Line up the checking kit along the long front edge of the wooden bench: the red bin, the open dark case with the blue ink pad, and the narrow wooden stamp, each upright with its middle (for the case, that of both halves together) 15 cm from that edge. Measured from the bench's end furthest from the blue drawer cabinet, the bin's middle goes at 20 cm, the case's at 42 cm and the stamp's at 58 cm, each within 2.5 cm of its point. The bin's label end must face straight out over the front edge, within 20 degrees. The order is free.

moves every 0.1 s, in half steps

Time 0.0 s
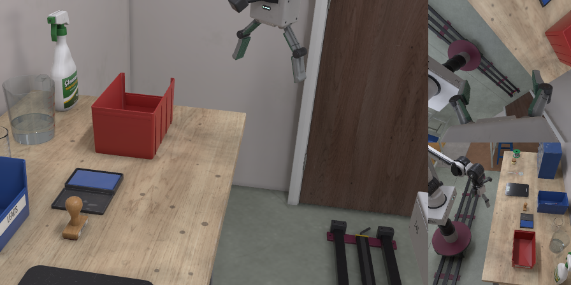C528 R530592497499600506425496566126e639496438

R500500500500500500460
R491504514498498501460
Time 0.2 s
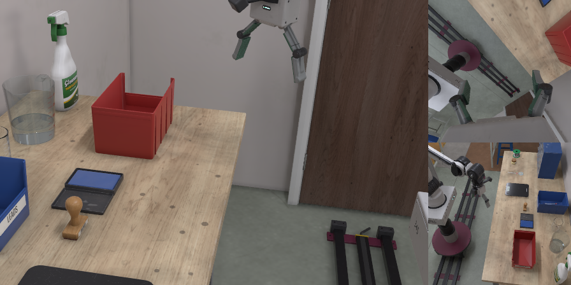C528 R530592497499600506425496566123e639496438

R475510535499498503460
R456518564494492507460
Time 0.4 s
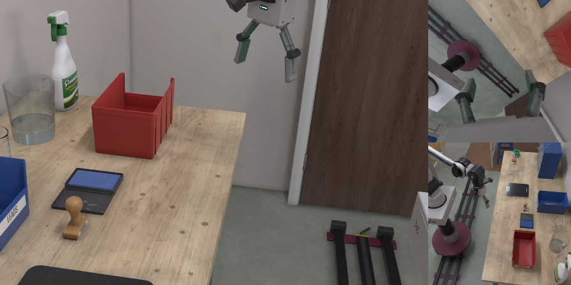C528 R528593500499600505424496565100e638496439

R440526588489486511460
R428530603485480517463
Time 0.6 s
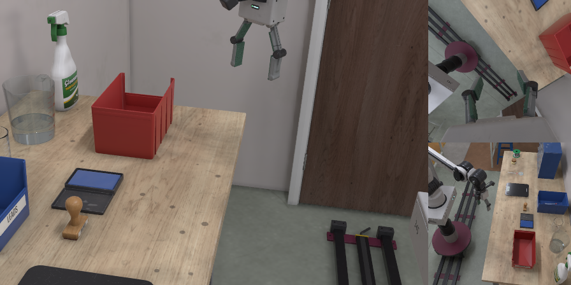C528 R523595507496600502422496562071e632496442

R422534614484476519500
R421534616483474522500
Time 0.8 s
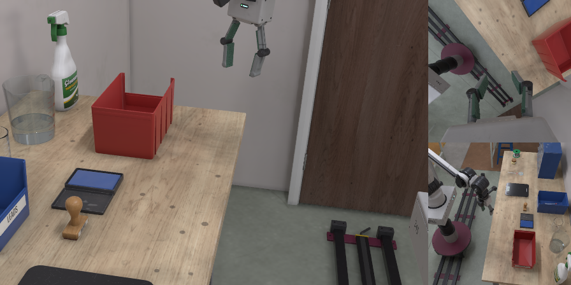C528 R517598516491599496418495557056e624497448

R419536617483474524500
R419538617485474523500
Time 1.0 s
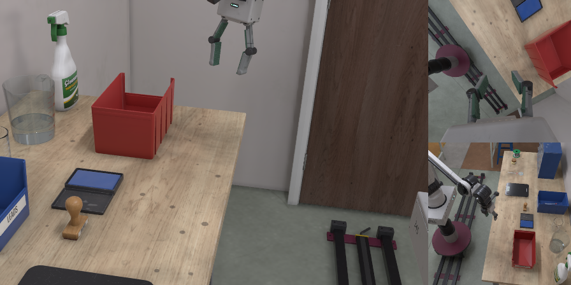C528 R510601525485598490414492551056e616500455

R419538617486476525500
R418540615486476525500
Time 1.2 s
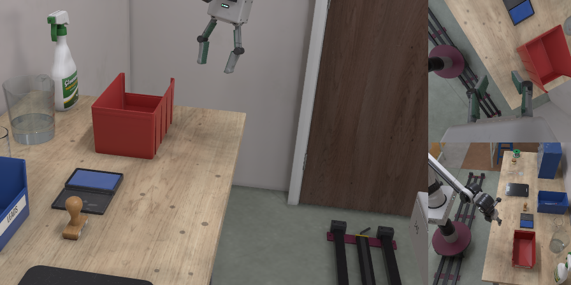C528 R504604534480597485412489545056e609503463

R418542615487476527500
R417544613487476527500
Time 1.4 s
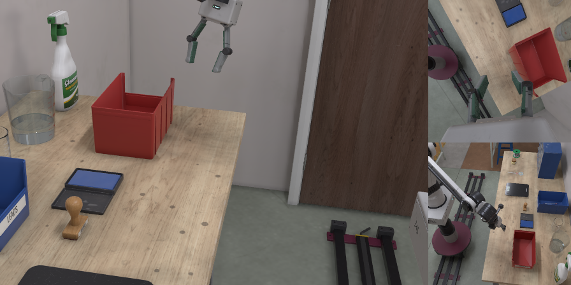C528 R497607543475595480410484540056e602507472

R419546613489476528500
R420550608489478528500
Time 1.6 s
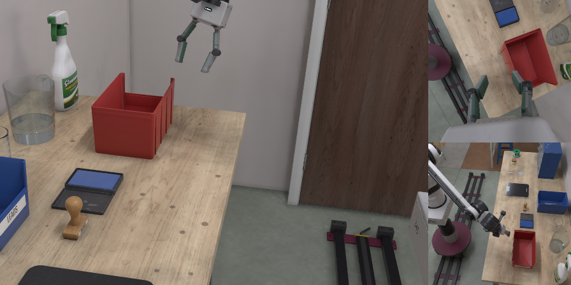C528 R490611552469592474408479534056e596513480

R420554604489478528500
R430558589492484523500
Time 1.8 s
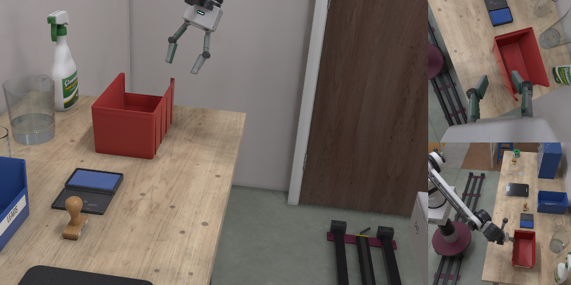C528 R484615561465588470408473529056e590520489

R441560568496488517500
R458552542
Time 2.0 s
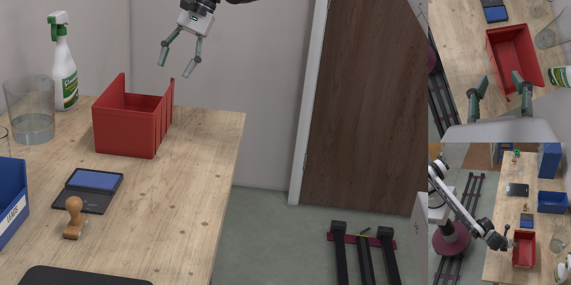C528 R479620566462586467408470527056e586527496

R476536520500498504500
hold
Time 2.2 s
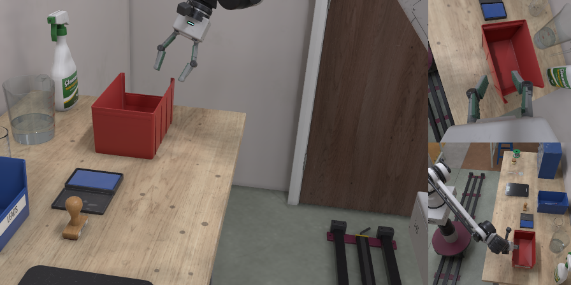C528 R477623568461586467409469526056e583531499

R496508501
hold
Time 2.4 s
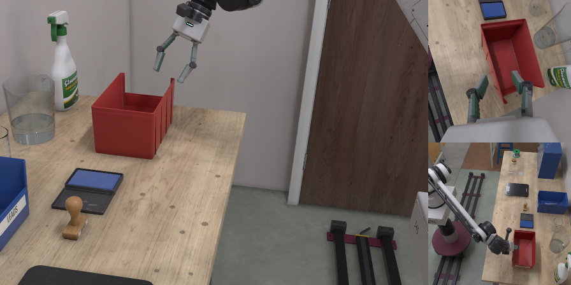C528 R477623568461586467409469526056e583532499

hold
hold
R499504498
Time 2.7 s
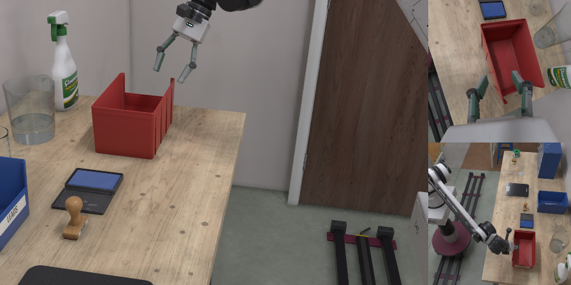C528 R477623568461586467409469527056e583532499

R497518486
R494538472
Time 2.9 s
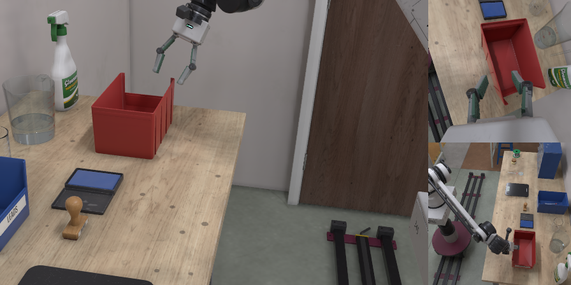C528 R477625567461586467409469527056e583532499

R493560460
R492574456500500500480
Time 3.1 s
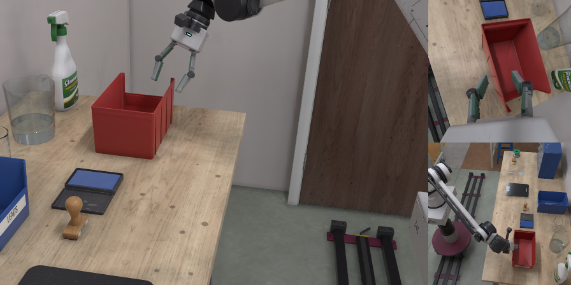C528 R476630563461586467409469527055e582532498

R493576460
R493566466
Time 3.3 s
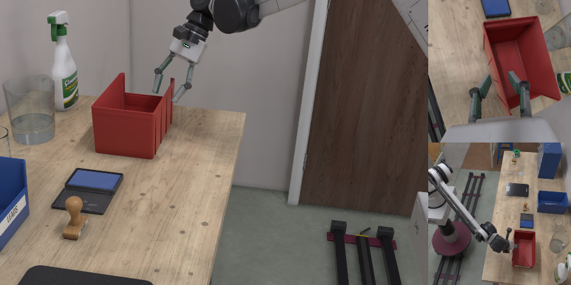C528 R476636560461586467409469527036e581532498

R497546475
R499528485
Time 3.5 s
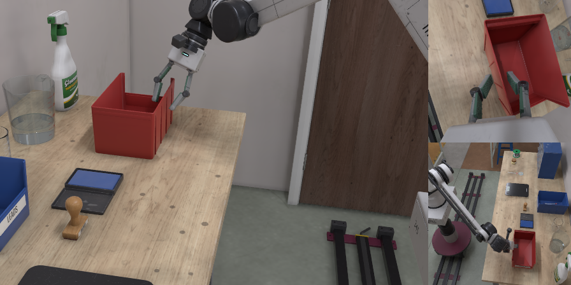C528 R475640558461586467409469527036e580533498

R500514494
hold
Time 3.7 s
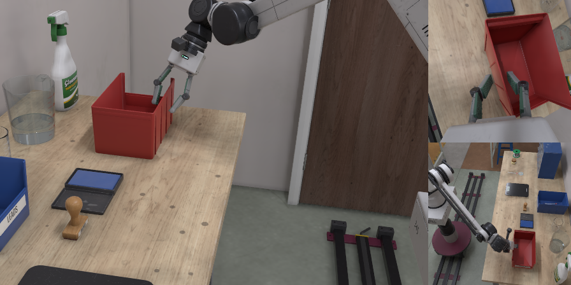C528 R475641558461586467409469527036e579533498

hold
R500500500500498500464
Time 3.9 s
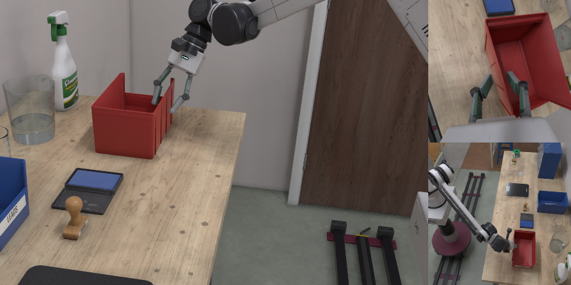C528 R475641558461586467409469527036e579534498

hold
hold
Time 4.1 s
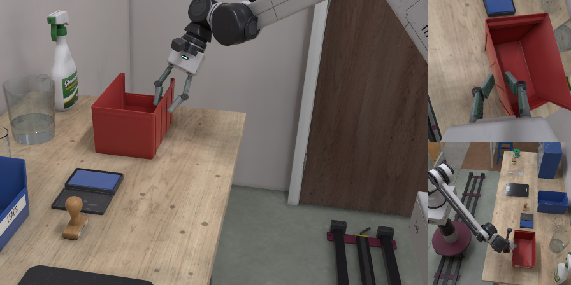C528 R475641558461586467409469526020e579534498

R500500500500500500500
hold
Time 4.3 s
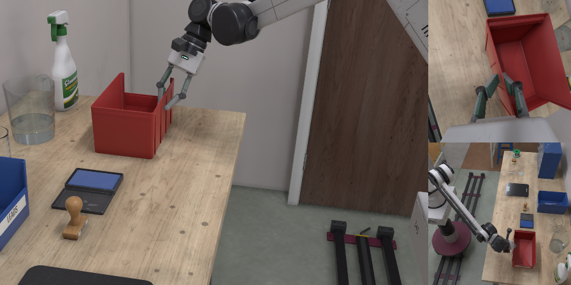C528 R475641558461586466409469526004e579534498

hold
hold
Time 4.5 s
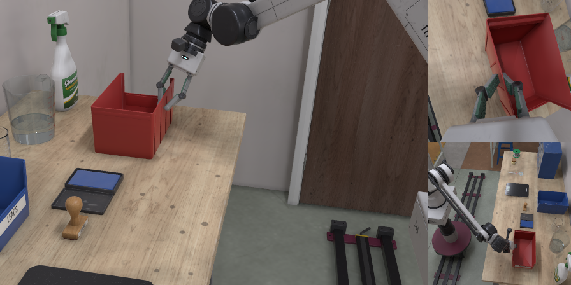C528 R475641558461586467409469526004e579534498

hold
R500498500
R502490499
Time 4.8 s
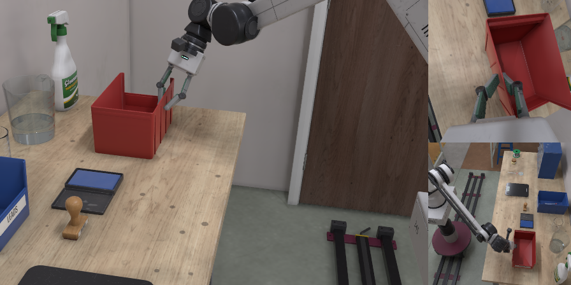C528 R475641558461586467409469526004e579534498

R502482499
R506472500
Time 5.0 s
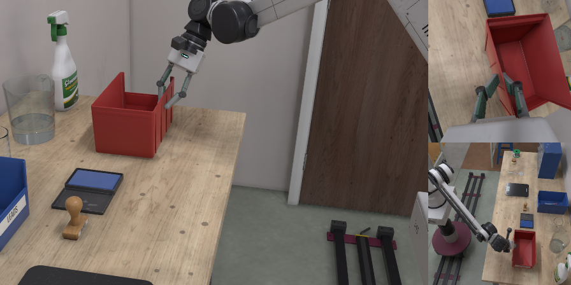C528 R476639558462586467408470526004e579533498

R507468502
R509470501
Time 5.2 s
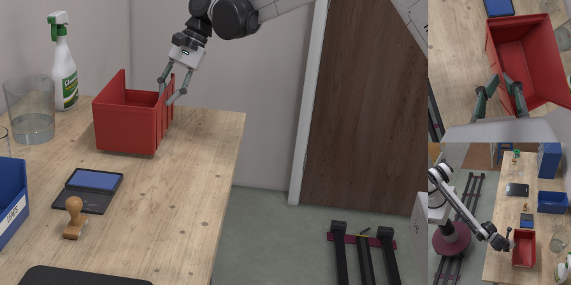C528 R476638558462586467408470526004e580532497

R507476502
hold
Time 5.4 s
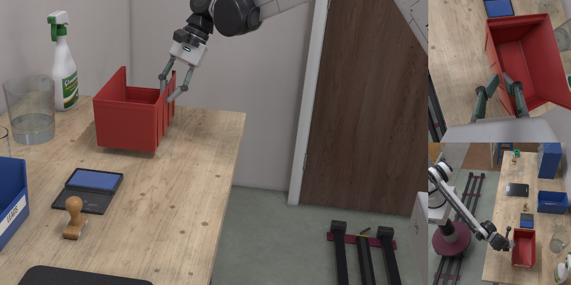C528 R477635558462586467408469526004e581531497

hold
hold
R502498499500500504500
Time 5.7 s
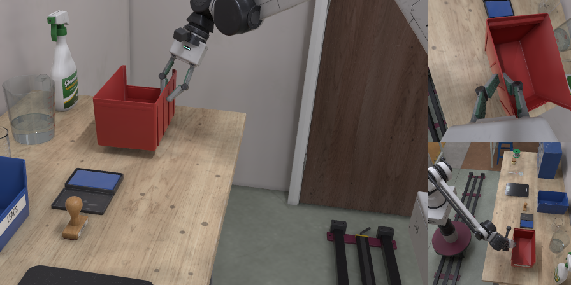C528 R477635558462586467408469526003e581531496

hold
hold
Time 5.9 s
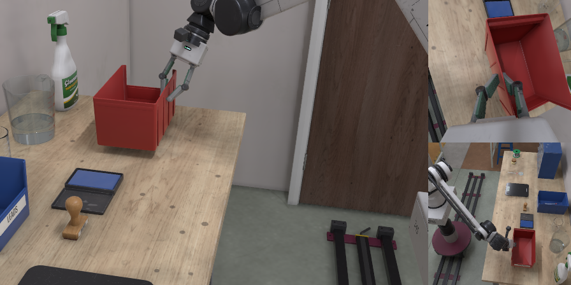C528 R477635558461586466409469526003e581531496

hold
R510486498501504502500
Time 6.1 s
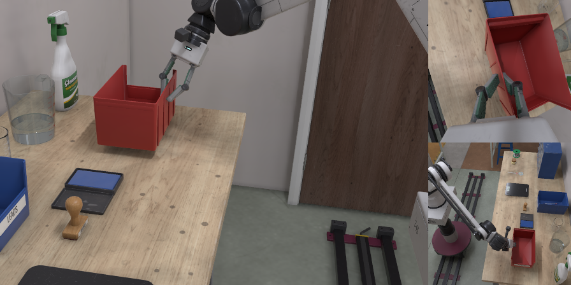C528 R477635558461586466409468526003e582531496

R521478494501512502500
R527474487501524502500
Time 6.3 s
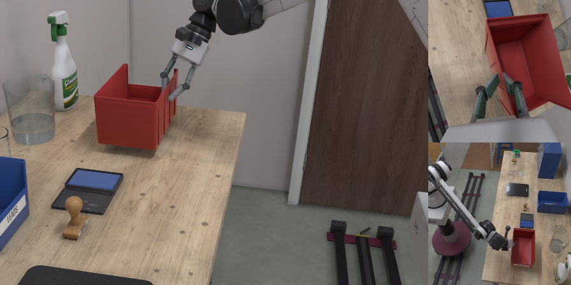C528 R478634557460586467409468528003e583529495

R526478479501534502500
R522484474500542500500
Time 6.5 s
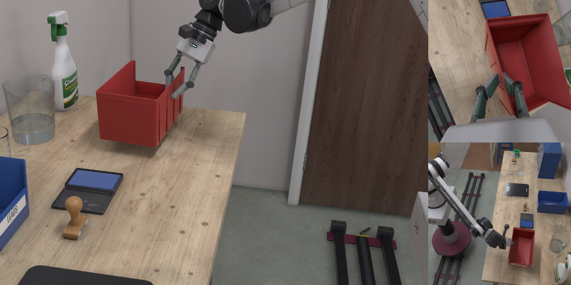C528 R480632557458586470411468533003e586525493

R519488471498546501500
R519488471499548503500
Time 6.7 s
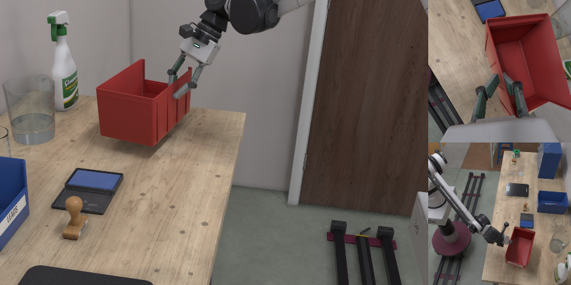C528 R482631554455586477417469547003e588521489

R517492472499548503500
R515492473501550502500
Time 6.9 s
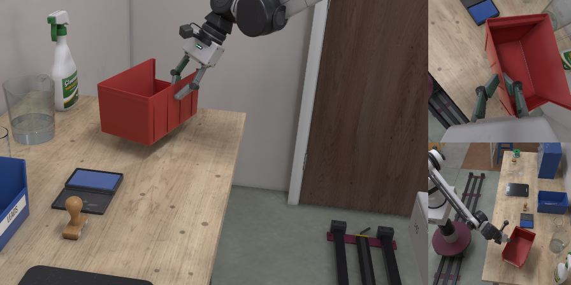C528 R483630552451586483425469558003e591518485

R513494473501550502500
R510496475501550502500
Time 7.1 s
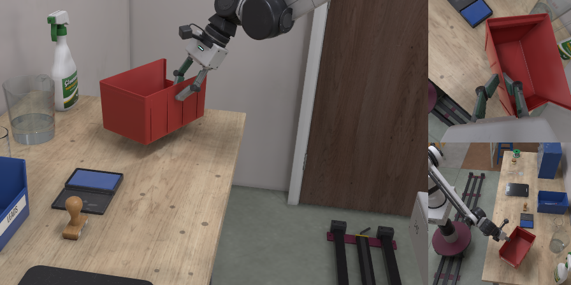C528 R484630550450586490434469568003e593515481

R510496477501550502500
R507496480501550502500
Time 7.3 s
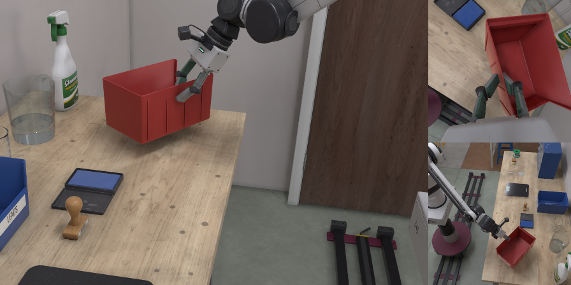C528 R485630548449586498444469577003e595512478

R505498481501550502500
R504498483501550502500
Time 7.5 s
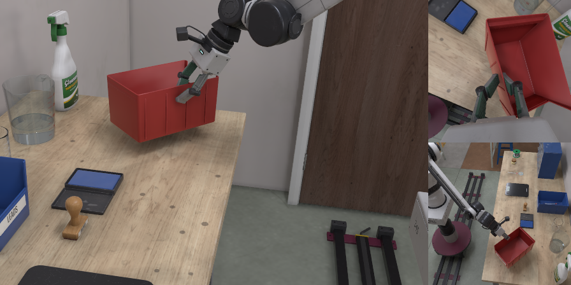C528 R486630546449586505455469584003e596511475

R502500484501550502500
R501502487501550502500
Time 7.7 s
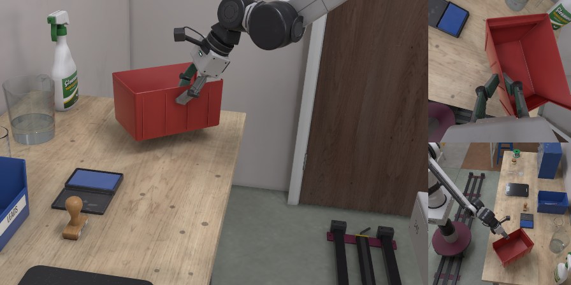C528 R486630545450586512468469589003e597510472

R502504489501550502500
R499506492501550502500
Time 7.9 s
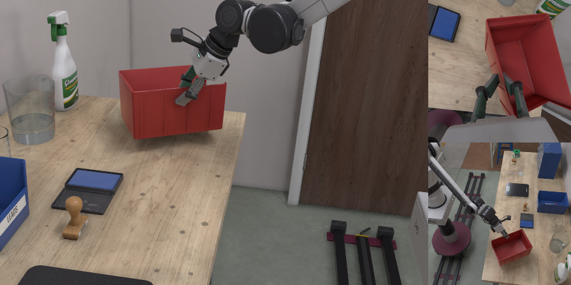C528 R486631544452586519481469593003e597509470

R497510493501550502500
R493512494501550502500
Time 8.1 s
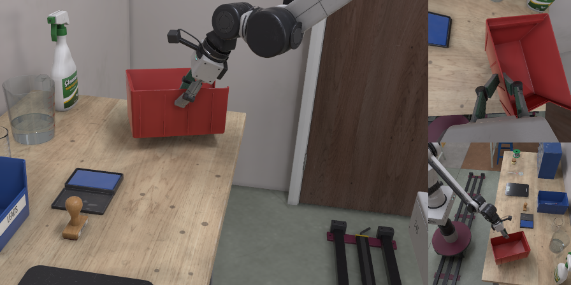C528 R486631544456586525494469595003e596509469

R490518497501550502500
R487522499503546501500
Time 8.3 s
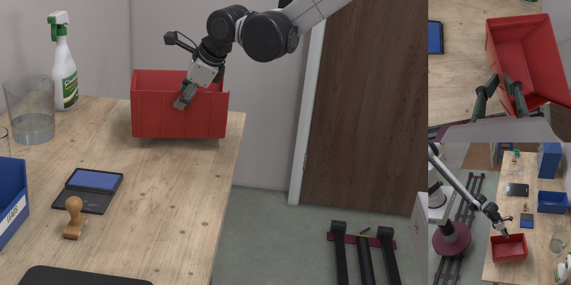C528 R485633543459586531508470595003e594509468

R485526501503540501500
R489532500502530499500
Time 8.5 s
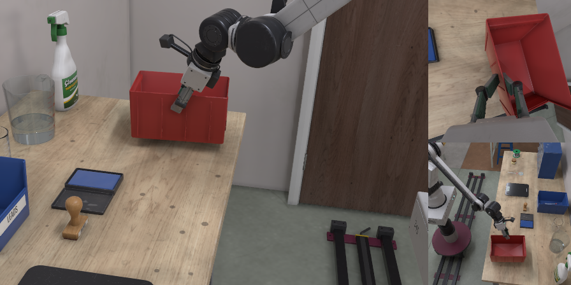C528 R484635543463586536520469593003e591511468

R494538500
R498532501
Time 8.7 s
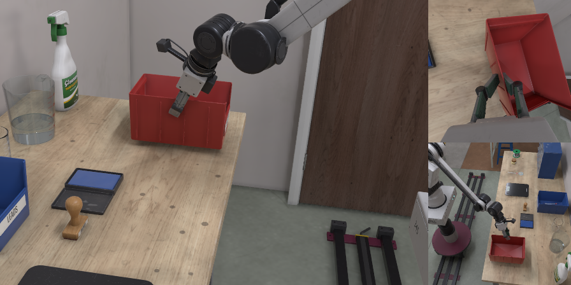C528 R483638543466586538526469592004e589512468

R501522502
hold
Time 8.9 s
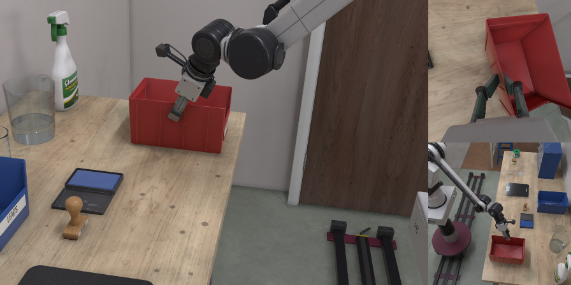C528 R483640543466586538526469591004e587513469

R502504499502502499500
hold
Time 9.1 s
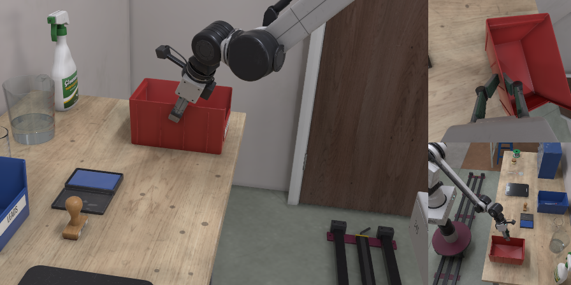C528 R483641543467586539526469591004e587513469

hold
hold
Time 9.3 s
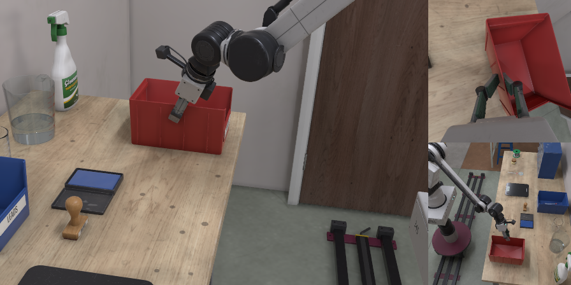C528 R483641543467586539527469591003e587513469

hold
R500500500500500500540
hold
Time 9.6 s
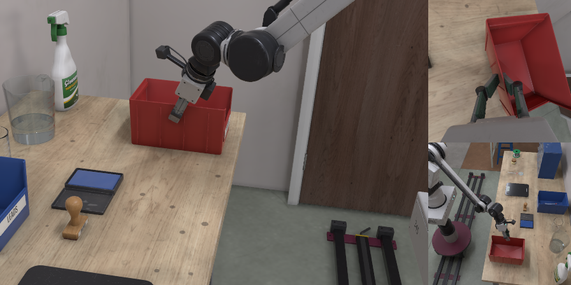C528 R483641543467586539527469591005e587513469

hold
hold
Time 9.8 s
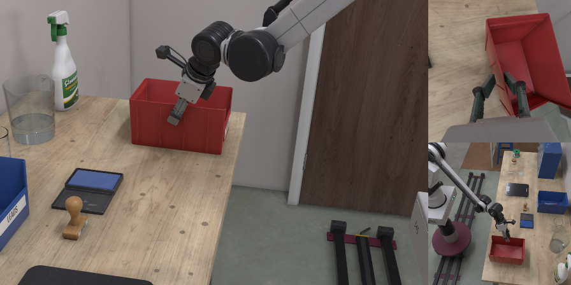C528 R483641543467586539527469591028e587513469

hold
hold
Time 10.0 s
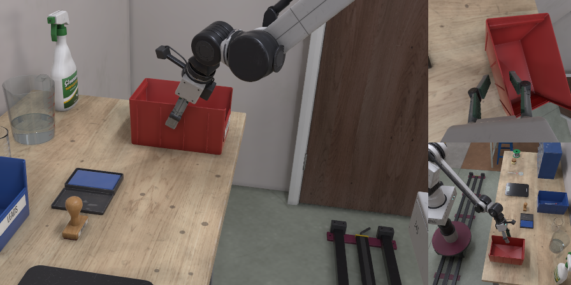C528 R483641543467586539527469591046e587513469

hold
hold
R510476498
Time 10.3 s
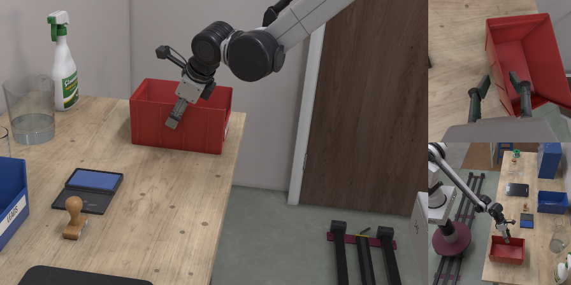C528 R483641543467586539527469591046e587513469

R519452495
R526428484498500501500
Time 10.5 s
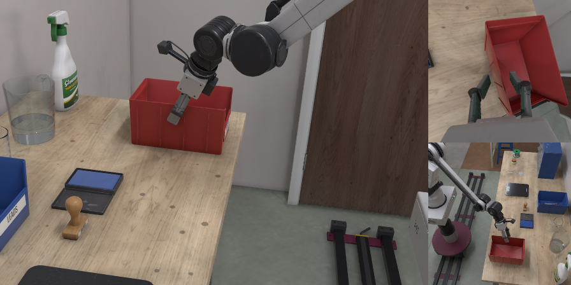C528 R485637543467586539527469591046e589512468

R517422468497500503500
R484446442494496507500
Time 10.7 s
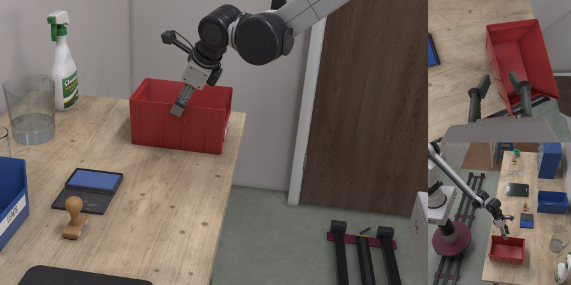C528 R486630540466586538527470591046e594509465

R450480416489492511540
R425510400485490512540
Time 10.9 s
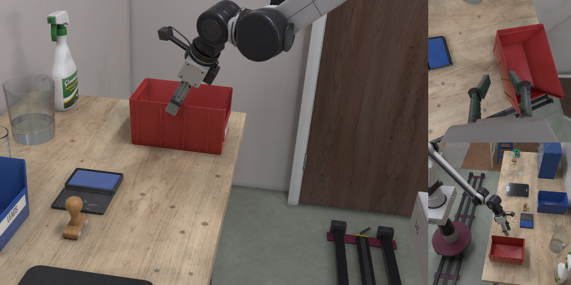C528 R482629533463586535526473593049e596507463

R414526394481488512540
R412532395481488512540
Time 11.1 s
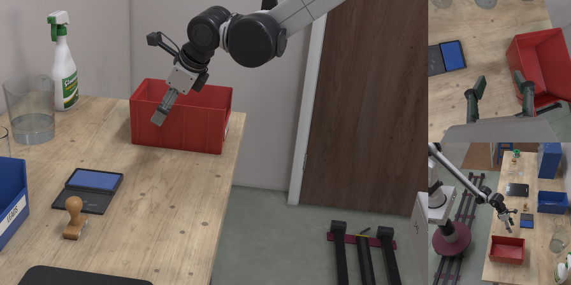C528 R475631525459586530524479595072e593508462

R410538395478488511531
R408542396478488509500
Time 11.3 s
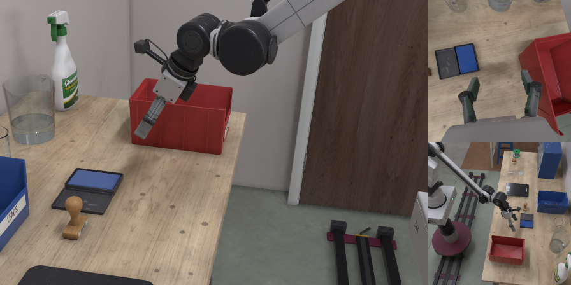C528 R468634517456587524521485596097e589510461

R408546401477488507500
R409554409479488506500
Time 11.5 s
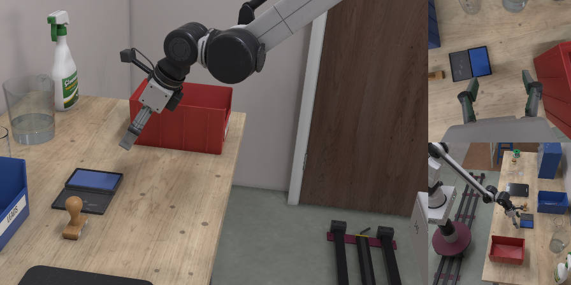C528 R461638509454587517518491598097e584513461

R413562418481490505500
R424564437484492504500
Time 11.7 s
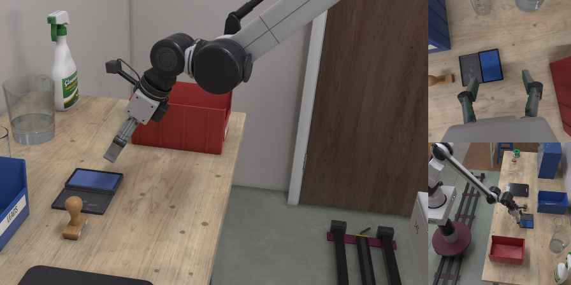C528 R454643502452587511516496599097e578516461

R438560457488494502500
R459544477
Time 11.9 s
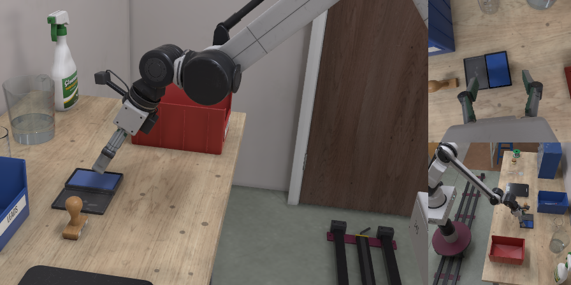C528 R449648499452587508515499599097e573520462

R477528490
R490514495
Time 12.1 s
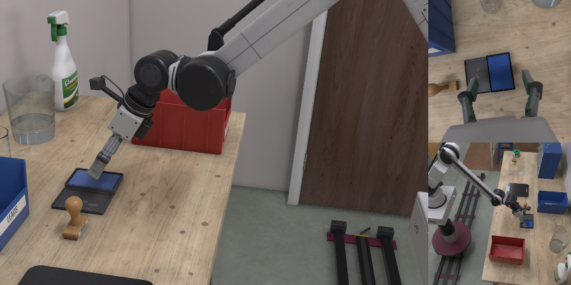C528 R447650498452587507514500599097e570522462

hold
hold
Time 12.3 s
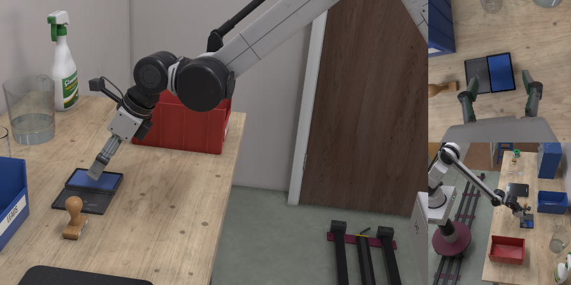C528 R447650498452587507514500599097e570523462

hold
hold
R489520504
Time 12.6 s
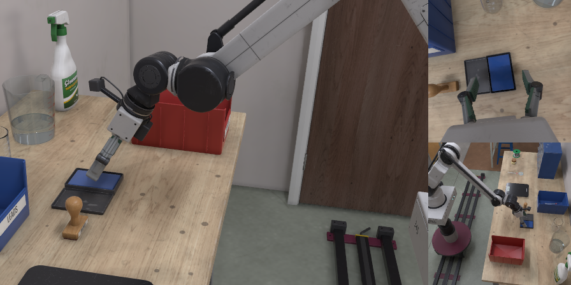C528 R447650498452587507514500599097e570523462

R479538506500500500492
R472552506
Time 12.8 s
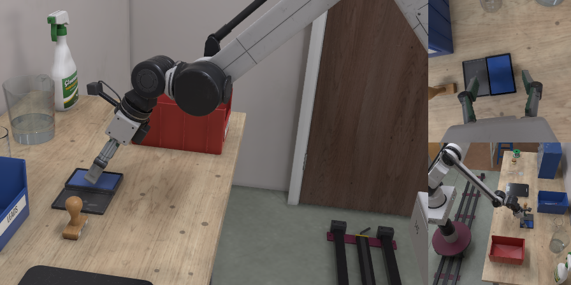C528 R445654499451587507514500599092e568524463

R472552505
R480540503
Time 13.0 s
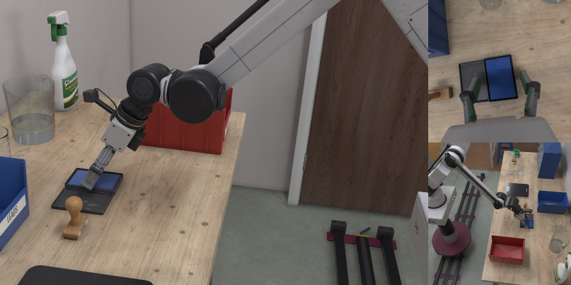C528 R443658499451587507514500599089e564528464

R486526503
R492514501
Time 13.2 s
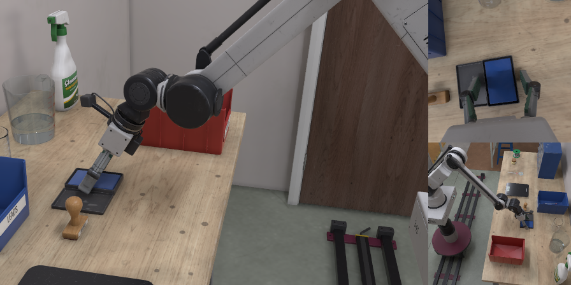C528 R442659499452587507514500599089e562530464

hold
hold
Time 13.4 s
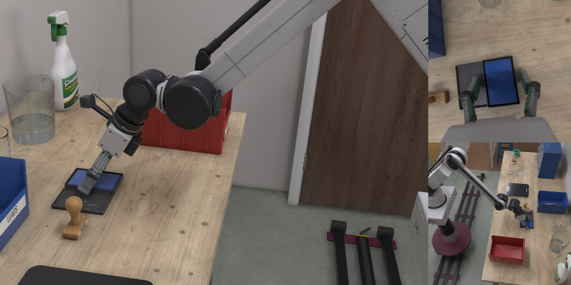C528 R441660499452587507514500599088e562530465

hold
R500500500500500500460
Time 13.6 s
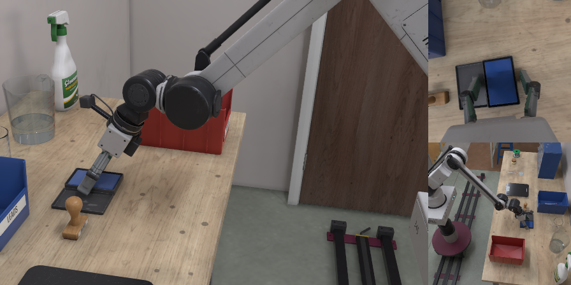C528 R441660499452587507514500599089e562530465

R500500500500500500460
R500500500500500500460
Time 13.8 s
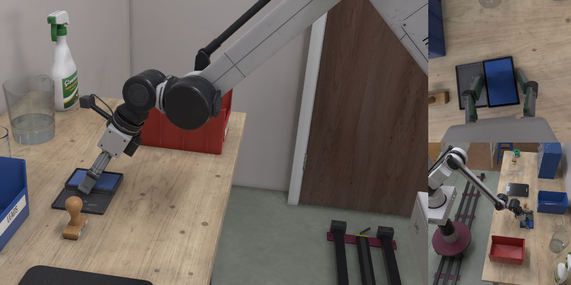C528 R441660499452587507514500599074e562530465

R501500502500500500460
R501500502500500500490
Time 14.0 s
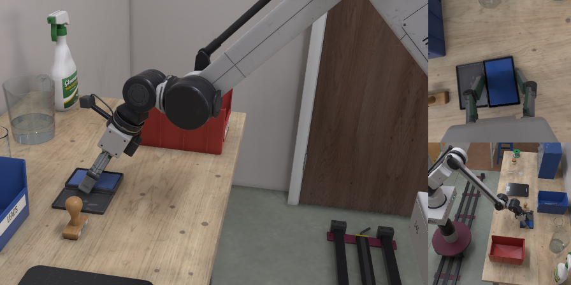C528 R441660499452587507514500599074e562530465

R500500500500500500490
R502494499500500500490
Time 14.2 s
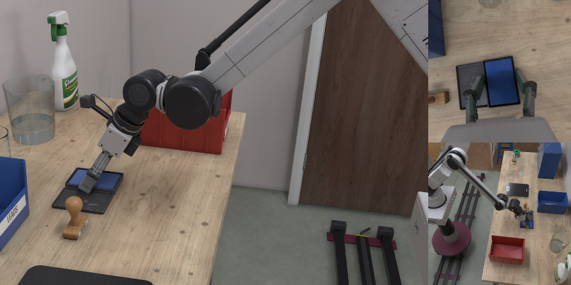C528 R441660500451587507514500599073e562530465

R502486499
R503476501
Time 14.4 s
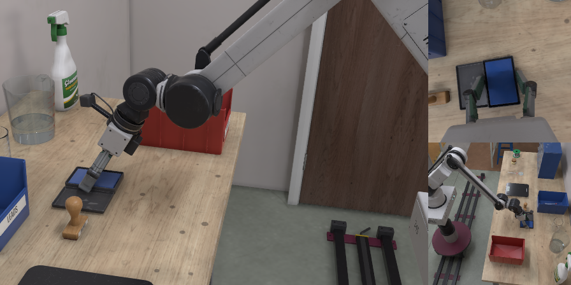C528 R442659499452587507514500599073e562530464

R505470502
R508470503
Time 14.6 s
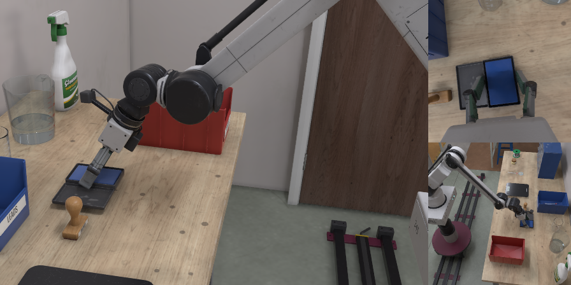C528 R442657500452587507514500599073e563529464

R508476503
R505484502
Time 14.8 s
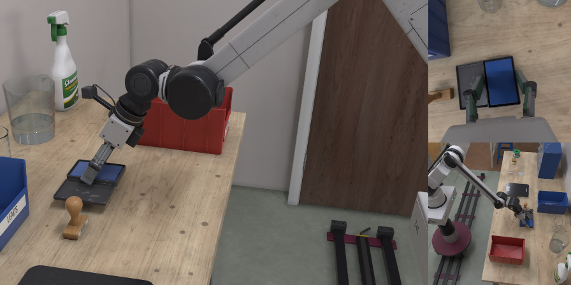C528 R443655500452587507514500599073e565527464

hold
hold
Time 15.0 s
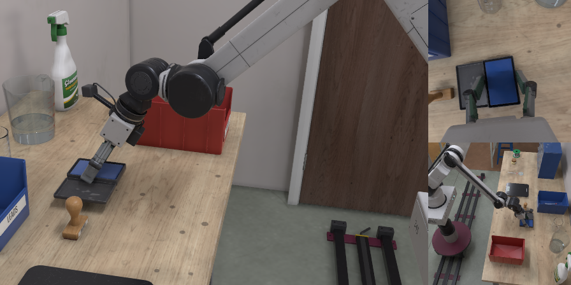C528 R443654500452587507514500599073e565527464

hold
hold
R526496511
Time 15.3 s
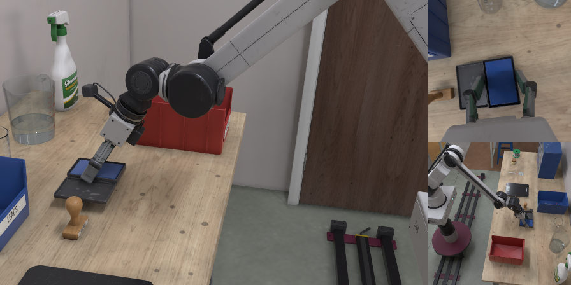C528 R443654500452587507514500599073e565527464

R554492522
R588490539
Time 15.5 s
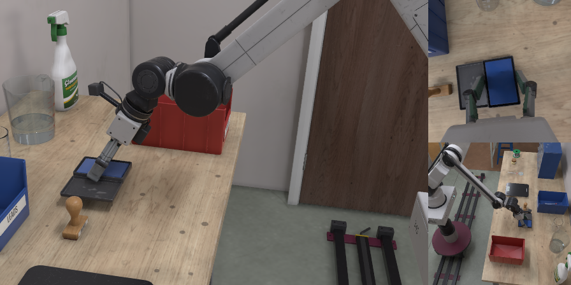C528 R447654502451587507514500599073e567525464

R611492549
R624496555
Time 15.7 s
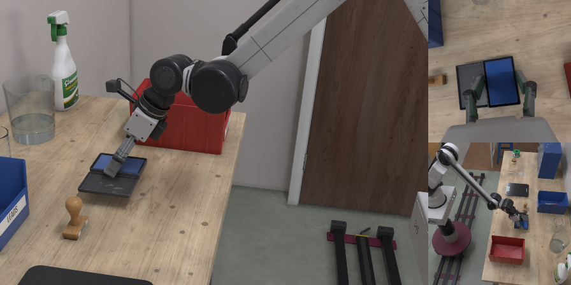C528 R456653506451587507514500599073e572522466

R627500556
R618510551
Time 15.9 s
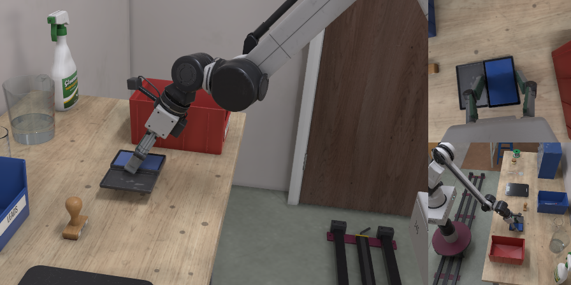C528 R467653511451587507514500599073e577519467

R601520545
R572534532
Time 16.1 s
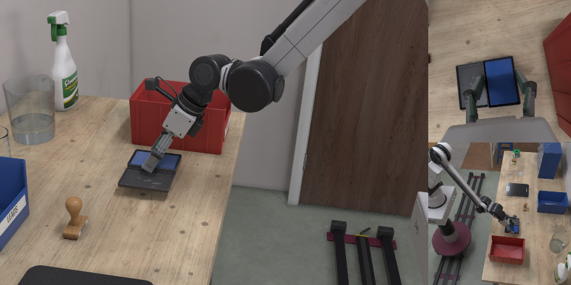C528 R475655514451587507514500599073e580517469

R544540519
R523536508
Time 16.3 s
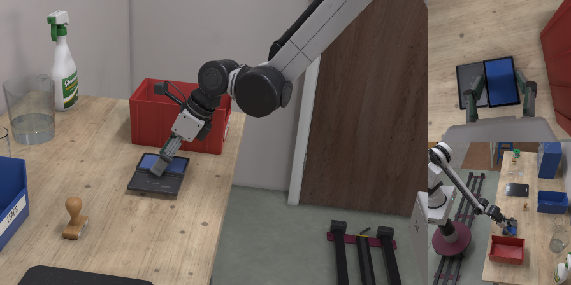C528 R478658516451587507514500599073e580518471

R510524505
hold
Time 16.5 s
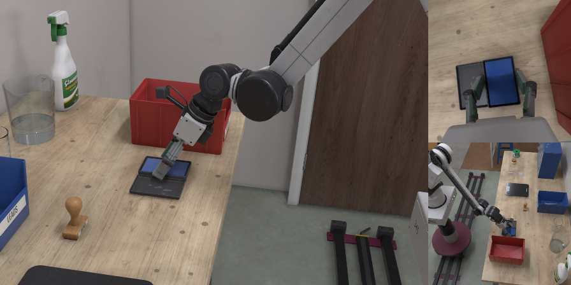C528 R479660516451587507514500599073e579519472

hold
hold
hold
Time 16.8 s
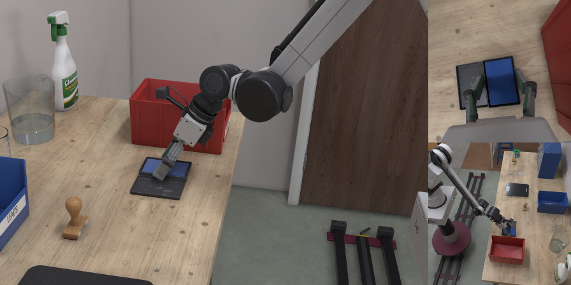C528 R479660516452587507514500599073e579519472

R500500500500500500522
hold
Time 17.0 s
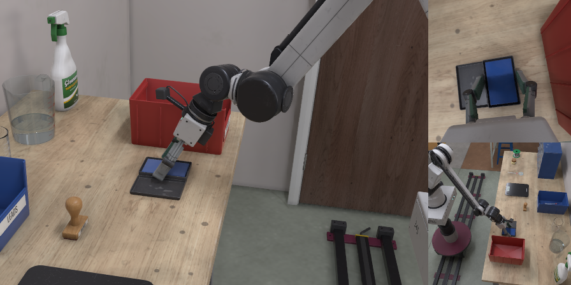C528 R479660516452587507514500599078e579519472

hold
hold
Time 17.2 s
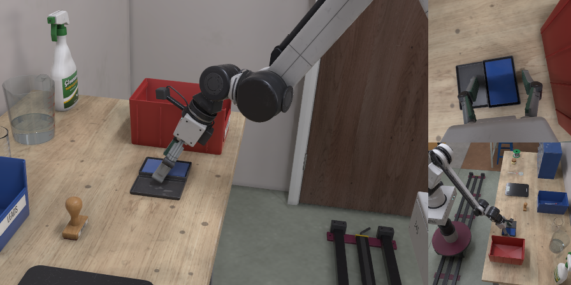C528 R479660516452587507514500599096e579519472

hold
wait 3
R512476498
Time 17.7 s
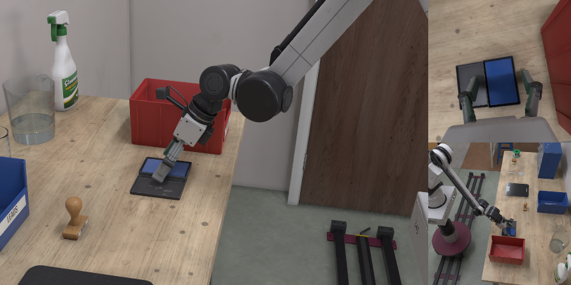C528 R479660516452587507514500599096e579519472

R522452491
R517432466
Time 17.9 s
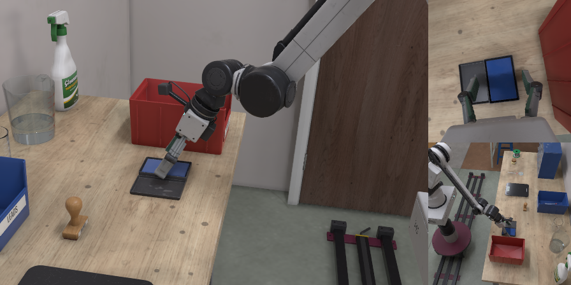C528 R481656515452587507514500599096e581517471

R499426436500500500469
R473434408
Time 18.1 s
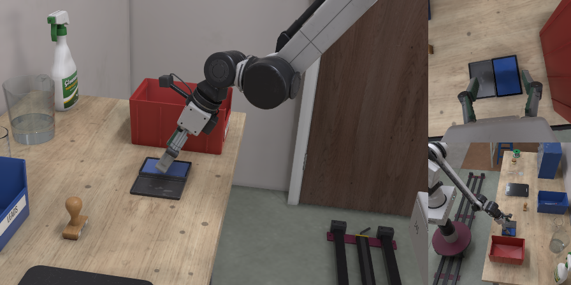C528 R480650510452587507514500599093e586513467

R456440391
R446448382
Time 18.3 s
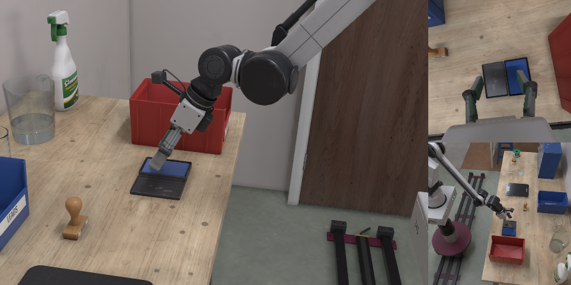C528 R477645501452587507514500599069e588511462

R440452379
R438454378500498500500
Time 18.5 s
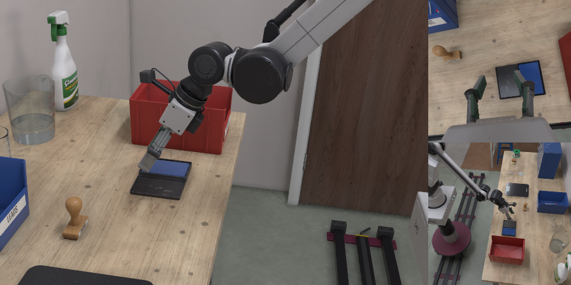C528 R472642492452588507514500599065e589509457

R435454377
R433460376
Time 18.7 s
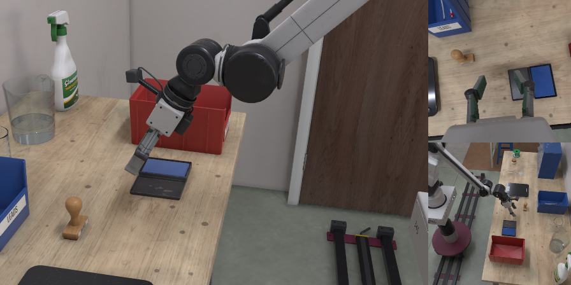C528 R467638482452588507514500599065e589509453

R431464377
R428474380
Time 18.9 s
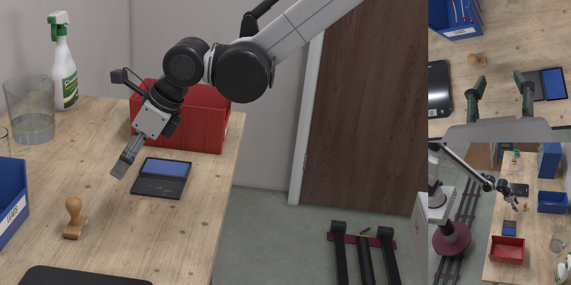C528 R461635472452588507513500599065e588508449

R424488388
R429508410500498500500
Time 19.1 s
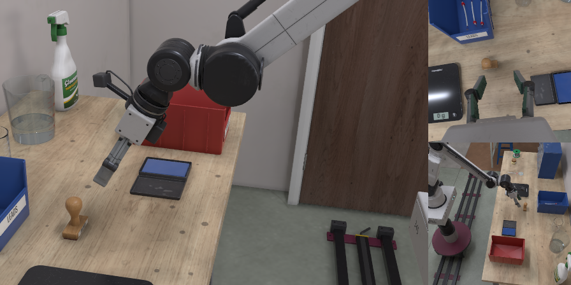C528 R455634463452588507513500599065e586509446

R438524434
R458526463
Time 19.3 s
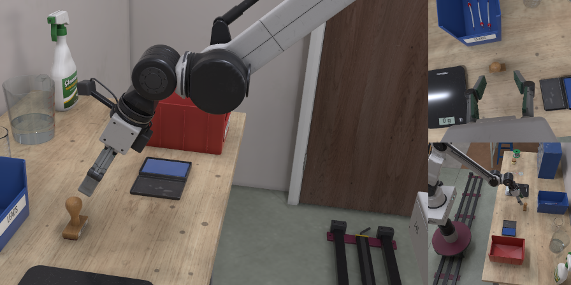C528 R450636458453588507513499599065e582512444

R474520482
hold
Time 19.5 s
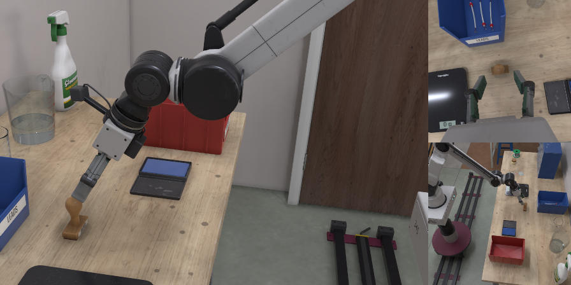C528 R449638457453588507513499599065e579513444

hold
hold
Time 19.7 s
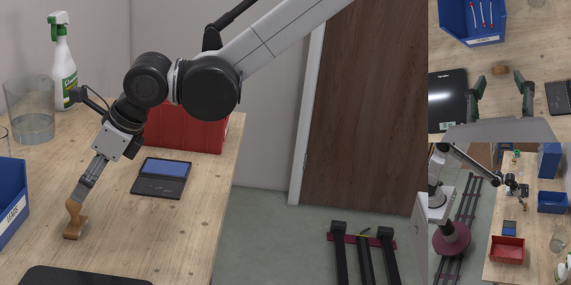C528 R448638457452588506513500599065e578514444

hold
R492514501
R484530502500502500500
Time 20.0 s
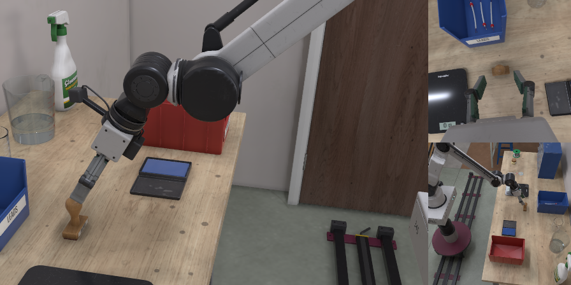C528 R448638457452588506513500599065e578514444

R474548504
R470558505500502500482
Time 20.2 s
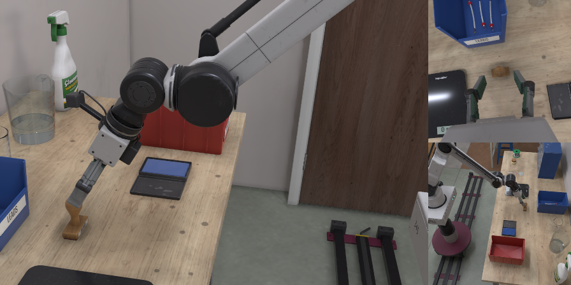C528 R446642457452588507513500599065e575516444

R470556505
R474548504
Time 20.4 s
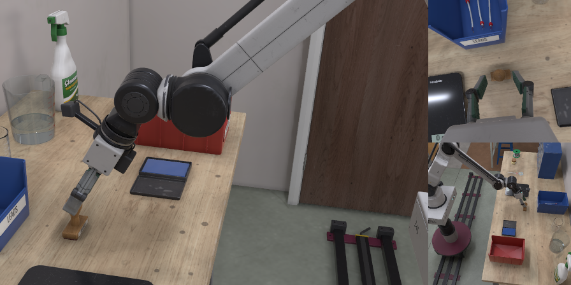C528 R444646457452588507514500599055e571519445

R482534503
R490522502
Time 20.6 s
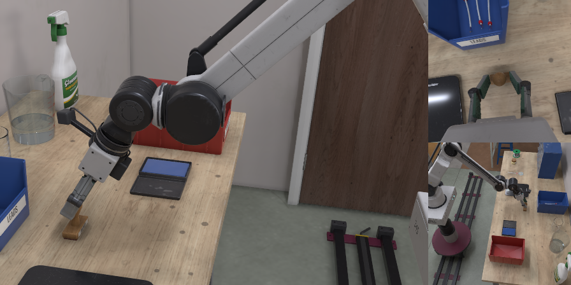C528 R442650458452588507514500599047e568521445

R494512500
hold
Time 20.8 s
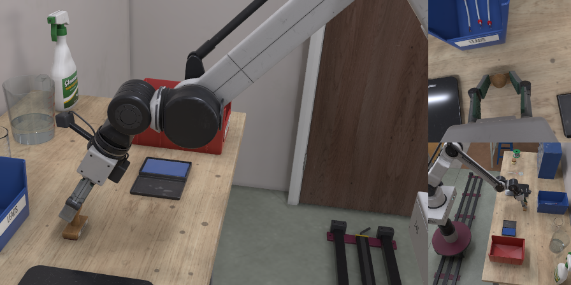C528 R441651458452588507514500599047e567522445

hold
R500500500500500500460
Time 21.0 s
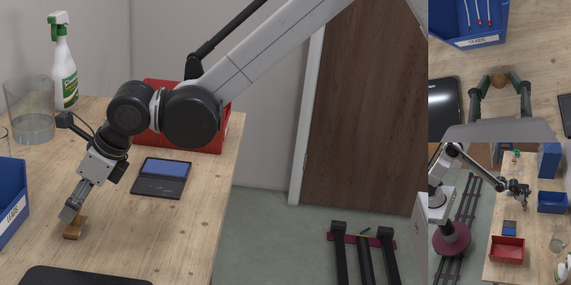C528 R441651458452588507514500599047e567522445

R500500500500500500460
R500500500500500500460
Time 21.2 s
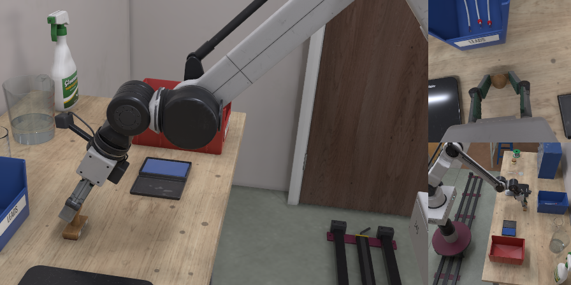C528 R441651458452588507514500599037e567522445

R500500500500500500463
hold
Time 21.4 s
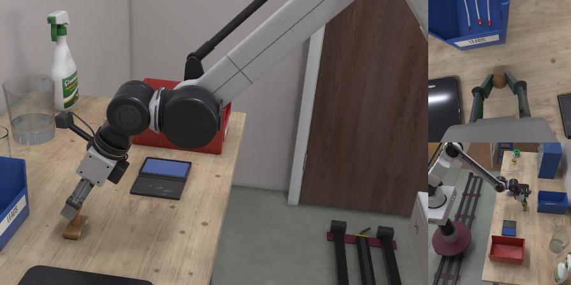C528 R441651458452588507514500599025e567522445

hold
R500498500
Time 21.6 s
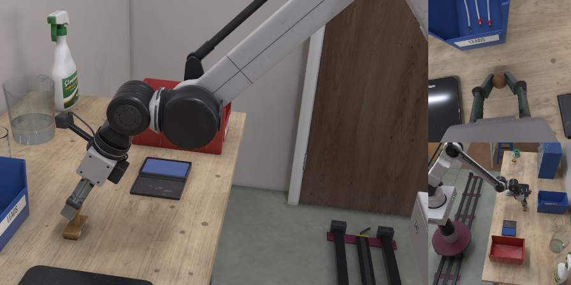C528 R441651458452588507514500599025e567522445

R500490500
R503482501
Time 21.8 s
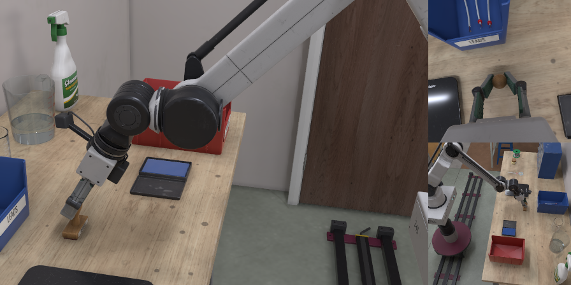C528 R441651458452588507514500599025e567522445

R505472502
R508470503
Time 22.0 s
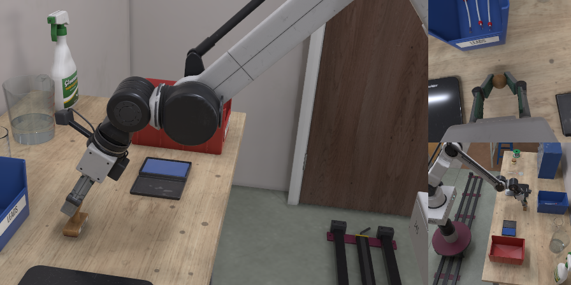C528 R441650458452588507514500599025e568521445

R507474502
R507480502
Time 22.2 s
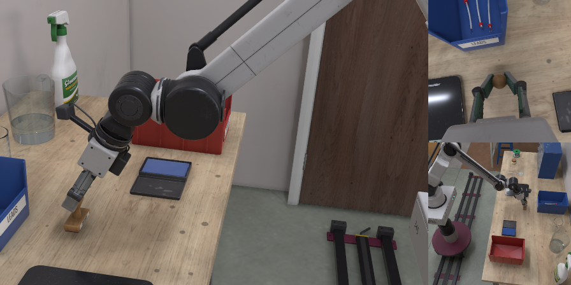C528 R442647458452588507514500599025e570520445

hold
hold
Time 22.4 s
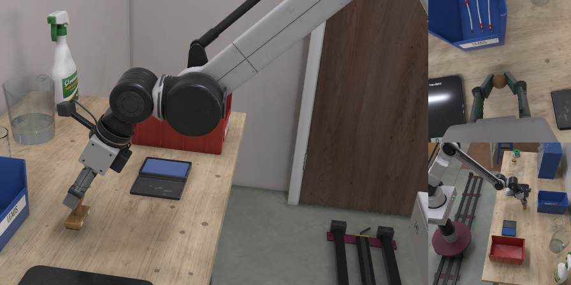C528 R442645458452588507514500599025e571519445

hold
hold
R520498507
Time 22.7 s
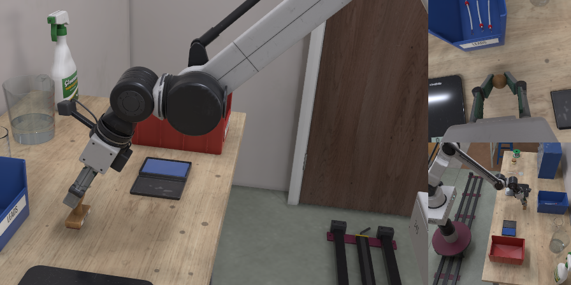C528 R442645458452588507514500599025e571519445

R544496513
R573494523
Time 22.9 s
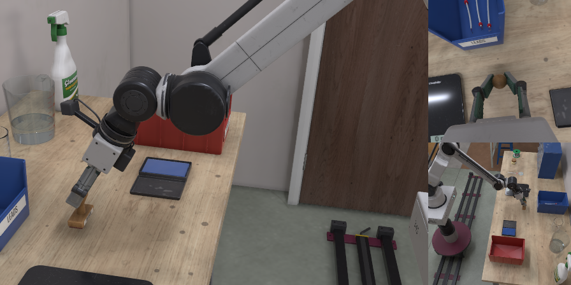C528 R445645459452588507514500599025e572518445

R596496532
R607500534
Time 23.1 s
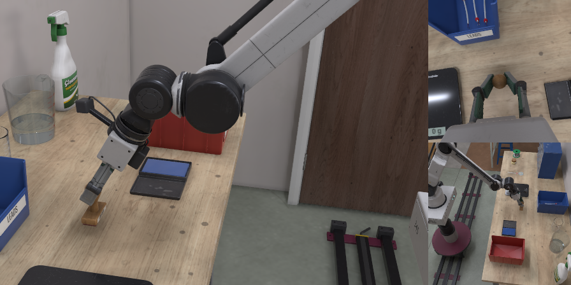C528 R452645461452587507514500599025e576515446

R607504534
R597510529499502498500
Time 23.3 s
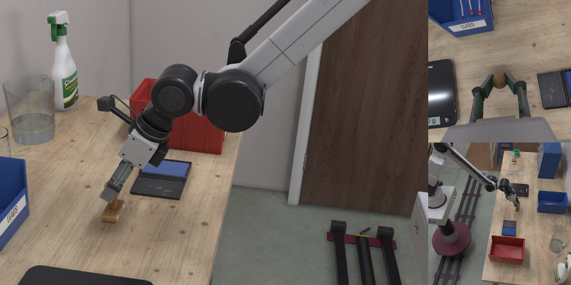C528 R460645464452587507514500599025e581512447

R581520527
R557530519
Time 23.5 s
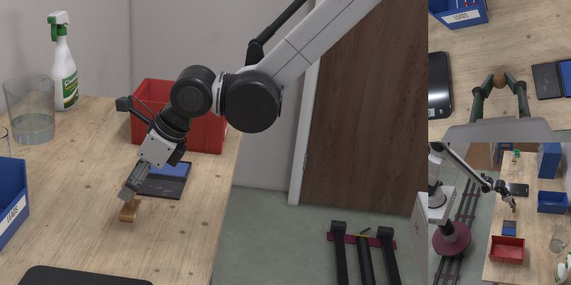C528 R468646466452587507514500599025e585510447

R535536512
R517530504
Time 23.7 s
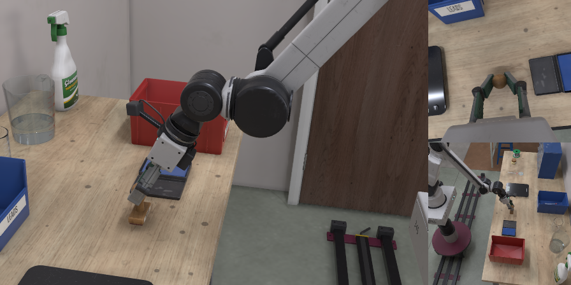C528 R471649467452588507514500599025e584510448

R507520502
hold
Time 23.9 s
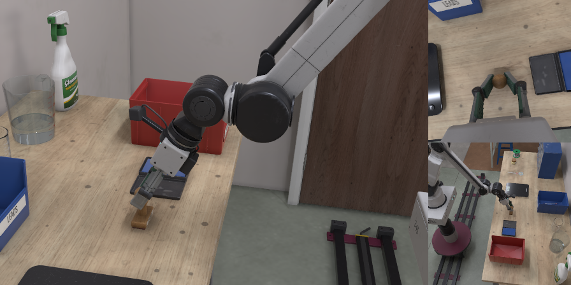C528 R472651468452588507515500599025e583511449

R500504500
hold
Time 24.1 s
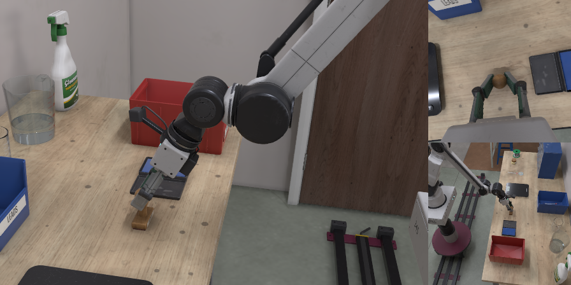C528 R472651468453588507515500599025e583511449

hold
R500500500500500500530
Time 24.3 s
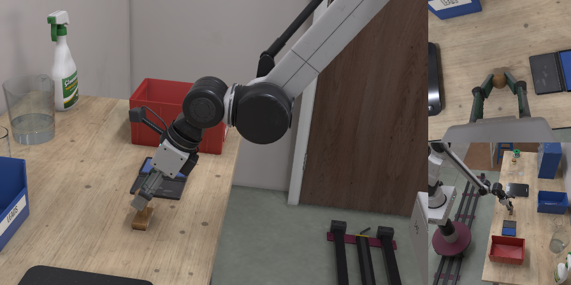C528 R472651468453588507515500599025e583511449

hold
hold
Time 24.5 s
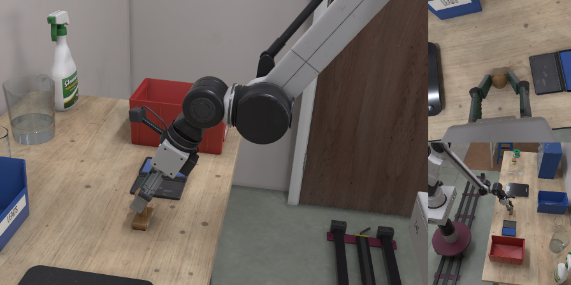C528 R472651468453588507515500599046e583511449

hold
hold
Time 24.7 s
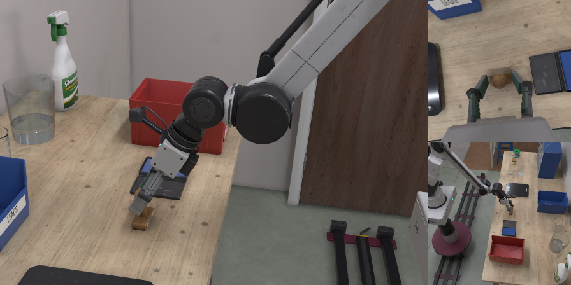C528 R472651468453588507515500599055e583511449

hold
R502498499
R510480498
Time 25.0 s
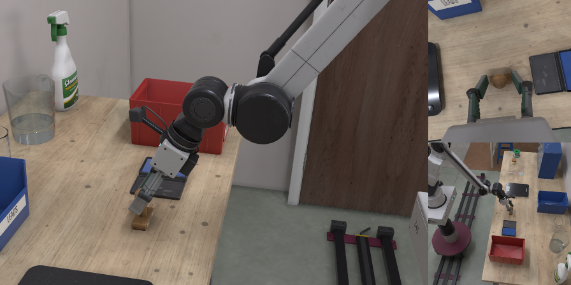C528 R472651468453588507515500599055e583511449

R523456498
R536424494
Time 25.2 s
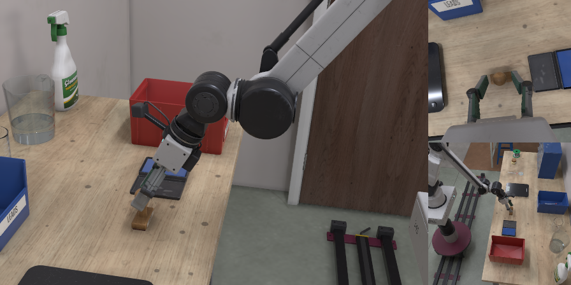C528 R474647467453588507515500599055e586510448

R547402493
R550388491
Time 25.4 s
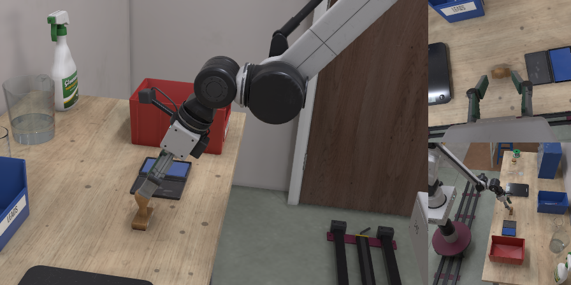C528 R478639467453588507515500599055e593506447

R549384494
R543392494
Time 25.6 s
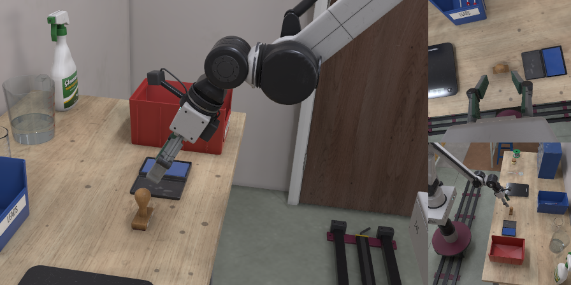C528 R481630466453588507515500599055e603502445

R535408495
R524434495
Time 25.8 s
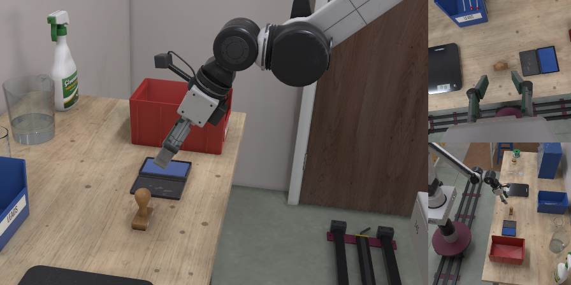C528 R484623466453588507515500599055e612499443

R515458499
R506478500
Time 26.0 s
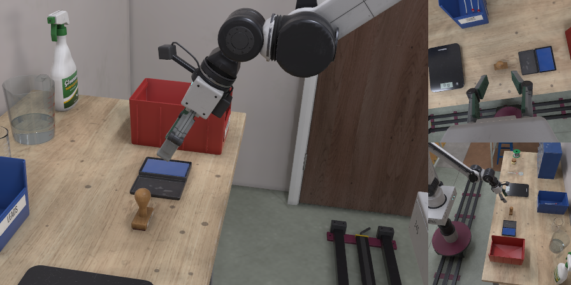C528 R485619466453588507515500599055e616498443

hold
hold
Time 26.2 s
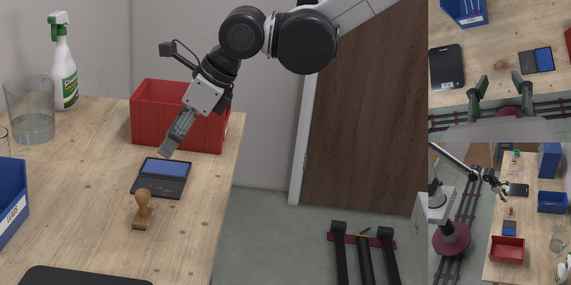C528 R485619466453588507515500599055e617498443

hold
hold
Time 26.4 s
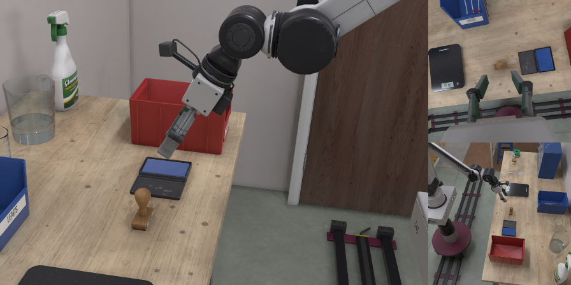C528 R485619466453588507515500599055e618498442

hold
hold
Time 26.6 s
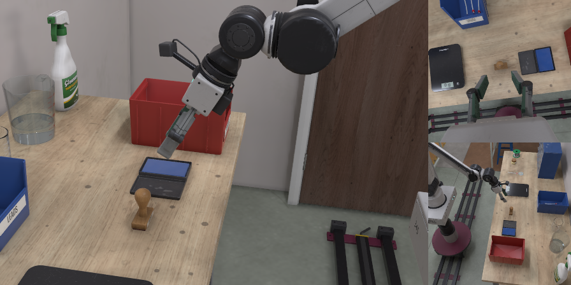C528 R485619466453588507515500599055e618498442

hold
hold
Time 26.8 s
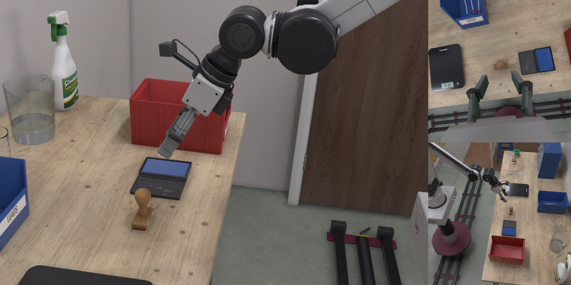C528 R485619466453588507515500599055e618498442

done
